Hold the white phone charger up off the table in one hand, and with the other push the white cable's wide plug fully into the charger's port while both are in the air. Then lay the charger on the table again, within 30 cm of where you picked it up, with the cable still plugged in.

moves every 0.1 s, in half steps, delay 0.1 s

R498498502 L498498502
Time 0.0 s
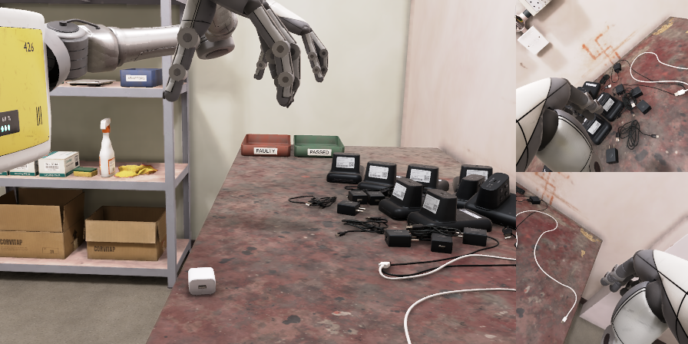C513 R493512393500600500599500486104t509490633i525612635m507613635r489613631e409493341 L514513520500600500401500514103t509510633i525388635m506387635r489387631e467493605

hold
Lr499511501
Lr499545493
Li501500500r500563468
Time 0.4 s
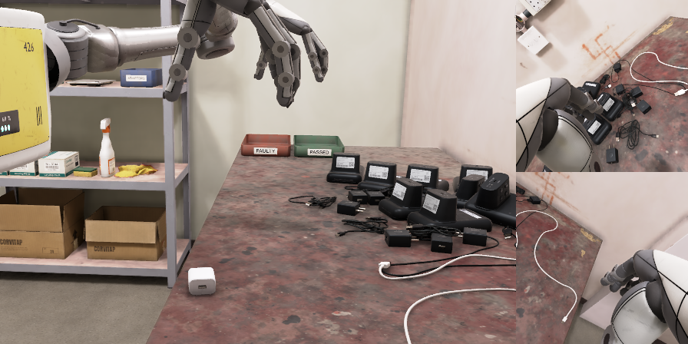C513 R493512393500600500599500486104t509490633i525612635m507613635r489613631e409493341 L514513520500600500401500514103t509510633i525388635m506387635r488394632e467493605

Lr501554444
Lr502525450
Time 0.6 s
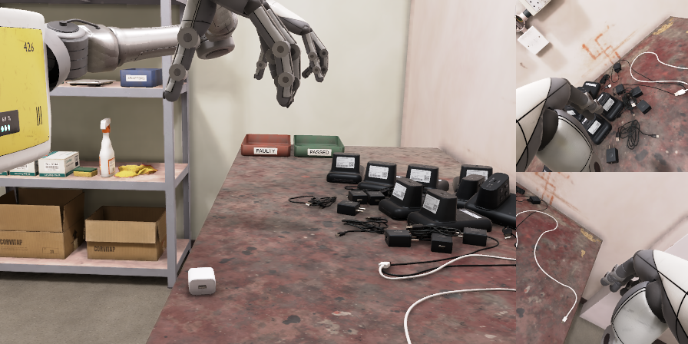C513 R493512393500600500599500486104t509490633i525612635m507613635r489613631e409493341 L514513520500600500401500514103t509510633i525388635m506387635r487432623e467493605

hold
hold
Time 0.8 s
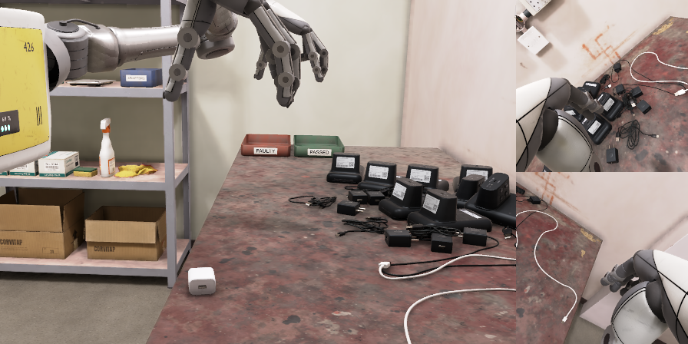C513 R493512393500600500599500486104t509490633i525612635m507613635r489613631e409493341 L514513520500600500401500514103t509510633i526388635m506387635r489457576e467493605

Lr500499497
Ri499500500m500498500
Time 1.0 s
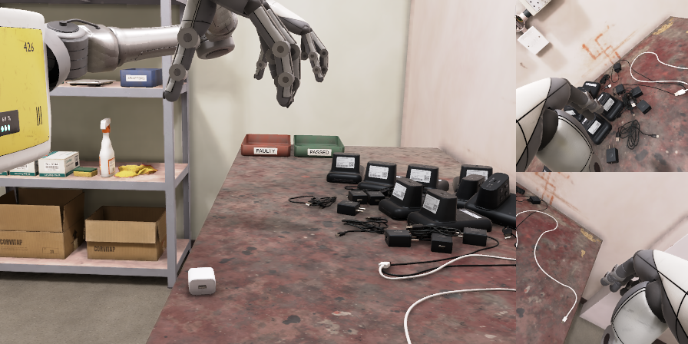C513 R493512393500600500599500486104t509490633i525612635m507613635r489613631e409493341 L514513520500600500401500514103t509510633i526388635m506387635r489457572e467493605

Ri497500500m499479498r500489501
Ri494500500m498453484r499455493
Ri493500499m500442458r499437468
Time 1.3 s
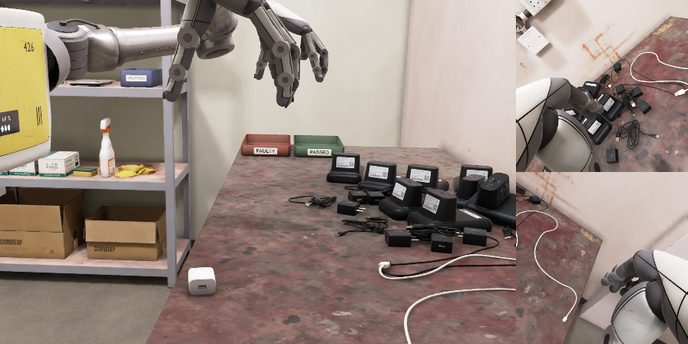C513 R493512393500600500599500486099t509490633i523612635m506599634r489606632e409493341 L514513520500600500401500514103t509510633i526388635m506387635r489456571e467493605

Rm501458454r500447443
Rm502482467r501476449
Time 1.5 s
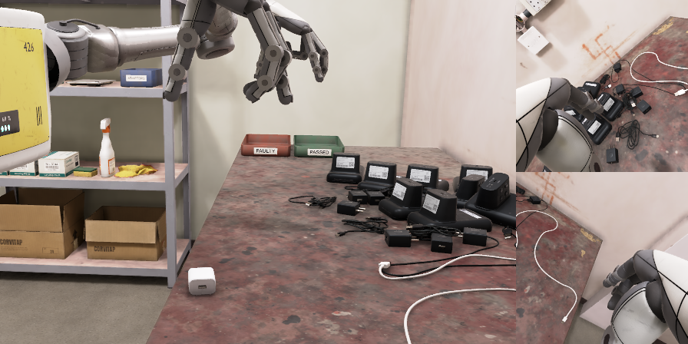C513 R493512393500600500599500486077t509490633i518612634m505555606r488556612e409493341 L514513520500600500401500514103t509510633i526388635m506387635r489456571e467493605

Rr501495476
Rm500499493r501499493
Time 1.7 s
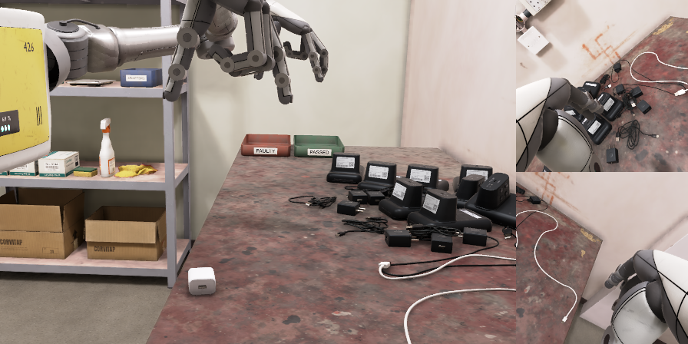C513 R493512393500600500599500486073t509490633i517612634m506547586r488543575e409493341 L514513520500600500401500514103t509510633i526388635m506387635r489456571e467493605

Rm500500495r501500497
hold
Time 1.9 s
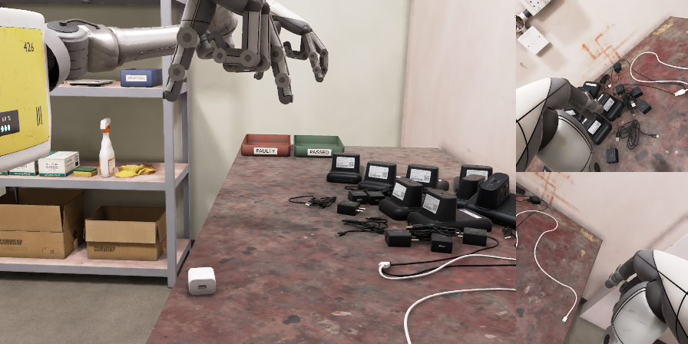C513 R493512393500600500599500486073t509490633i517612634m506547583r489543574e409493341 L514513520500600500401500514103t509510633i526388635m506387635r489456571e467493605

Rt500503501i499495502 L498500500t500497501i500502501m500501500
R504504508t501506501i499490502 L494504494t501494501i500505501m500505500
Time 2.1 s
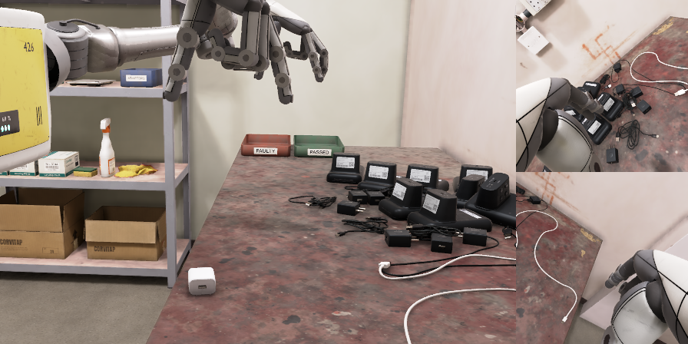C513 R493512393500600500599500486073t509490633i517612634m506547581r490543572e409493341 L514513520500600500401500514103t509510633i526388635m506387635r489456571e467493605

R512512516502502500500t502509500i500487501 L490510486496498500500t501491501i500508501m500508500
R527526529502506502500t502510500i500488500 L481524472494496500500t502490500i500509499m500510500
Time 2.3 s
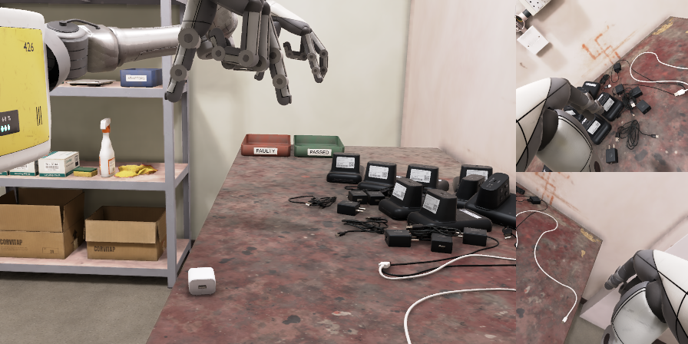C513 R493512394500600500599500486068t509493634i516608636m507547580r490543571e410494342 L514513519500600500401500514101t509507634i526391636m506389635r489456571e467493605

R541540545504508504500t501510500i500491498 L475538456492494500500t502491499m500510500
R553550557504508504500t502510498i500492495 L471548445490492500500t501491500m500511500
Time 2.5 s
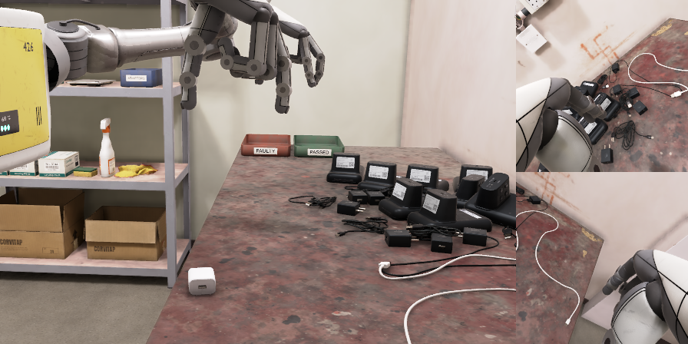C513 R497516398499600502599502483054t510501634i516597636m507547580r490543571e417497345 L511517515500600497401500512084t510499634i525400637m506397635r489456571e470497602

R559556561506508504500t502510495i500491492 L465552437488492500500t501491500i500502499m500511500
R561556565506510504500t502510491i500491490 L463554435488492498500t501495500i500506500m500506500
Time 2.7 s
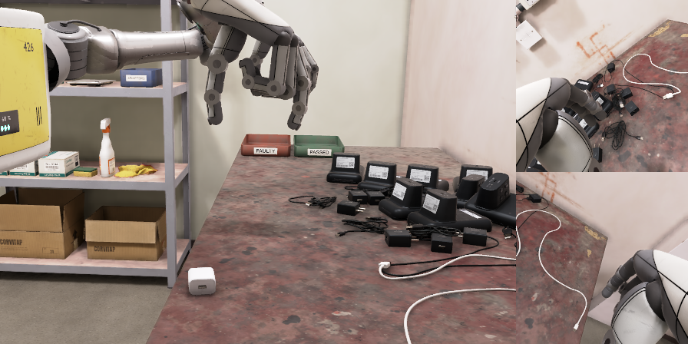C513 R504522405496600504598504480045t512508633i516591632m507547580r490543571e426500349 L508523508500600493400501509075t511494634i526400635m506404635r489456571e473501598

R559558565506510504500t503510490i500496495 L461554435488492498500t501497500i500506500m500505500
R559558565506510504500t501504495i500496496 L463554435486492500500t501497500i500506500m500504500
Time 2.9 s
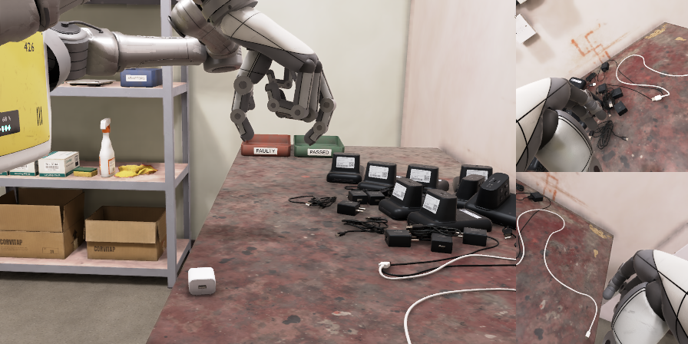C513 R511529412494600506597507477035t513515627i516584626m507547580r490543571e434504355 L504529500501599489400502505067t512490634i525404635m506408635r489456571e476506592

R561558565506510504500t501502497 L463554435488492500500i500506500
R561558565504510504500t500501499 L463556435488492500500t500498500i500502500m500501500
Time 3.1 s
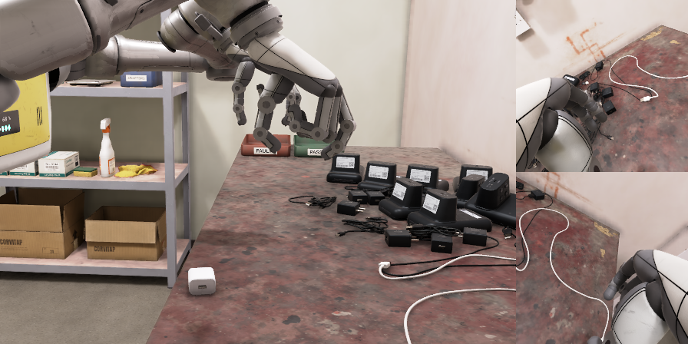C513 R518535419492599509596510473031t514518623i516583624m507547580r490543571e441507361 L501535493501599484400502502063t512488634i525408635m506411635r489456571e479512586

R561560565504510504500 L463554433488492500500t500490499i500506500m500505499r500500498
R561558565506510502500t499500503i500498500 L463554435488492500500t500499500i500502500m501500500r500501500e515550438
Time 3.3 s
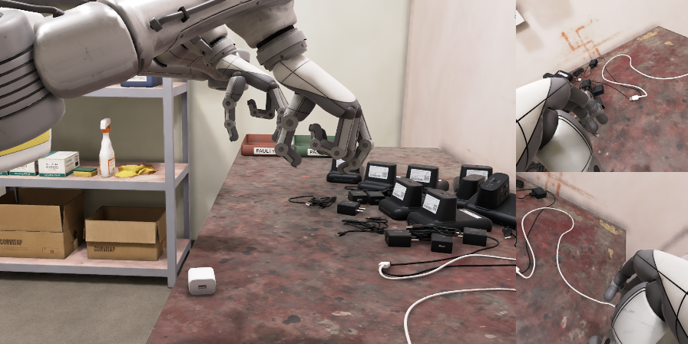C513 R524542426490599511594513470030t514518622i516582623m507547580r490543571e448510368 L497541485502598480400502499060t512487634i525410635m506412635r489456571e481518579

R561558565506510502500t500505502i501493499m500500498r500500498 L463554435488492500500r500500501
R561558565506510502500t500501499i500500501m500501500r499500500 L463554435486492500500
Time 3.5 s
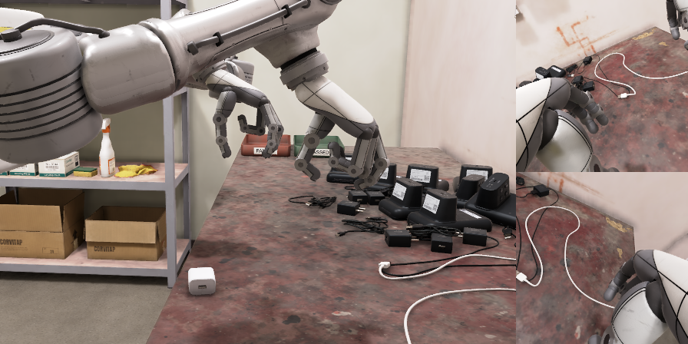C513 R531549433489598514593515467029t514518624i517581623m507547580r490543571e453513376 L493548478503597475400502495054t513483634i525413635m507413635r489457571e482524571

R561558565506512502500i500502500 L463554435486492500500m500499500
R561558563506512502500t500499498m500500501r500500501e542534589 L463556435488492500500
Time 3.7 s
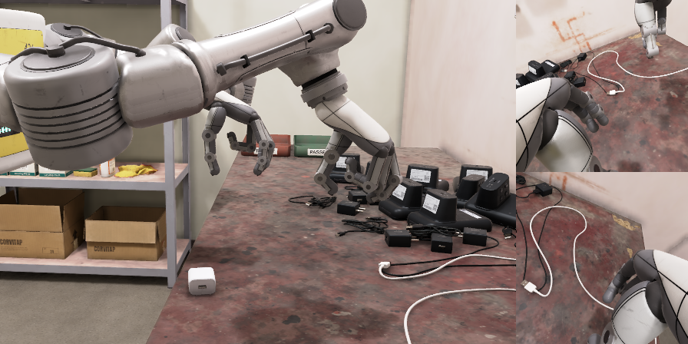C513 R538556440487598516591518463026t515521623i517579624m507547580r489543570e458516385 L489554470503596471400501492057t513486634i525412635m507412635r489456572e482530564

R561558563506510504500 L463554435488492498500
R555556559506510502500 L465552439488492498500
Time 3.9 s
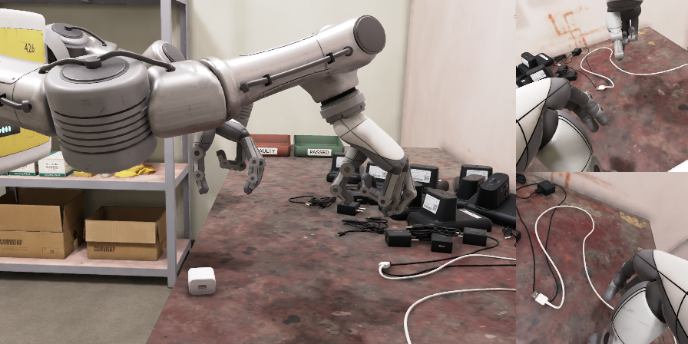C513 R544560445487597518590520461028t515520622i517581623m507548580r489543571e461518390 L486558464504594468401501490058t513486634i525412635m507412635r489456572e482534560

R551548555504510500500 L467546445490492500500e487544448
R539536541504506500500 L475534458492494500500e491528466
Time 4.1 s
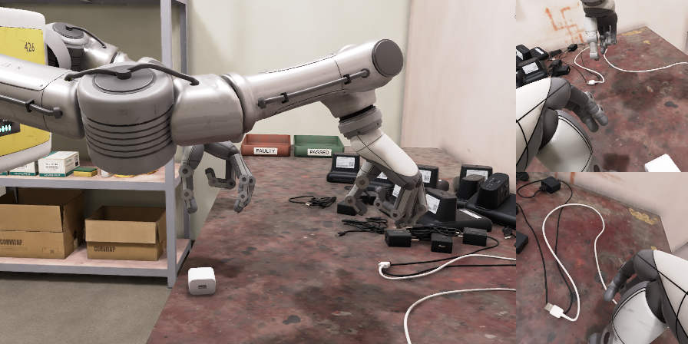C513 R551568454485597521587523457028t515520622i517581623m507547580r489543571e466520405 L481566456506593463401501486058t513486634i525412635m507412635r489456572e479542550

R525522526502504500500 L483522474
R510510510 L490510488498500500500
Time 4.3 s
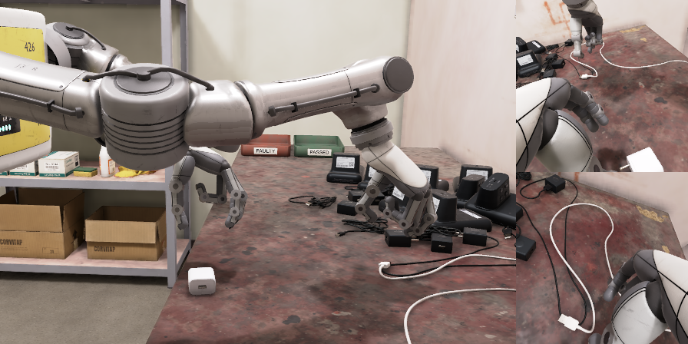C513 R555571457484596523587524456028t515520622i517581623m507547580r489543571e467520408 L480568452507592461401500484058t513486634i525412635m507412635r489456572e479543548

L496500496498500500500
R498498500
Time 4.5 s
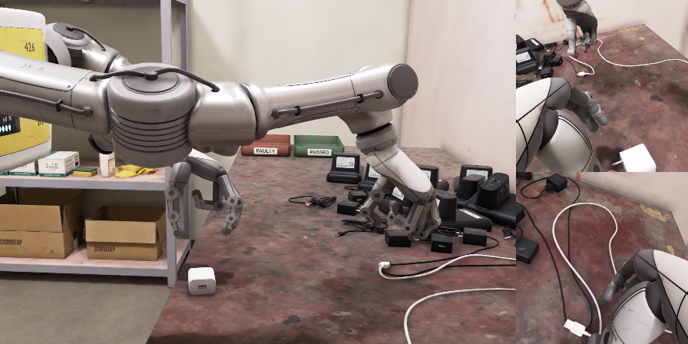C513 R556573459484596523586524455028t515520622i517581623m507547580r489543571e467520411 L479570451507592460401500484058t513486634i525412635m507412635r489456572e478544547

hold
hold
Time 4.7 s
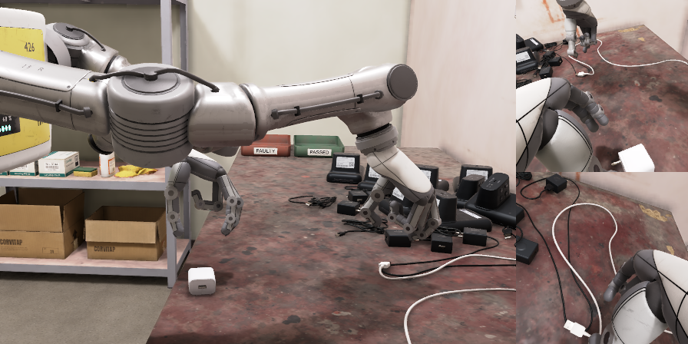C513 R556573459485596523586524455028t515520622i517581623m507547580r489543571e467520411 L479570450507591460401500484058t513486634i525412635m507412635r489456572e478544547

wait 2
R496496500 L496498502
hold
R496496502
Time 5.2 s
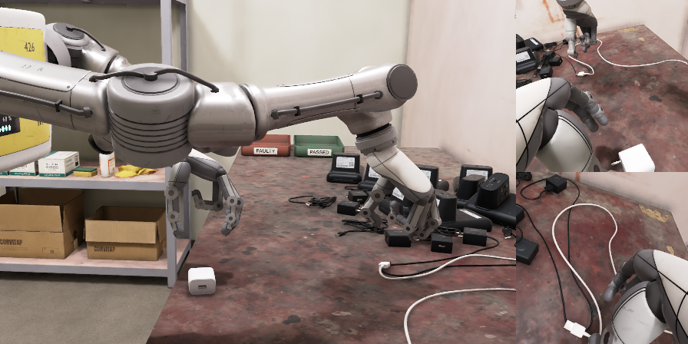C513 R556573459485596523586524455028t515520622i517581623m507547580r489543571e467520411 L479570451507591460401500484058t513486634i525412635m507412635r489456572e478544547

hold
hold
R496506500t500503500i500498500 L500506494t500497500i500503500m500503500
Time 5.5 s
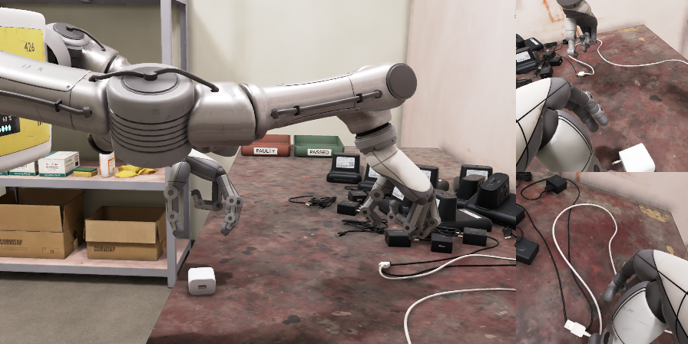C513 R556573459485596523586524455028t515520622i517581623m507547580r489543571e467520411 L479570451507591460401500484058t513486634i525412635m507412635r489456572e478544547

R494516502t501505500i500495500 L500516488t500496500i500502500m500502500r500500499
R490534506t501505500 L500532480t501487499i500506500m500506499r500500497
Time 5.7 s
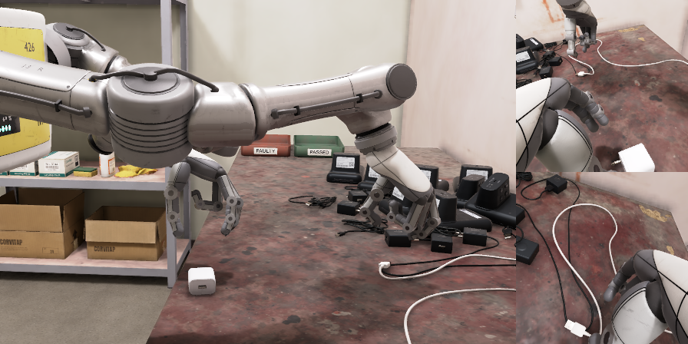C513 R556573459485596523586524455027t515520622i517581623m507547580r489543571e467521411 L479570450507591460401500484057t513486634i525413635m507412635r489456572e478544547

R488544508502502500500t501504500i501495500 L499544474t500499500i500501500m500502500r501500500
R490546508t501504500i501496500 L499546472r500500501e492518484
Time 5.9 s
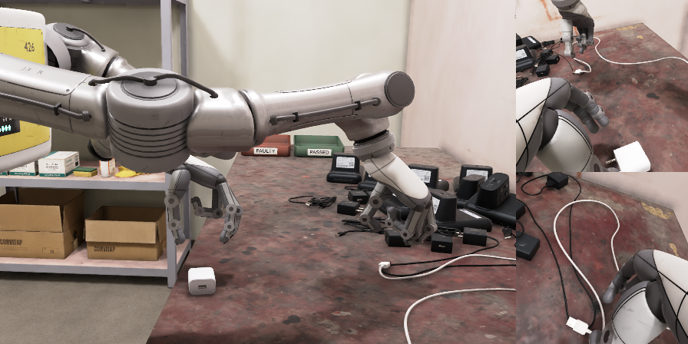C513 R555578460485596523586524455021t515525622i517577623m507547580r489543571e466524411 L479575447507591460401500484046t514479634i525416635m507416635r489456570e477548544

R490542508t500501500i500499500 L500542476e492514486
R492534508t500505499i500495499m500500499r500500499 L502534484e492514492
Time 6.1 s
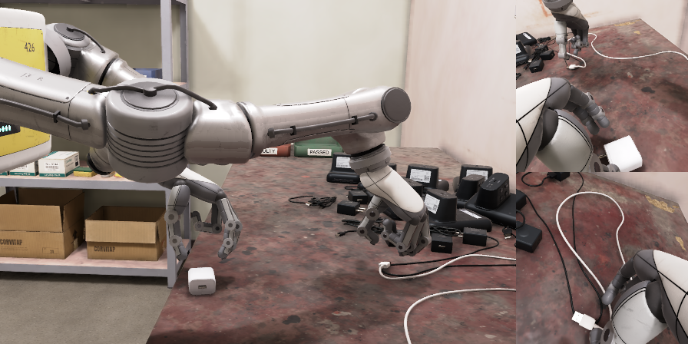C513 R554584461485596524586525455017t516527622i518574623m507547580r489543571e466527411 L479580444507591460401500484050t513482634i526415635m507416635r489456571e476549542

R492524506t500501500i500499500m501500500r500500501 L500528488e492512492
R494518506t500503500i500497500m500500499r499500500 L500518492e496508496
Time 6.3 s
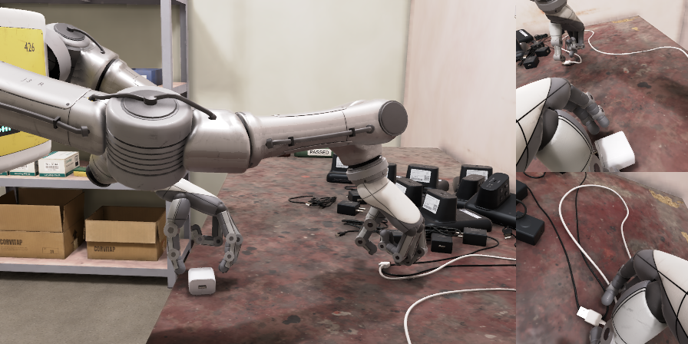C513 R554586461485596524586525455017t516527622i517574623m507547580r489543571e466528412 L479583443507591460401500484051t513483634i526415635m507416635r489456571e475550542

R496508504t500509498i501492497m500500498r500500498 L498510496e498504500
R496502502t500502500i500498500m499500500r500500499 Le498502502
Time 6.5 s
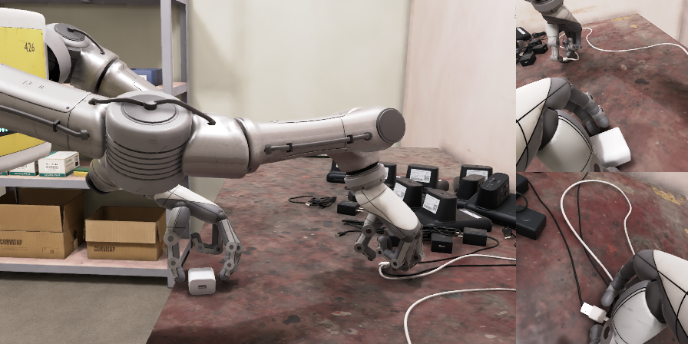C513 R553589462485596524586525455014t516529622i518572623m507547579r489543571e465529412 L479586441507591460401500484051t513483634i526415635m507416635r489456572e475551541

Rt500498500i500502501m500500501r500500501
Rt499495501i499505502 L500498500500498500500
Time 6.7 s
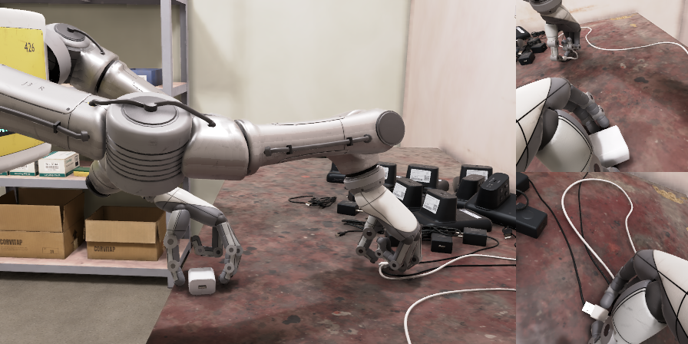C513 R553589462485596524586525455008t517533621i518568622m507547579r489543570e465529412 L479586441507591460401500484051t513483634i526415635m507416635r489456572e475551541

Rr500500501
Rt500501500i500498500 Lt500498500i500502500m500502500
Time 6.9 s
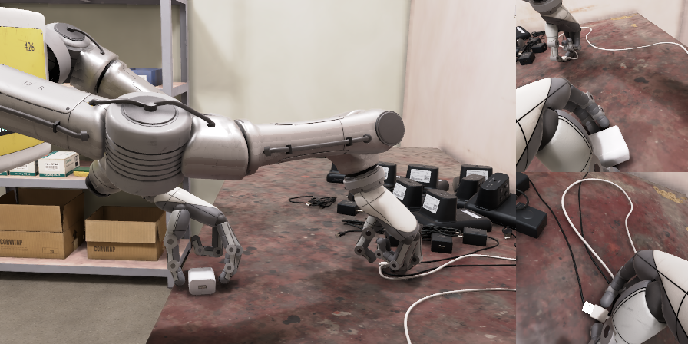C513 R553589462485596524586525455013t516530622i518572623m507547580r489543571e465529412 L480586441507591460401500483051t513483634i526415635m507416635r489456572e475551541

R498498500t501505500i501494500 Lt501495500i500505500m500505500
R498500500t501509500i500495500
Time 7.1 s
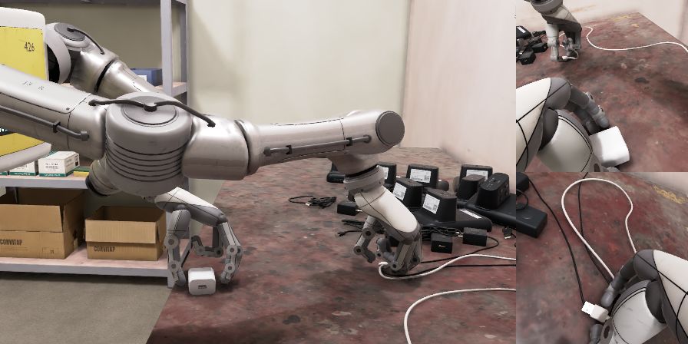C513 R553589462485596524586525455014t516529622i518572623m507547580r489543571e465529412 L480586441507591460401500483051t513483634i525415635m507416635r489456572e475551541

Rt501504500i501495500 Lt501496500i500505500m500505500
R498500500t501504500i501495500 Lt501496500i500505500m500505500
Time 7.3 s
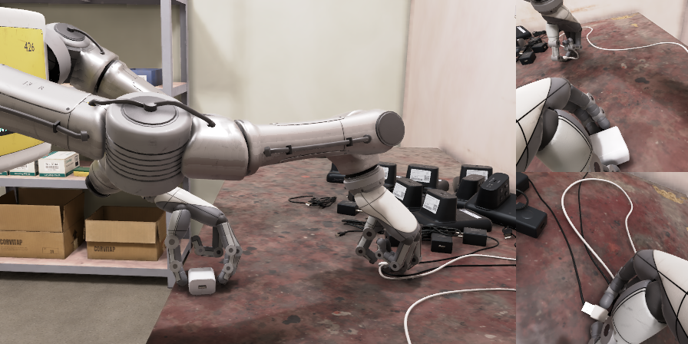C513 R553590462485596524586525455005t517535622i518567624m507547580r489543571e465529412 L480586441507591460401500483042t514479634i525420635m507420635r489456572e475551541

Rt500501500i500499500 Lm500505500
Rt500506499i500495498m500500499r500500499 Lt501496500i500504500m500505500
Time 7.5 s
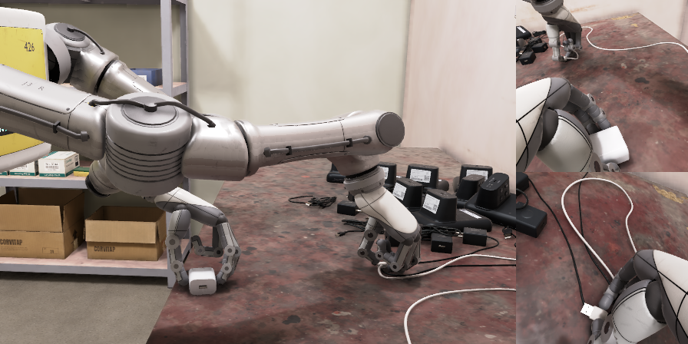C513 R553590462485596524586525455003t517536622i519565624m507547580r489543571e465529412 L480586441507591460401500483038t514477634i526423635m507423635r489456572e475551541

R496500502t501513496i502489494m500500497r500500497 Lt500500499i500499500m500501500
Rt502519492i504482490m500500496 Lt501489498i499504499m499505498r500500498
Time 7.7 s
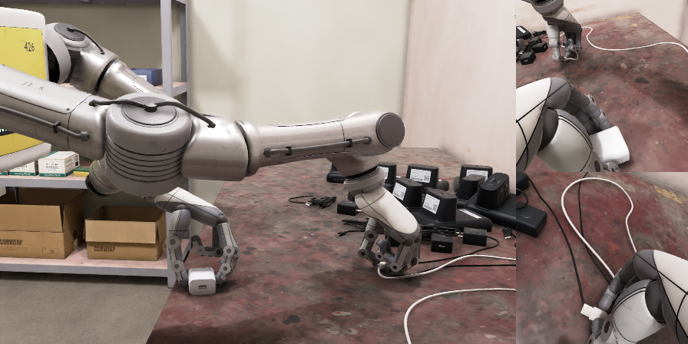C513 R553590462485596524586525455001t518538622i519564623m507547579r489543571e465530412 L480586441507591460401500483037t514478634i526424635m507424636r489456572e475551541

R498500500t502517493i503486493r500500497 Lt502477494i499510497m499510496r500500497
R498500500t502516493i501490496m500500497r500500497 Lt503469491i499514496m499514494r500500497
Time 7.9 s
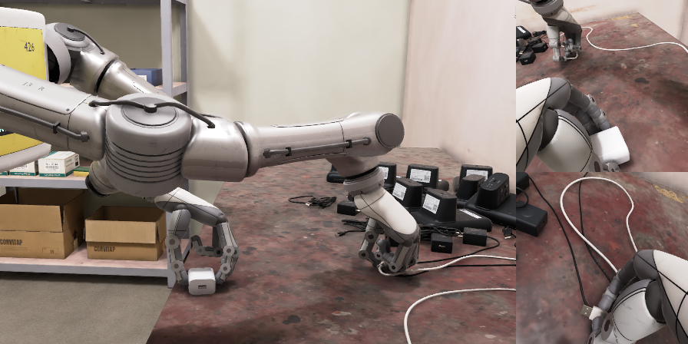C513 R553590462485596524586525455000t518539622i521559620m507547577r489543569e465530412 L480586441507591460401500483037t514477634i525423635m507424636r489456571e475551541

Rt501513495i499493498m500500497r500500497 Lt502471492i499514497m500514495r500500497
Rt501511496i499495499m500500497r500500497 Lt502471492r500500497
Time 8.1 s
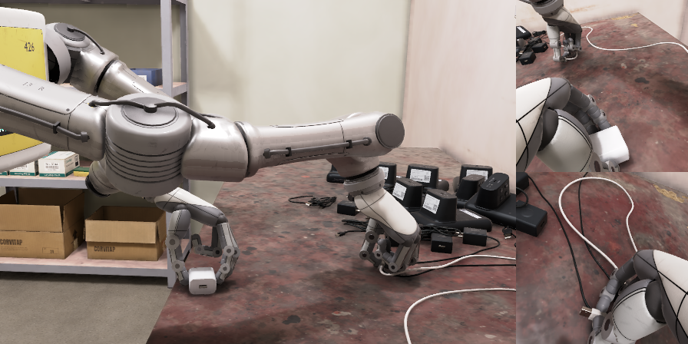C513 R553590462485596524586525455000t518540622i522558620m507547575r489544567e465530412 L480586441507591460401500483034t514475634i525425635m506425635r489456569e475551541

Rt501509497i499496500m500500497r500501497 Lt502471491r500500497
Rt501507497i500497500m500500497r500501497 Lt502471491m499514495r500499497
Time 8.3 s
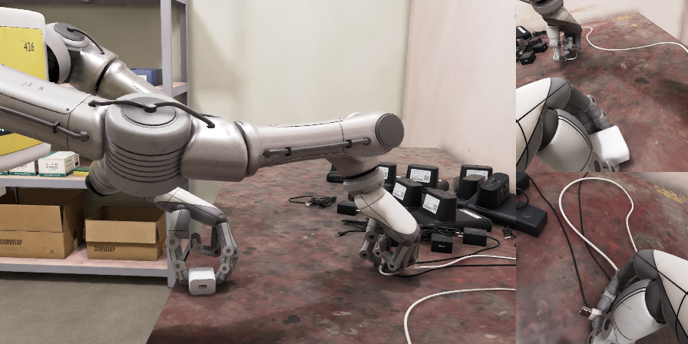C513 R553590462485596524586524455000t518540622i520559621m507547573r489544565e465530412 L480586441507591460401500483034t514475634i526425635m507425635r489456566e475551541

R496502500498500498500t500505498i499499501m500500497r500501497 Lt502471491r500499497
R496504500494500488500t500504498i499500501m500501498r500501498 Lt502472491i498514496r500499497
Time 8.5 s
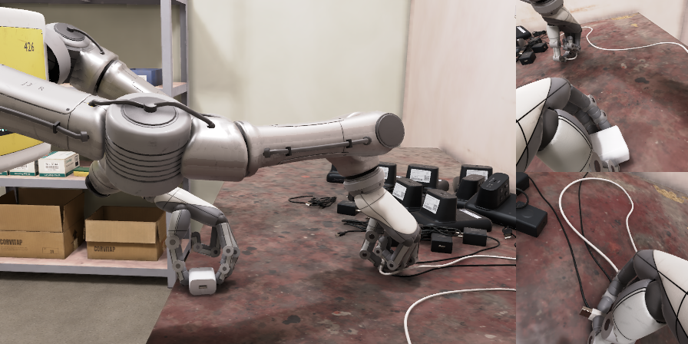C513 R553590462485596524586524455000t518540622i520559621m507547571r489544563e465530412 L480586441507591460401500483034t514475634i526425635m507425635r489455565e475551541

R494504502488500480500t500503499i499501501m500501500r500501500 Lt502472491r500499497
R492504504488500476500t500502500m500500503r500500502 Lt502472491
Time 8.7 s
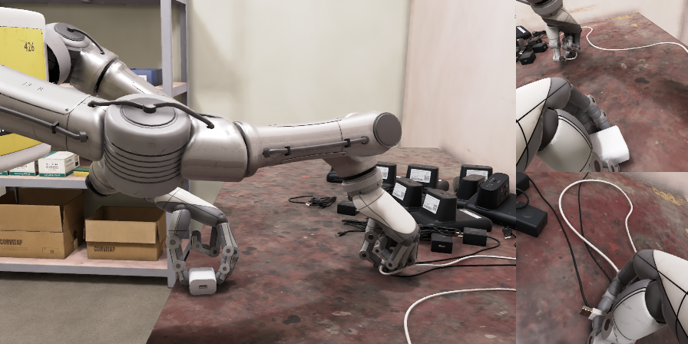C513 R553591462489597522587520454000t518540622i519560622m507547570r489545562e465530411 L480586441507591460401500483034t514475634i526425635m507425635r489455563e475551541

R492506502490500476500i500501500m500500504r500499504 Lt502472491r500499498
R494506502492500482500t500501500i500500501m500500504r500499504 Lt502472491
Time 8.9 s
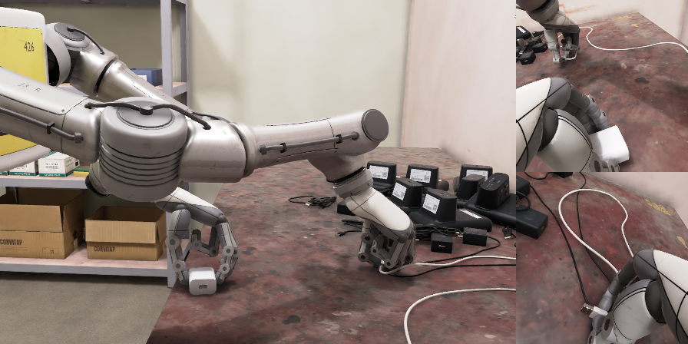C513 R553591462500599516588508454000t518540622i519561622m507547571r489545563e464531407 L480586441507591460401500483034t514475634i525425635m507425635r489454561e475551541

R496506500494500490500m500500503 Lt502472491r500499499
Rt500502499r500500502 L498498502t502472491
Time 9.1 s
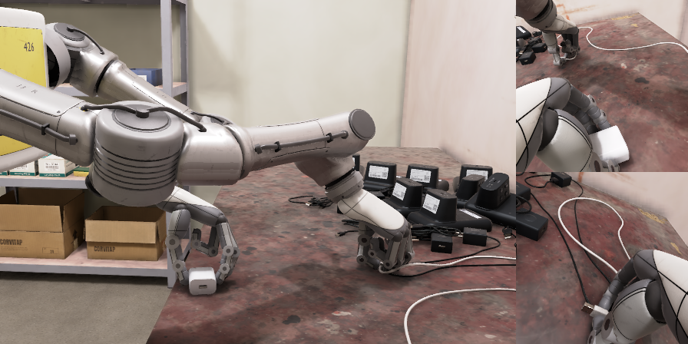C513 R553591462506599514589501454000t518540622i519562623m507547574r489544566e463531407 L480586441507591460401500483034t514475634i525425635m507425635r489454560e475551541

R498504500i500499500 Lt502472491
Rt500501500 Lt502472491
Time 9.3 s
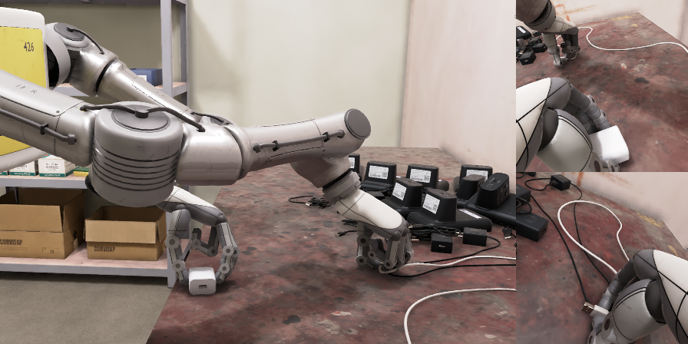C513 R553591462507599513589500454000t518540622i519561623m507547575r489544567e463531407 L479586441507591460401500483034t514475634i525425635m507425635r489453560e475551541

Rm500500501 Lt502472491
Rt500503500i500498500 Lt502472491
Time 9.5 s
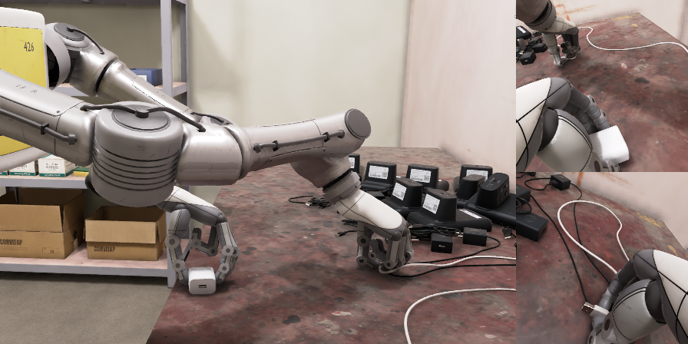C513 R553591462507599513589500454000t518540622i519561622m507547575r489544567e463531407 L479586441507591460401500483034t514475634i525425635m507425635r489453560e475551541

R496502500t501509497i501492497 L498496500t501472491
R496498500t502516494i503486493m500500498r500500498 L500492500t501472491
R498494498498500498500t502519491i504483490m500500497r500500497 L500488504498500502500t501472491
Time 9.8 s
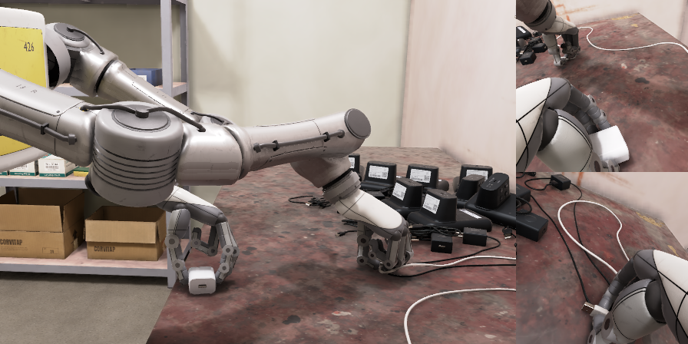C513 R553591462506599513589500454000t518542622i520561623m507547575r489544567e463531406 L480586441507591460401500483034t514475634i525425635m507425635r489453560e475551541

R500486496500498496500t502519492i503483490m500500497 L502484510498500504500t501472491
R500474490500494494500t502518492m500500497r500501497e496500484 L508476518498500506500t501472491
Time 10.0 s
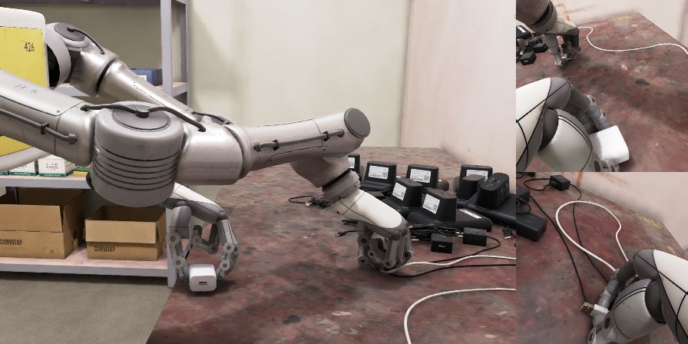C513 R553590461508599512589499454000t518543621i519560622m507547573r489544565e463531405 L480584442505591459401498483034t514475634i525425635m507425635r489453560e475551542

R498464486500492494500t502518492m500500497r500501497 L514468522498498508500t501472491
R500468486500494494500t502518492m500500497 L512470518498498510500t501472492
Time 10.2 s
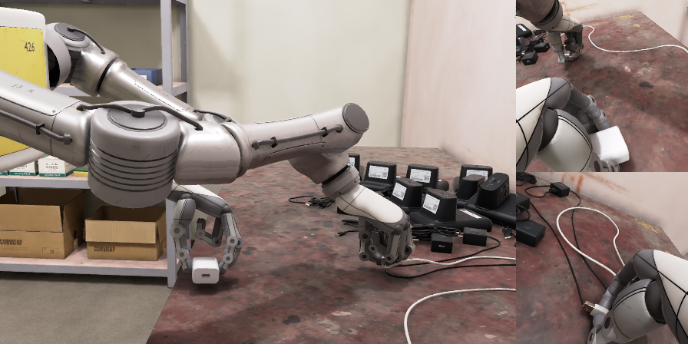C513 R553587460510599513590497457000t519543621i519560622m507547571r489545563e462530402 L481581445503591459402495482034t514475634i525425635m507425635r489453560e476550545

R500476492500496494500t502518492m500501497r500501498 L510476514498500508500t501472492e508484520
R498486496t502518492 L504486508t501472492
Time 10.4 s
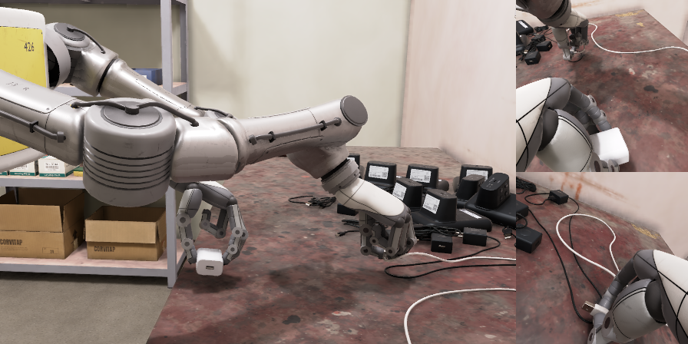C513 R554585459511599513591495458000t519543621i519560622m507547570r489545562e462530401 L482579446500591458402492482034t514475634i525425635m507425635r489453560e476549546

Rt502518492r500501499 Lt501472492
Rt502518492m500501499 Lt501472491
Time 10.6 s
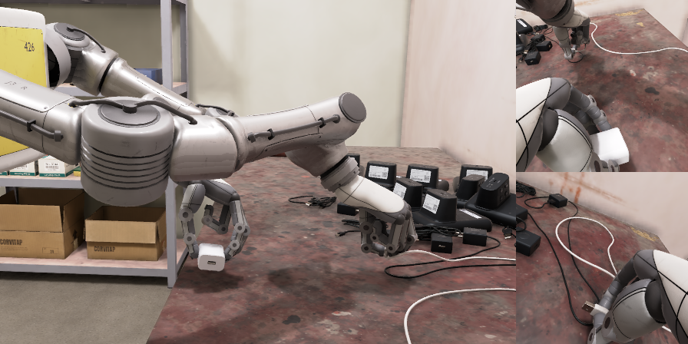C513 R554584458512598513591494458000t519543621i519560622m507548568r489546561e462529400 L483578446499591458402491482034t514475634i525425635m507425635r489453560e477547547

Rt502518492 Lt501472491
R498496500t502518492 L500498502500498500500t501472491
R500490496500498498500t502518492 L506494506500498504500t501472492
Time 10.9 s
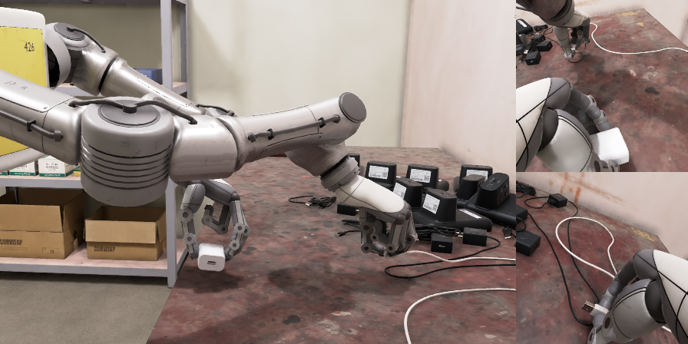C513 R554583458512598513591494458000t519543621i519560622m507549567r489547561e462529400 L483578446500591458402491482034t514475634i525425635m507425635r489453560e477547547

R500480490500496496500t502518492 L516486510498498508500t500472492
R500464476502492492500t502518492 L532474515496498514500t500472492
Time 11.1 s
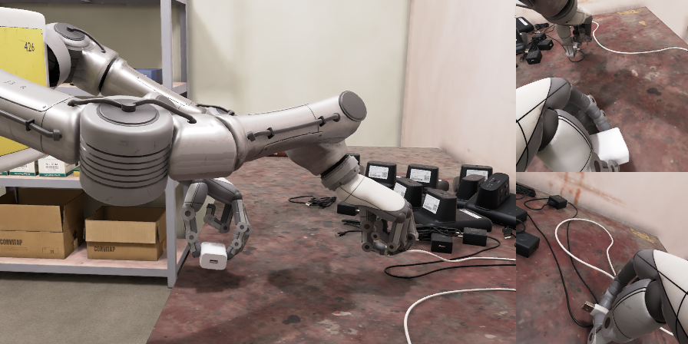C513 R554582458513598513591493459000t519543621i519560622m507549567r489547561e462529399 L484577447498591458402489481034t514475634i525425635m507425635r489453560e477547548

R497448462502488488500t502518492 L548464521496496520500t500472491
R489436446502484482500t502518492 L567454527495494526500t500472491e515464538
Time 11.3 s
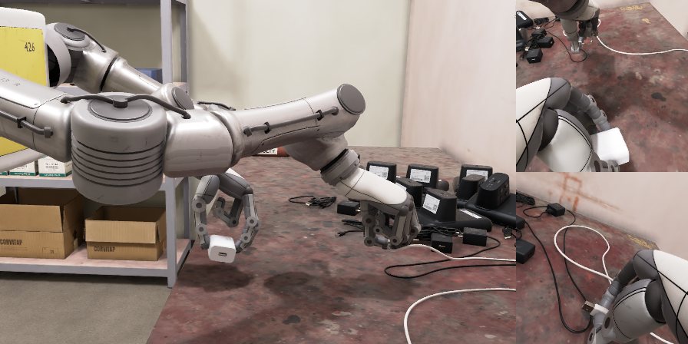C513 R554578454516598514592490463000t519543621i519560622m507549567r489547561e461528396 L488574449493590456403483481034t514475634i525425635m507425635r489453560e477546550

R483432434502480478500t502518492 L581446532493492532500t500472491i499513497e515458540
R475434433502476476500t502518492 L587446532493492534500t500472491e513458532
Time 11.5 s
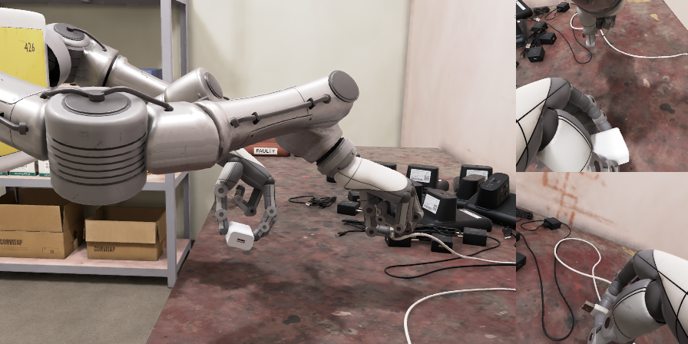C513 R553569446524596516594481471000t519543621i519560622m507549567r489547561e455524382 L499568453481586453408468478034t514475634i525425635m507425635r489453560e480540556

R469440437501474474500t502518492 L589448530493494534500t500472492e512460518
R467450447501474472500t502518492 L589454526493494534500t500472492e514458506
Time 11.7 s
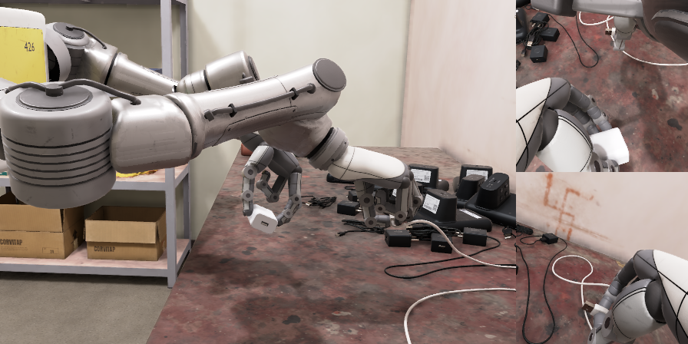C513 R551563441530594518594474477000t519543621i519560622m507549567r489547560e452523377 L506563455473583451412458477034t514475634i526425635m507425635r489453560e480538558

R469458459501474472500t502518492 L586458522493492532500t500472492
R473468475503474472500t502518492 L586464516493492532500t500472491
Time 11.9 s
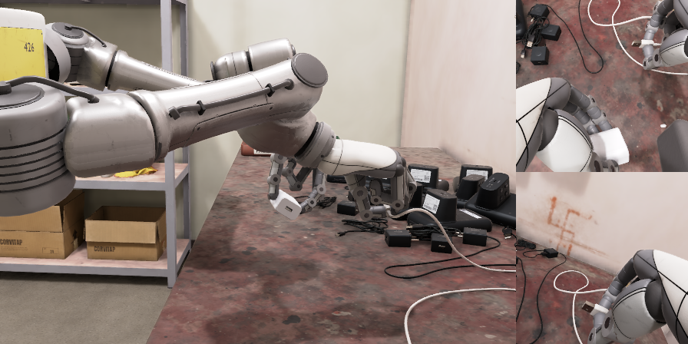C513 R548558436538590521592464487000t519543621i519560622m507549567r489547560e445522367 L515559457464577448419446477034t514475634i526425635m507425635r489453560e482533559

R478476488503472474500t502518492 L584468512493492532500t500472491
R488484506501474474500t502518492 L582472506493492530500t500472491
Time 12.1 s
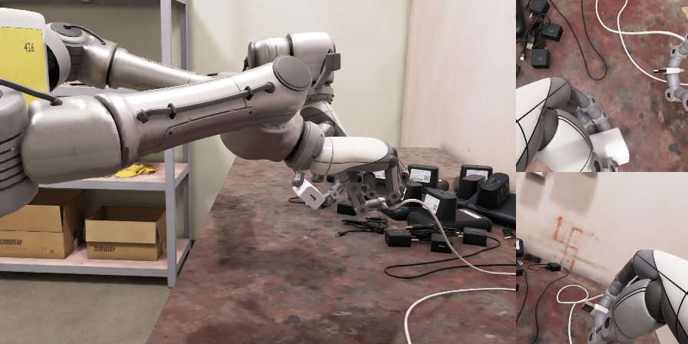C513 R545555433545585526589455495000t519543621i519560622m507549567r489547560e438522361 L525555459455571445427435476034t514475634i526425635m507425635r489453560e484529556

R496488522501476474500t502518492 L576476500495492528500t500472492
R501494532504480478500t502518492 L564484497496494524500t500472492
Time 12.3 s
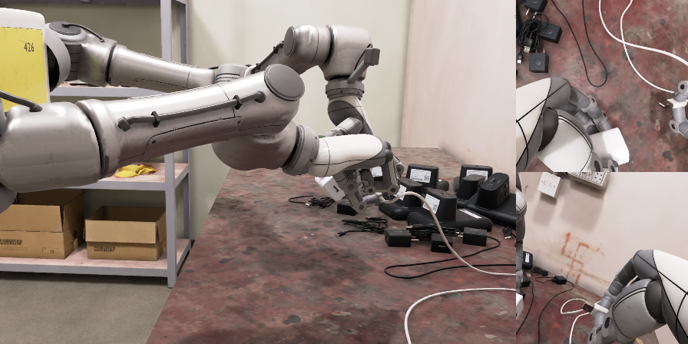C513 R545553435550581531584446504000t519543621i519560622m507549567r489547560e435523358 L533551459449563442436426476034t514475634i526425635m507425635r489453560e485524551

R503498534504484484500t502518492 L550488495496494520500t500472491
R503500528502490490500t502518492 L532492497498494512500t500472491
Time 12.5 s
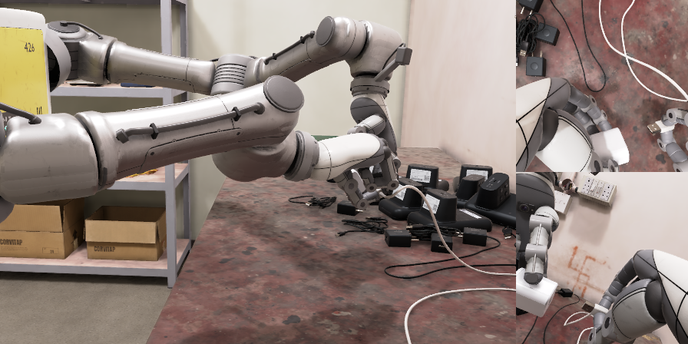C513 R546553439554576536578439510000t519543621i519560622m507549567r489547560e434526359 L541549457443555439446419477034t514475634i526425635m507425635r489453560e486516539

R502498520500494494500t502518492 L516494500498496506500t499472491
R500498512500496496500t502518492 L506496502t499472491
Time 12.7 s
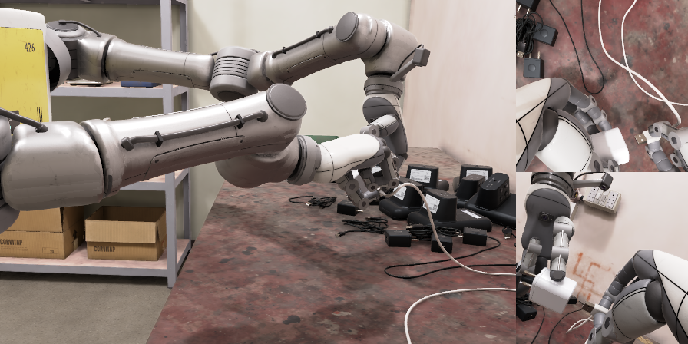C513 R546553441555575538577437511000t519543621i519560622m507549567r489547560e435527359 L543549457442554439448418476034t514475634i526425635m507425635r489453560e486515536

Rt502518492 Lt499472491
Rt502518492 Lt499472491
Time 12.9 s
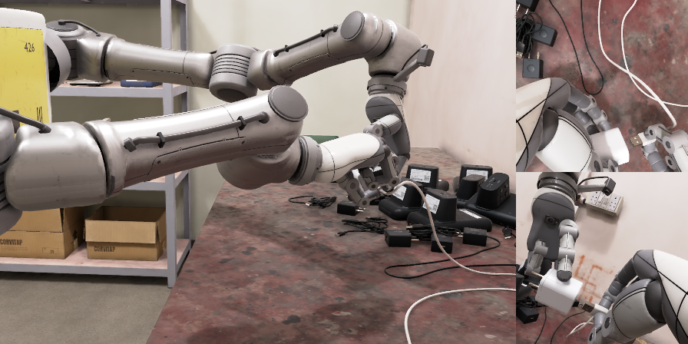C513 R546553441556574538576436512000t519543621i519560622m507549567r489547560e435527360 L544549457442553438449417477034t514475634i526425635m507425635r489453560e486514534

Rt502518492 Lt499472492
Rt502518492 Lt499472492
Rt502518492 Lt499472491
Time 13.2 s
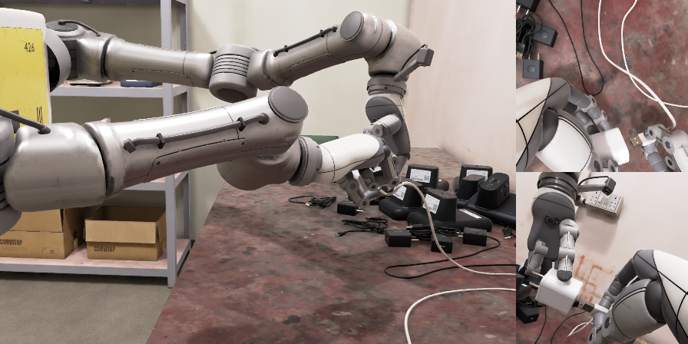C513 R546553441556574538576436512000t519543621i519560622m507549567r489547560e435527360 L544549457442553438449417476034t514475634i526425635m507425635r489453560e486514534

R498498504t502518492 L496498504t499472491
Rt502518492 L494498506t499472491
R498498504t502518492 Lt499472491
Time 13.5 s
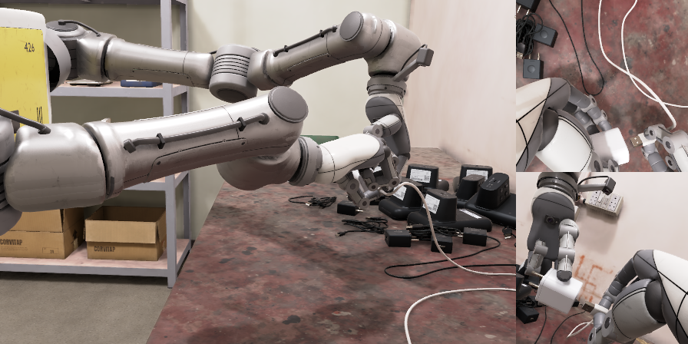C513 R546553442555574538576436512000t519543621i519560622m507549567r489547560e435527360 L544549457442553438449417476034t514475634i526425635m507425635r489453560e486514535

Rt502518492 Lt499472491
Rt502518492 Lt499472491
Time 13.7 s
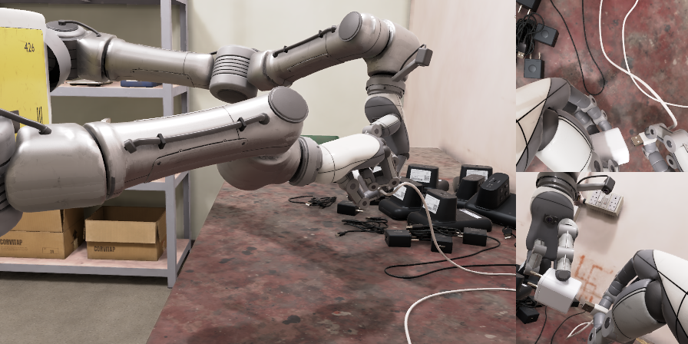C513 R546553442555574538576436512000t519543621i519560622m507549567r489547560e435527360 L544549458442553438449417476034t514475634i526425635m507425635r489453560e486514535

Rt502518492 Lt499472491
R498496504t502518492 Lt499472491
R498496510498502500500t502518492 Lt499472491
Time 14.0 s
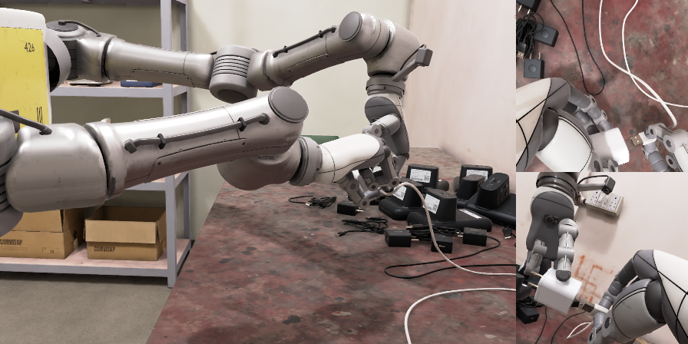C513 R546553442555574538576436512000t519543621i519560622m507549567r489547560e435527360 L543549457442553438449417476034t514475634i526425635m507425635r489453560e486514535

R498496512498504500500t502518492 Lt499472491
R496496512t502518492 Lt499472491
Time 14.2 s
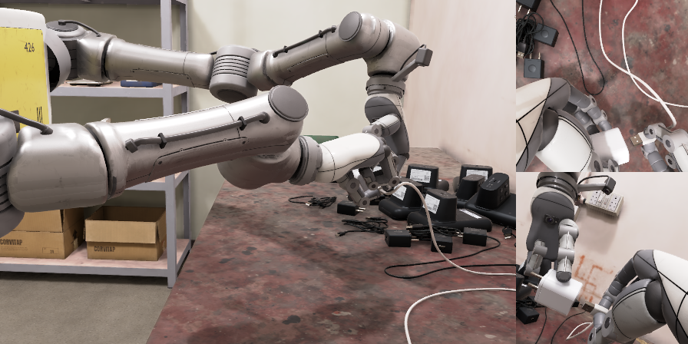C513 R546552442556574538576436512000t519543621i519560622m507549567r489547560e436528360 L543549457442553438449417476034t514475634i526425635m507425635r489453560e486514535

R496496510t502518492 Lt499472491
R496496510t502518492 Lt499472491
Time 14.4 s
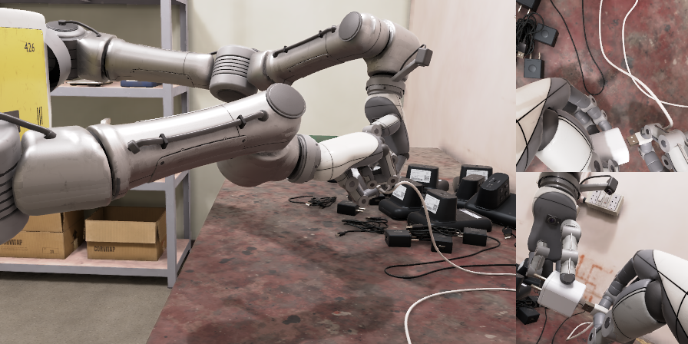C513 R546552443556574537577437511000t519543621i519560622m507549567r489547560e436529361 L543549457442553438449417476034t514475634i526425635m507425635r489453560e486514535

Rt502518492 Lt498472491
Rt502518492 Lt498472491
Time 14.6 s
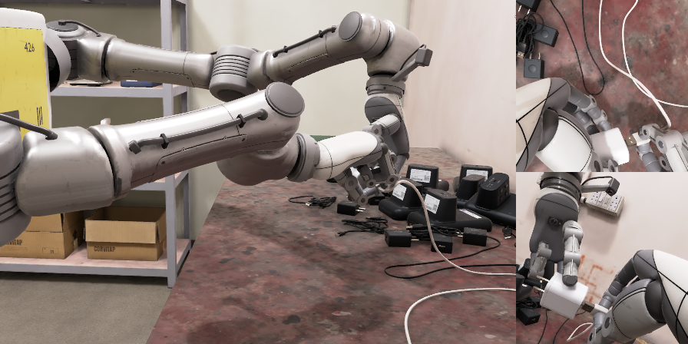C513 R546552444556574537577437511000t519543621i519560622m507549567r489547560e436529361 L543549457442553438449417476034t514475634i526425635m507425635r489453560e486514535

R498498504t502518492 Lt498472491
Rt502518492 Lt498472491
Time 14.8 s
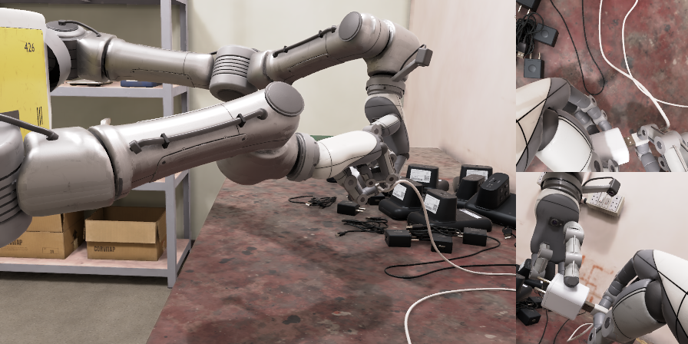C513 R546552444556574537577437511000t519543621i519560622m507549567r489547560e436529361 L543549457442553438449417476034t514475634i526425635m507425635r489453560e486514535

Rt502518492 Lt498472491
Rt502518492 Lt498472491
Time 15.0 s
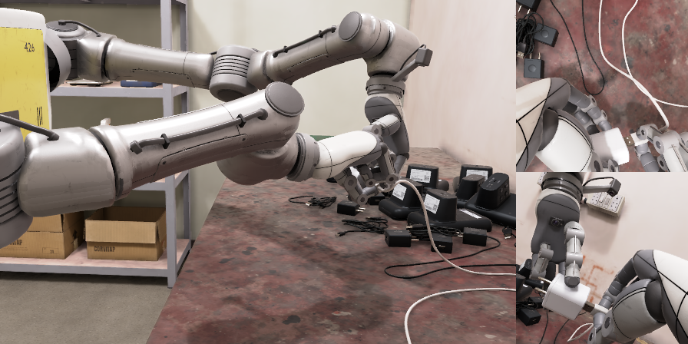C513 R546552445556574537577437511000t519543621i519560622m507549567r489547560e436529361 L543549457442553438449417476034t514475634i526425635m507425635r489453560e486514535

Rt502518492 Lt498472491
Rt502518492 Lt498472491
R496498502t502518492 Lt498472491
Rt502518492 Lt498472491
R496498504t502518492 Lt498472491
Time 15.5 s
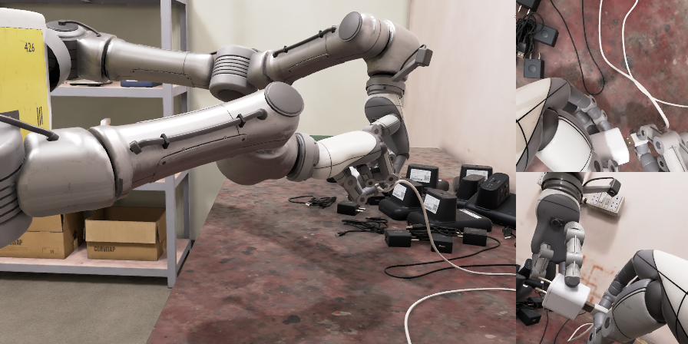C513 R546552445556574537577437511000t519543621i519560622m507549567r489547560e436529361 L543549457442553438449417476034t514475634i526425635m507425635r489453560e486514535

Rt502518492 Lt498472491
R498498506t502518492 Lt498472491
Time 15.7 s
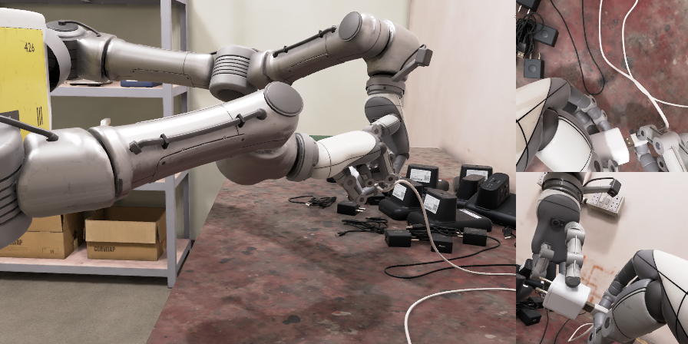C513 R546552445556574537576437511000t519543621i519560622m507549567r489547560e436530361 L543549457442553438449417476034t514475634i526425635m507425635r489453560e486514535

R498498506t502518492 Lt498472491
R496496506t502518492 Lt498472491
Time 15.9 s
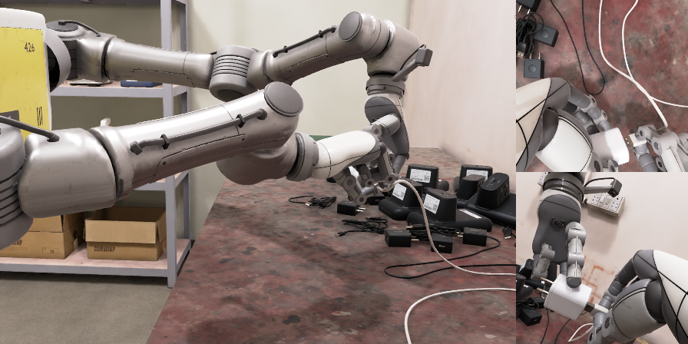C513 R546552445556574537576437511000t519543621i519560622m507549567r489547560e436530362 L543549457442553438449417476034t514475634i526425635m507424635r489453560e486514535

R496496506t502518492 Lt498472491
R496498506t502518492 Lt498472491m500514495
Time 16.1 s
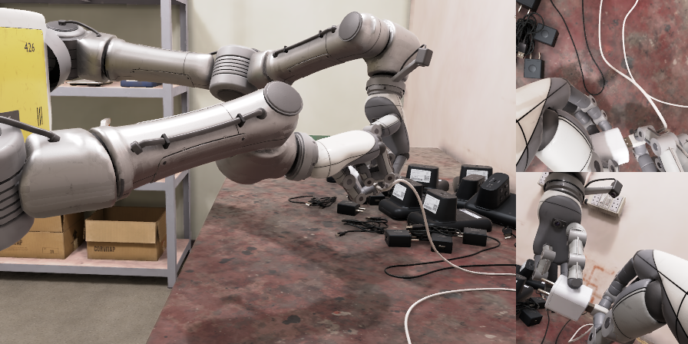C513 R546552445556574537576437511000t519543621i519560622m507549567r489547560e437530362 L544549457442553438449417476034t514475634i526425635m507425635r489453560e486514535

R496498506t502518492 Lt498472491
Rt502518492 Lt498472491
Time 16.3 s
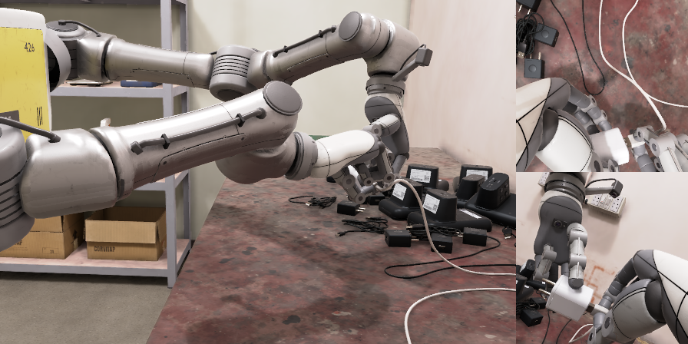C513 R546552446556574537576437511000t519543621i519560622m507549567r489547560e437530362 L543549458442553438449417476034t514475634i526425635m507424635r489453560e486514535

Rt502518492 Lt498472491
Rt502518492 Lt497472491
Rt502518492 Lt497472491
R498498506t502518492 Lt497472491
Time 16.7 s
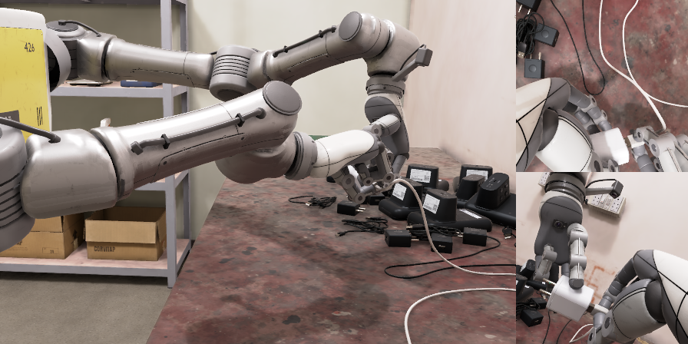C513 R546552446556574537577437511000t519543621i519560622m507549567r489547560e437530362 L543549458442553438449417476034t514475634i526425635m508424635r489453560e486514535

R496498510t502518492 L498498500500500500500t497472491
R494496514t502518492 Lt497472491
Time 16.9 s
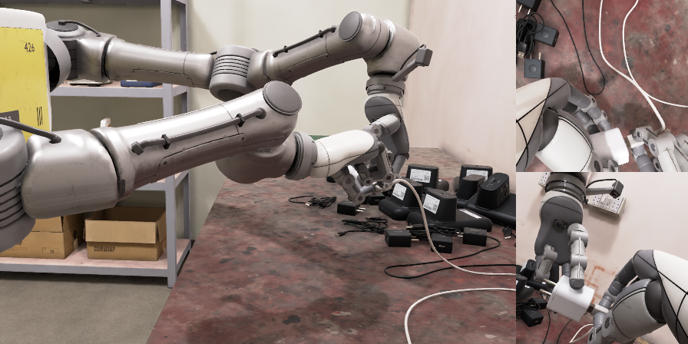C513 R546552446556574537577437511000t519543621i519560622m507549567r489547560e437530362 L544549458442553438449417476034t514475634i526425635m508424635r489453560e486514535

R494496516t502518492 Lt497472491
R492496518t502518492 L496496500t497472491
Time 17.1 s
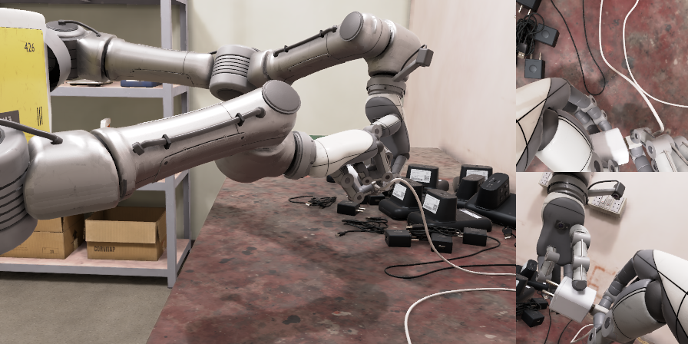C513 R545552447556574536577437511000t519543621i519560622m507549567r489547560e437531363 L544549458442554438449417476034t514475634i526425635m508425635r489453560e486514535

R492496520t502518492 Lt497472491
R492496518t502518492 Lt497472491
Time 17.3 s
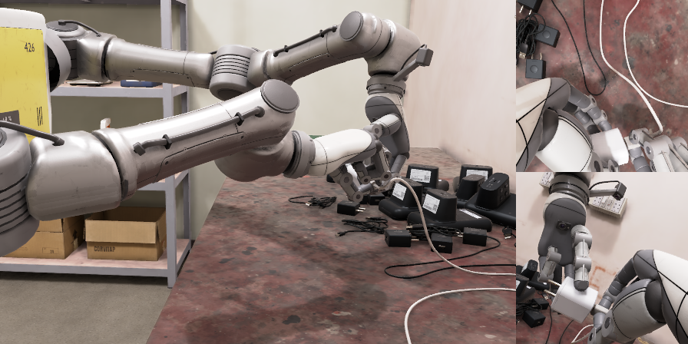C513 R545552448556574536577437511000t519543621i519560622m507549567r489547560e437531363 L544549458442554439449417476034t514475634i526426635m507425635r489453560e486514535

R494496518t502518492 Lt497472491
R494498516t502518492 Lt497472491
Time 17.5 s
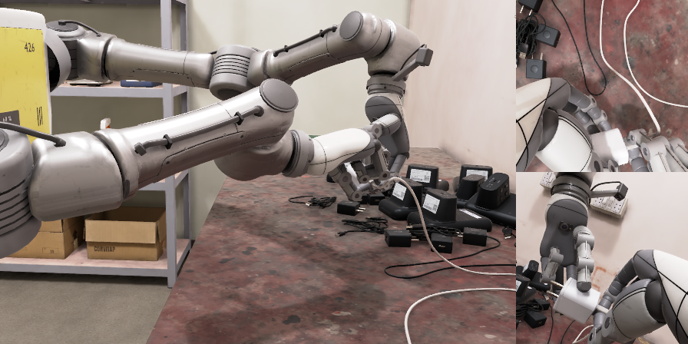C513 R545552449556574536577437511000t519543621i519560622m507549567r489547560e437532363 L544549458442554439449417476034t514475634i526426635m507425635r489453560e486514535

Rt502518492 Lt497472491
R494496512t502518492 Lt497472491
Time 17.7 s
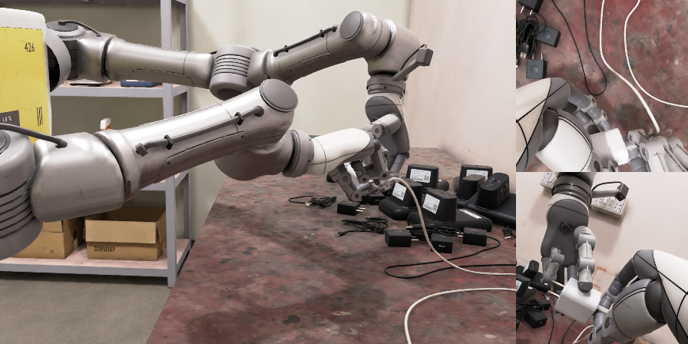C513 R545552449556574536577437511000t519543621i519560622m507549567r489547560e438532364 L544549458442554439449417476034t514475634i526426635m507425635r489453560e486514535

Rt502518492 Lt497472491
Rt502518492 Lt497472491
R496496508t502518492 Lt497472491
R498498502t502518492 Lt497472491
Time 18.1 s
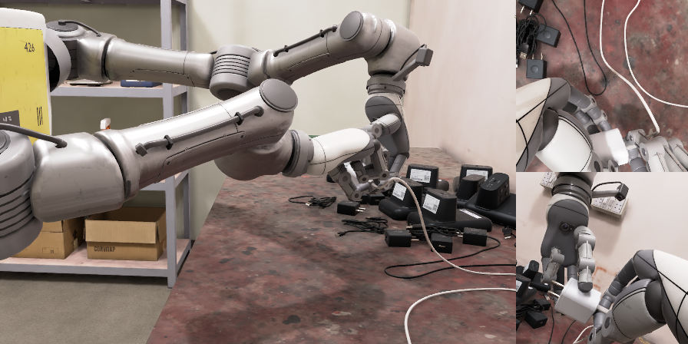C513 R545552449556574536577437511000t519543621i519560622m507549567r489547560e438532363 L544549458442554439449417476034t514475634i526426635m507425635r489453560e486514535

R498498498t502518492 Lt497472491
R498498498t502518492 Lt497472491
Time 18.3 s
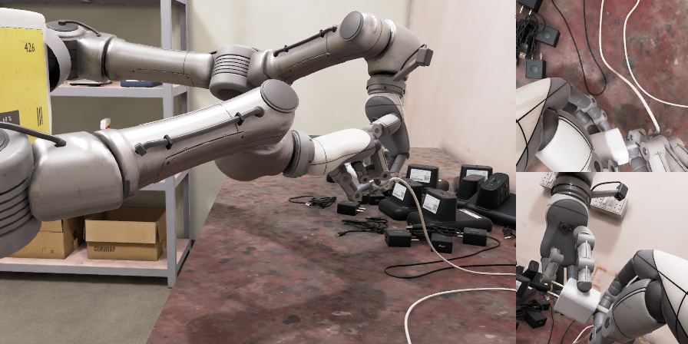C513 R545552448556574537577437511000t519543621i519560622m507549567r489547560e437531363 L544549458442554438449417476034t514475634i526426635m507425635r489453560e486514535

R500498498t502518492 Lt497472491
R500498498t502518492 Lt497472491
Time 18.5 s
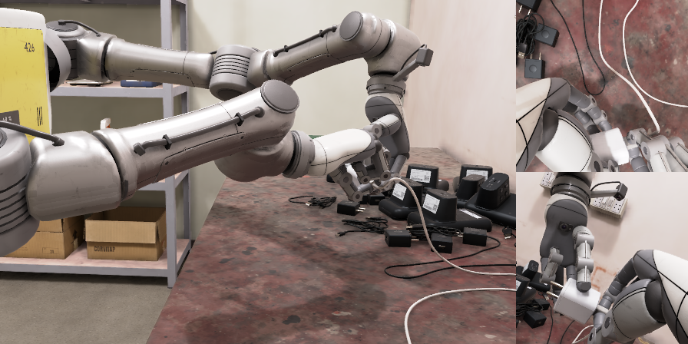C513 R545552448556574537576437511000t519543621i519560622m507549567r489547560e437531363 L544549458442554438449417476034t514475634i526425635m508425635r489453560e486514535

Rt502518492 L496498502t497472491
Rt502518492 Lt497472491
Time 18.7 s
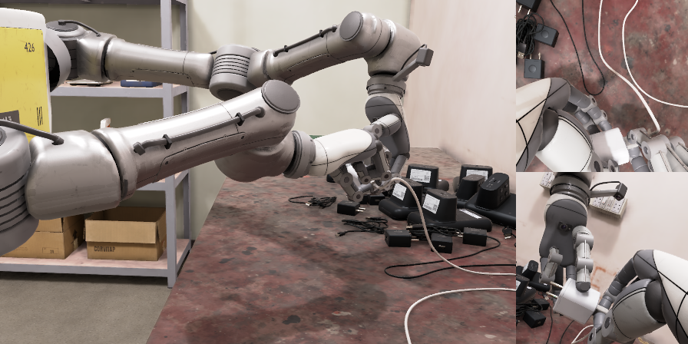C513 R545552448556574537577437511000t519543621i519560622m507549567r489547560e437531363 L544549457442554438449417476034t514475634i526425635m508425635r489453560e486514535

Rt502518492 Lt497472491
Rt502518492 Lt497472491
Rt502518492 Lt497472491
Rt501509497i502491496 Lt497472491
R498498502t500499500i500499500 Lt497472491
R498498504i500501500 Lt497472491
Lt497472491
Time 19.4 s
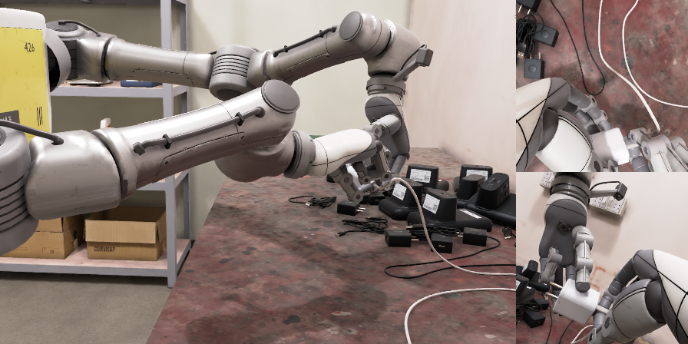C513 R545552448556574537576437511000t518542622i519561623m507549567r489547560e437531363 L544549457442554438449417476034t514475634i526425635m508425635r489453560e486514535

Rt500500499i500501499 Lt497472492
Rt500499500 Lt497472492i498513496
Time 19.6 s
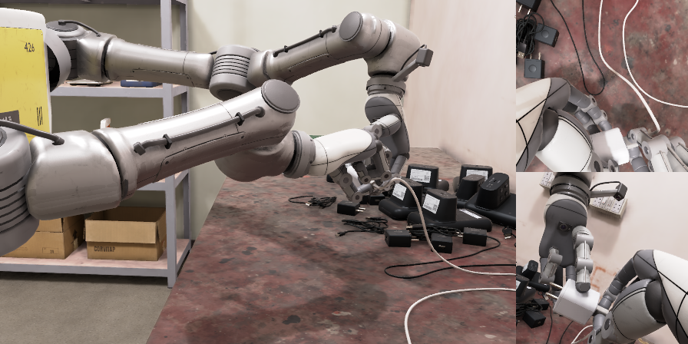C513 R545552448556574537576437511000t518541621i519562623m507549567r489547560e437531363 L544549457442554438449417476034t514475634i526425635m508425635r489453560e486514535

R494494498t499495500i499505500m500500501r500500501 Lt497472491
R490488494t498489501i498510501m500499506r500498505 Lt497472491
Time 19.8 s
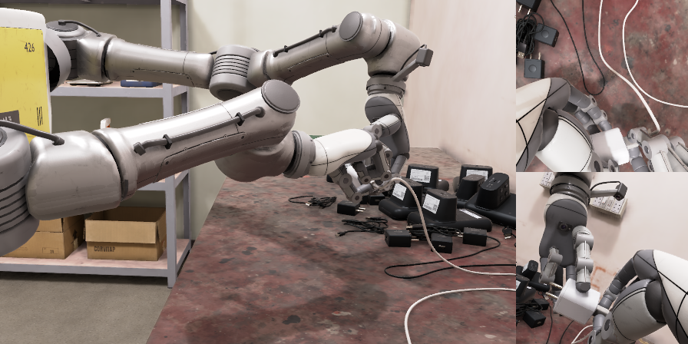C513 R545552448556574537577437511000t518540621i519563622m507549567r489547561e437531363 L544549457442554438449417476034t514475634i526426635m508425635r489453560e486514535

R484476484t498487500i498513501r500499506 L494498502500500498500t497472491
R473462471t498487500i499512500m500500506r500499506 L488502500502500494500t497472491
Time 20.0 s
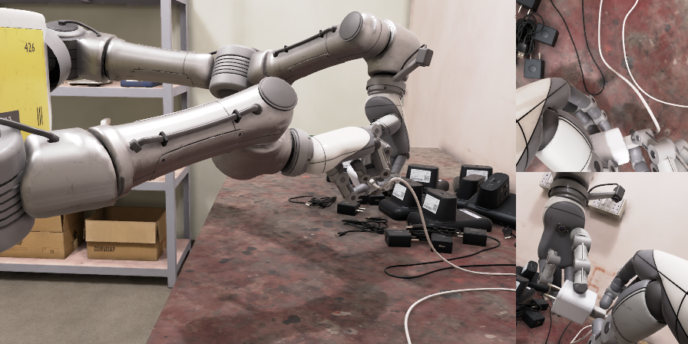C513 R543550446556574537576437511012t517531622i518572623m507548572r489545565e436529361 L543549457443554438448418476034t514475634i526426635m508425635r489453560e486514535

R465454461t498489500i499510500m499500506r500499505 L476508498504500488500t497472491
R463454455t498489503i499510504m499499506r500498504 L464516497506500480500t497472491
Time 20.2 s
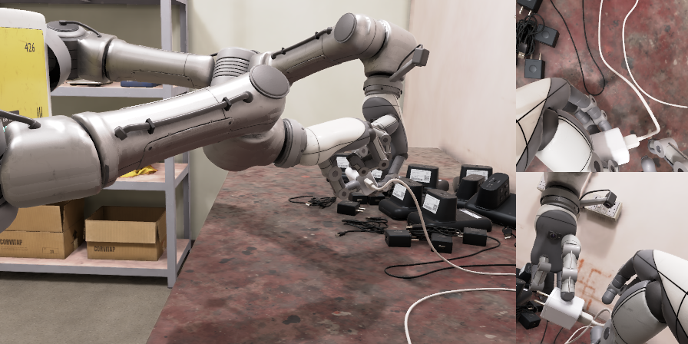C513 R540545441556574537576436511023t515524622i517579623m507548575r489545568e432525356 L541550457445557439445420475034t514475634i526426635m508425635r489453560e486517539

R465464453t498489505i499510507r500499503 L456522495507498474500t497472491
R469474455i499506505m500499502 L448526493507498468500t497472491
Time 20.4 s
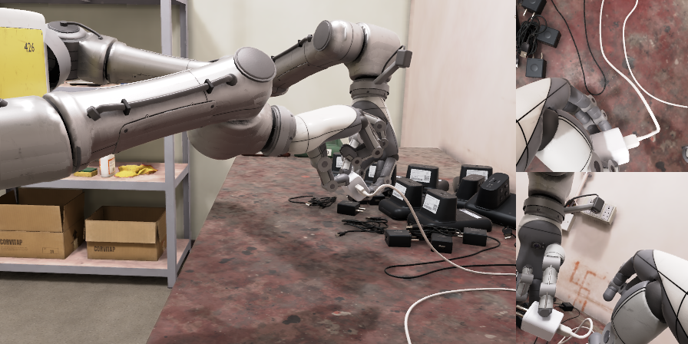C513 R536541436556574537576436511033t514517625i516586627m506547579r489543570e427520352 L537553456452564441437427472034t514475634i526426635m508425635r489453560e486522545

R473482461i500502502r500500501 L444528491509498466500t497472491
R477488468t499497501 L442530491509498466500t497472491
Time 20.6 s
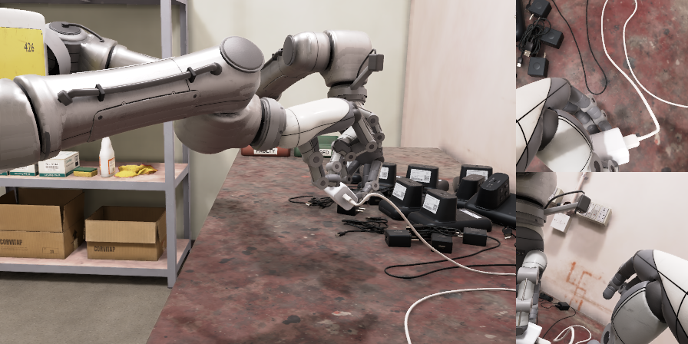C513 R533539431556574537576436511037t513514627i516588629m506547580r489544571e423517349 L532557455462573443428438469034t514475634i526426635m508425635r489453560e485527550

R486492478m500500501 L440530491509498466500t497472491e490530524
R492494486t500500501 L440532491509498464500t497472491e492526514
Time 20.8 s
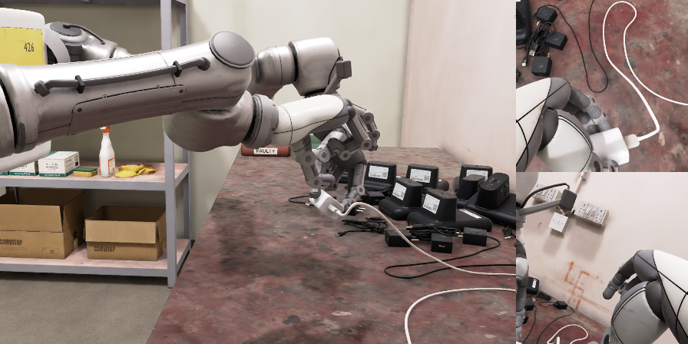C513 R532538428556574537576436511039t513512627i516588629m506547580r489543571e421515347 L526560454473579445421449466034t514475634i526426635m508425635r489453560e483530553

R494494494 L442532491509500466500t497472491
L442532491509500466500t497472491
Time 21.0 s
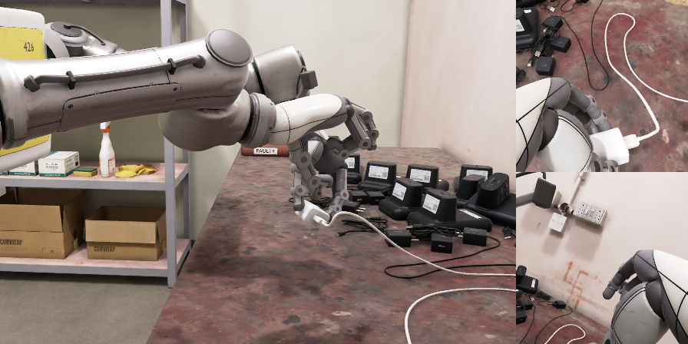C513 R531538427556574537576436511038t513513628i516588629m506547580r489543571e420514346 L520564453484584448415462464034t514475634i526426635m508425635r489453560e482533554

L442532489509498466500t497472491
L442534489509498466500t497472491
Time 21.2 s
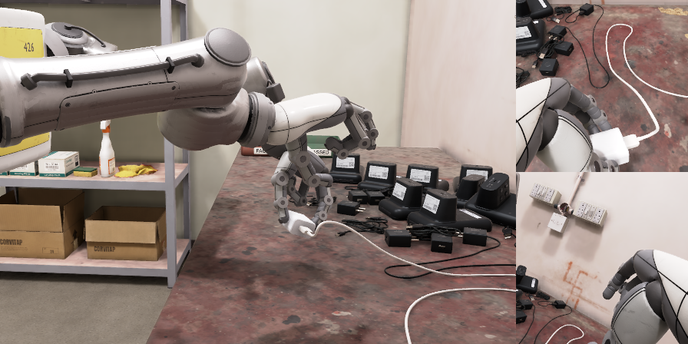C513 R531538427556574537576437511038t513513628i516588629m506547580r489543571e420514346 L514568452496587451411475462034t514475634i526426635m508425635r489453560e481537553

L446532491509498468500t497472491
L450530491509498470500t497472491e491522474
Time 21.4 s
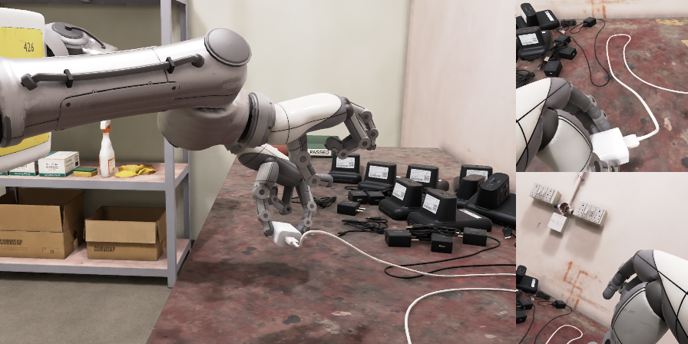C513 R531538427556574537576437511038t513513628i516588629m506547580r489543571e420514346 L509572451508589455409488461034t514475634i526426635m508425635r489453560e480540551

L456534493507498474500t497472491e491522474
L466542495506498480500t497472492e490524480
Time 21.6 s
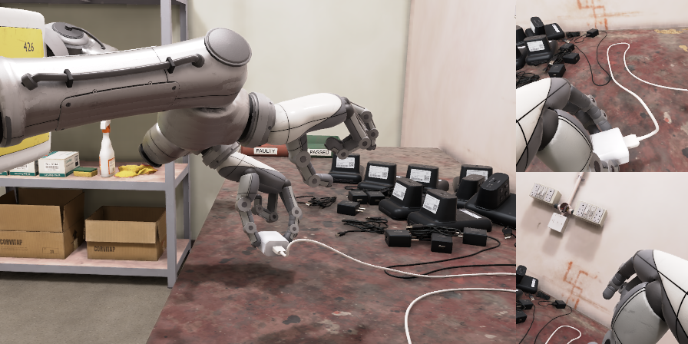C513 R531538427556574537576437511038t513513628i516588629m506547580r489543571e420514346 L504576450518589457409499460034t514475634i526426635m508425635r489453560e479542548

L480544498504500488500t497472492
L492540500t497472491
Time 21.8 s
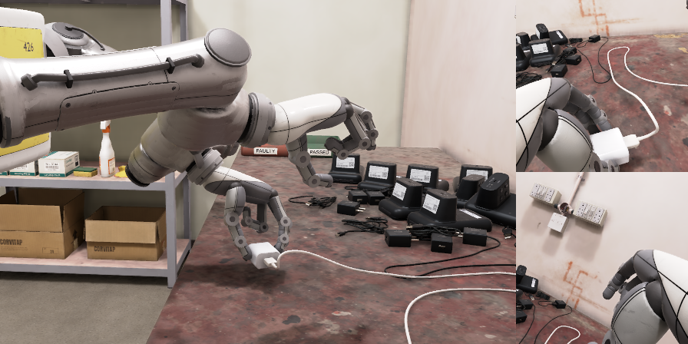C513 R531538427556574537576437511038t513513628i516588629m506547580r489543571e420514346 L502581450523588459409505459034t514475634i526426635m508425635r489453560e478545547

L496530502t497472491
L498518502t497472491
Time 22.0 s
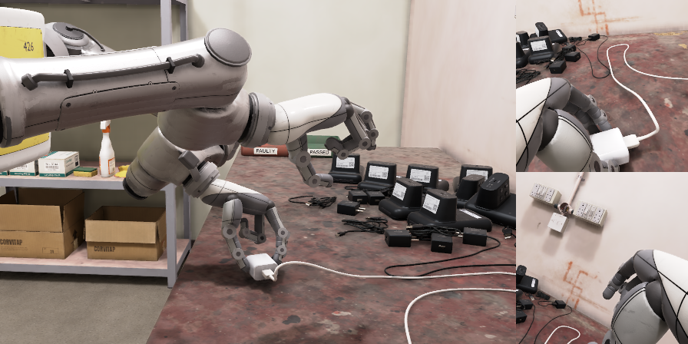C513 R531538427556574537577437511038t513513628i516588629m506547580r489543571e420514346 L502584450523588459409505460034t514475634i526426635m508425635r489453560e477547547

L498510504t497472491
Lt497472492
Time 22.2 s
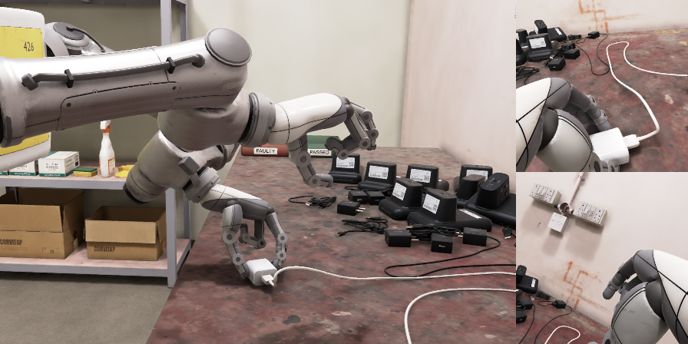C513 R531538427556574537576437511038t513513628i516588629m506547580r489543571e420514346 L502586450523588459409505460034t514475634i526426635m508425635r489453560e476548547

L500498502t497472492
Lt497472492
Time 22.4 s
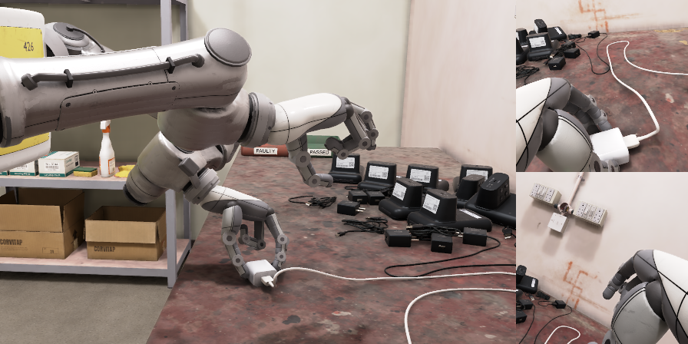C513 R531538427556574537576437511038t513513628i516588629m506547580r489543571e420514346 L502586450523588459409505460034t514475634i526426635m508425635r489453560e476548547

Lt497472491
Lt497472491
Lt497472491
L500498500t497472492
Lt497472492
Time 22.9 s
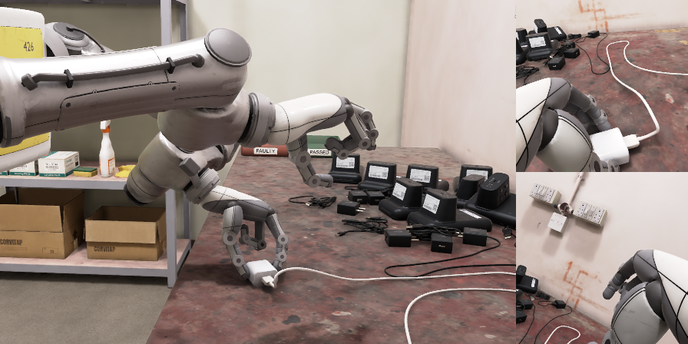C513 R531538427556574537576437511038t513513628i516588629m506547580r489543571e420514346 L502586450523588459409505460034t514475634i526426635m508425635r489453560e476548547

Lt497472492
Lt497472491
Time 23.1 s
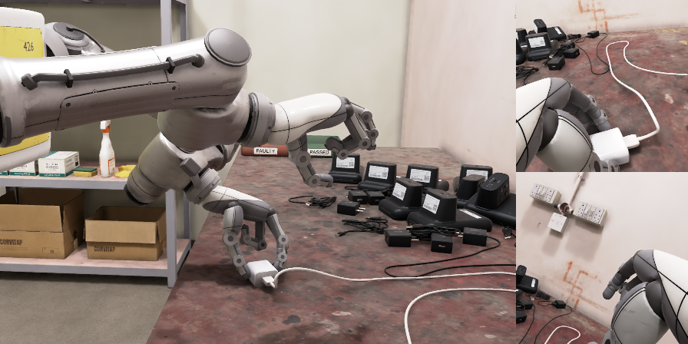C513 R531538427556574537576437511038t513513628i516588629m506547580r489543571e420514346 L502586449523588459409505460034t514475634i526426635m508425635r489453560e477548547

Lt497472491
Lt497478495i499509498m499511497
L498496502t499493499i500503499m500504499
Lt500501500i500499500m500499500
hold
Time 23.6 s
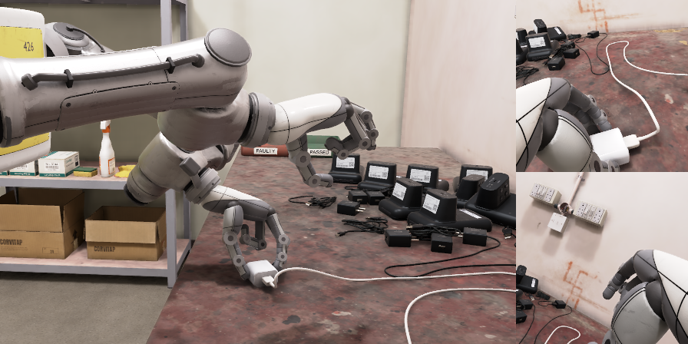C513 R531538427556574537576437511038t513513628i516588629m506547580r489543571e420514346 L502586449523588459409505460036t514477634i526425635m508424635r489453560e477548547

Li500499500m500499500
Lt500500499i500499500m500499500
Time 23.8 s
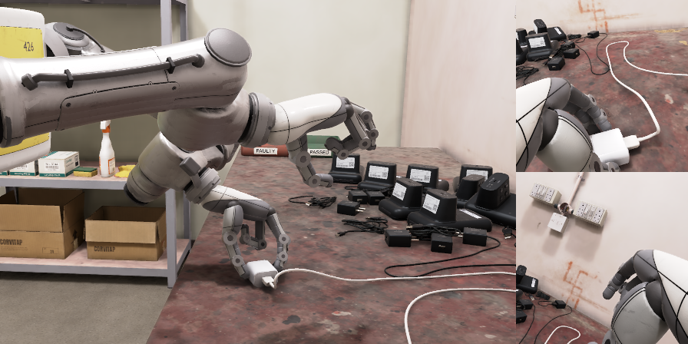C513 R531538427556574537576437511038t513513628i516588629m506547580r489543571e420514346 L502586449523588459409505460038t514478634i526424635m508423635r489453560e477548547

L498496502t500502500i500497500m500497500
L498494504t499506500i500493500m500493500r500501503
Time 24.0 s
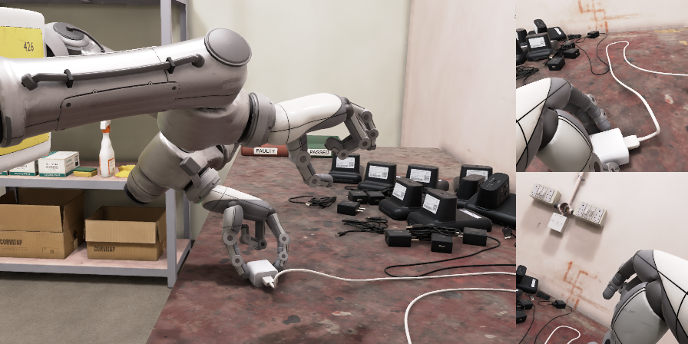C513 R531538427556574537576437511038t513513628i516588629m506547580r489543571e420514346 L502586449523588459409505460039t514478633i526423635m508422635r489453560e477548547

L496490506t499509500i500490500m500491499r500503506
L494482510t498510500i500488500m499490500r500503507e506488504
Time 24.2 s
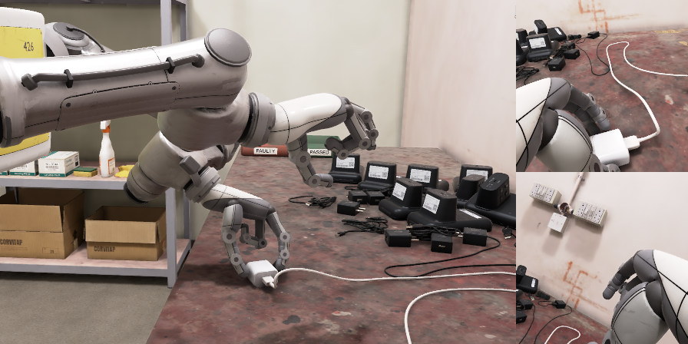C513 R531538427556574537576437511038t513513628i516588629m506547580r489543571e420514346 L502585450523588459409505460046t513481634i526419635m508418635r489454562e477548547

L492474514t498509500i500489500m499490500r500502507
L490462516r500500505
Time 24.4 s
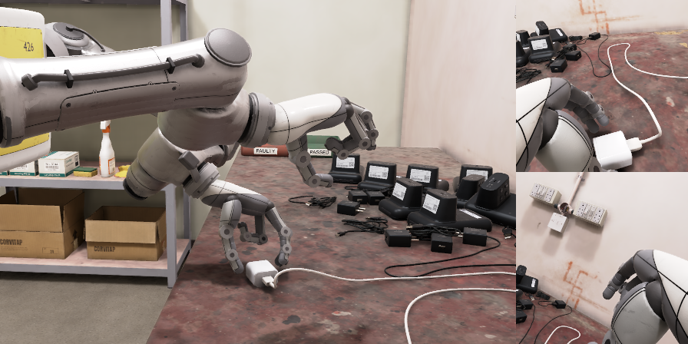C513 R531538427556574537576437511038t513513628i516588629m506547580r489543571e420514346 L501582451523588459409505460063t512489634i526409635m507410635r489457568e478546548

L490452516
L488442518r500500502e512474508
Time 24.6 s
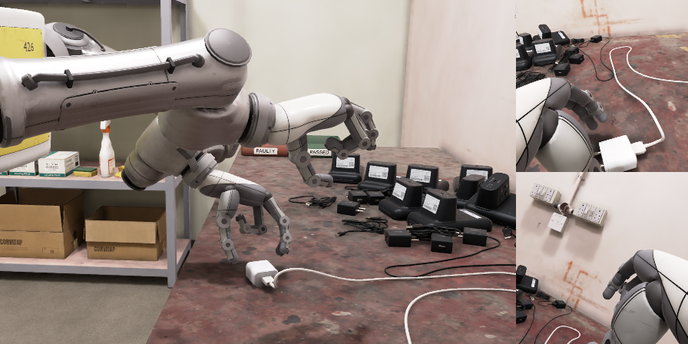C513 R531538427556574537576437511038t513513628i516588629m506547580r489543571e420514346 L500577453523588459409505460068t512491634i526406635m507407635r489456570e478545549

L488436518e514468506
L490434514e512470502
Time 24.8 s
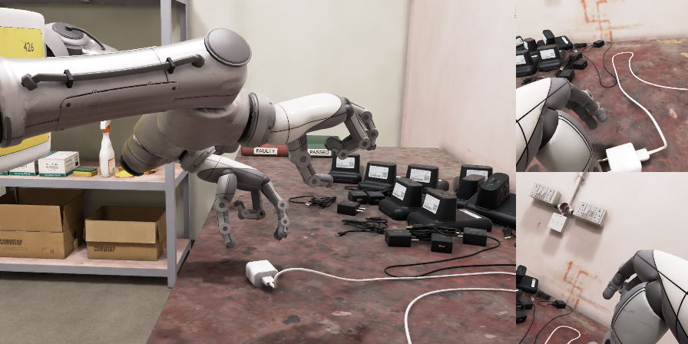C513 R531538427556574537576437511038t513513628i516588629m506547580r489543571e420514346 L499570455523588459409505460069t512492634i526406635m507406635r489456571e480541550

L494438512e510474500
L494456510e508478502
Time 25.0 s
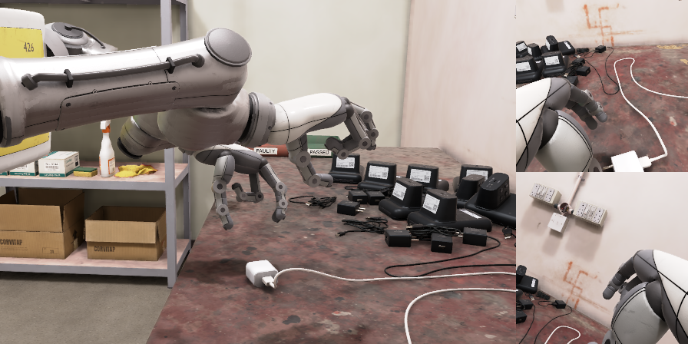C513 R531538427556574537576437511038t513513628i516588629m506547580r489543571e420514346 L499563456523588459409505460069t512492634i526406635m507406635r489457571e481538551

L496474506e504488500
L498486504
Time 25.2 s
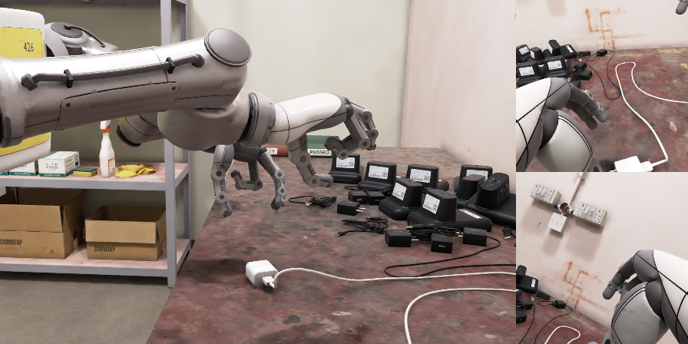C513 R531538427556574537576437511038t513513628i516588629m506547580r489543571e420514346 L498560457523588459409505460069t512492634i526406635m507406635r489457571e481537551

L498496502
hold
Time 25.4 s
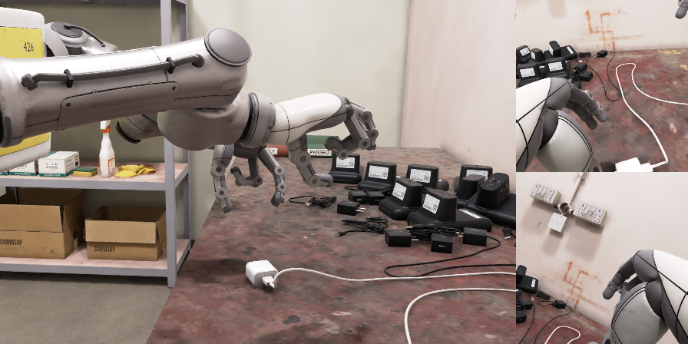C513 R531538427556574537576437511038t513513628i516588629m506547580r489543571e420514346 L498560457523588459409505460069t512492634i526406635m507406635r489457571e481537551

hold
hold
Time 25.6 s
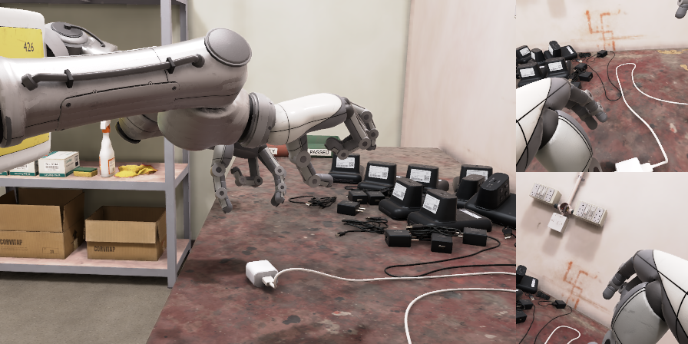C513 R531538427556574537576437511038t513513628i516588629m506547580r489543571e420514346 L498560457523588459409505460069t512492634i526406635m507406635r489457571e481537550

hold
hold
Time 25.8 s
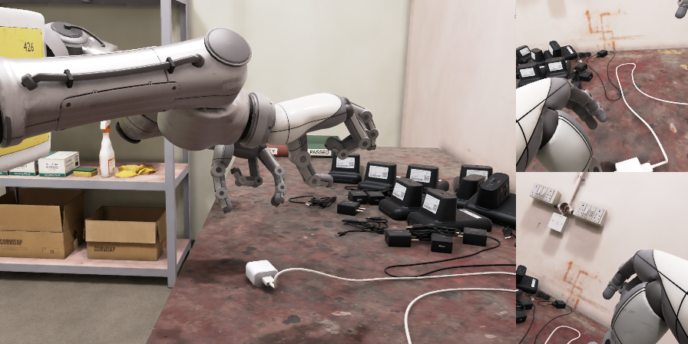C513 R531538427556574537576437511038t513513628i516588629m506547580r489543571e420514346 L498560457523588459409505460069t512492634i526406635m507406635r489457571e481537550

hold
hold
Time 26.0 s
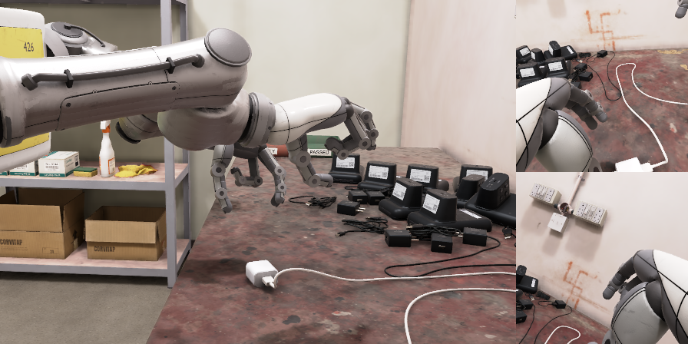C513 R531538427556574537576437511038t513513628i516588629m506547580r489543571e420514346 L498560457523588459409505460069t512492634i526406635m507406635r489457571e481537550

done
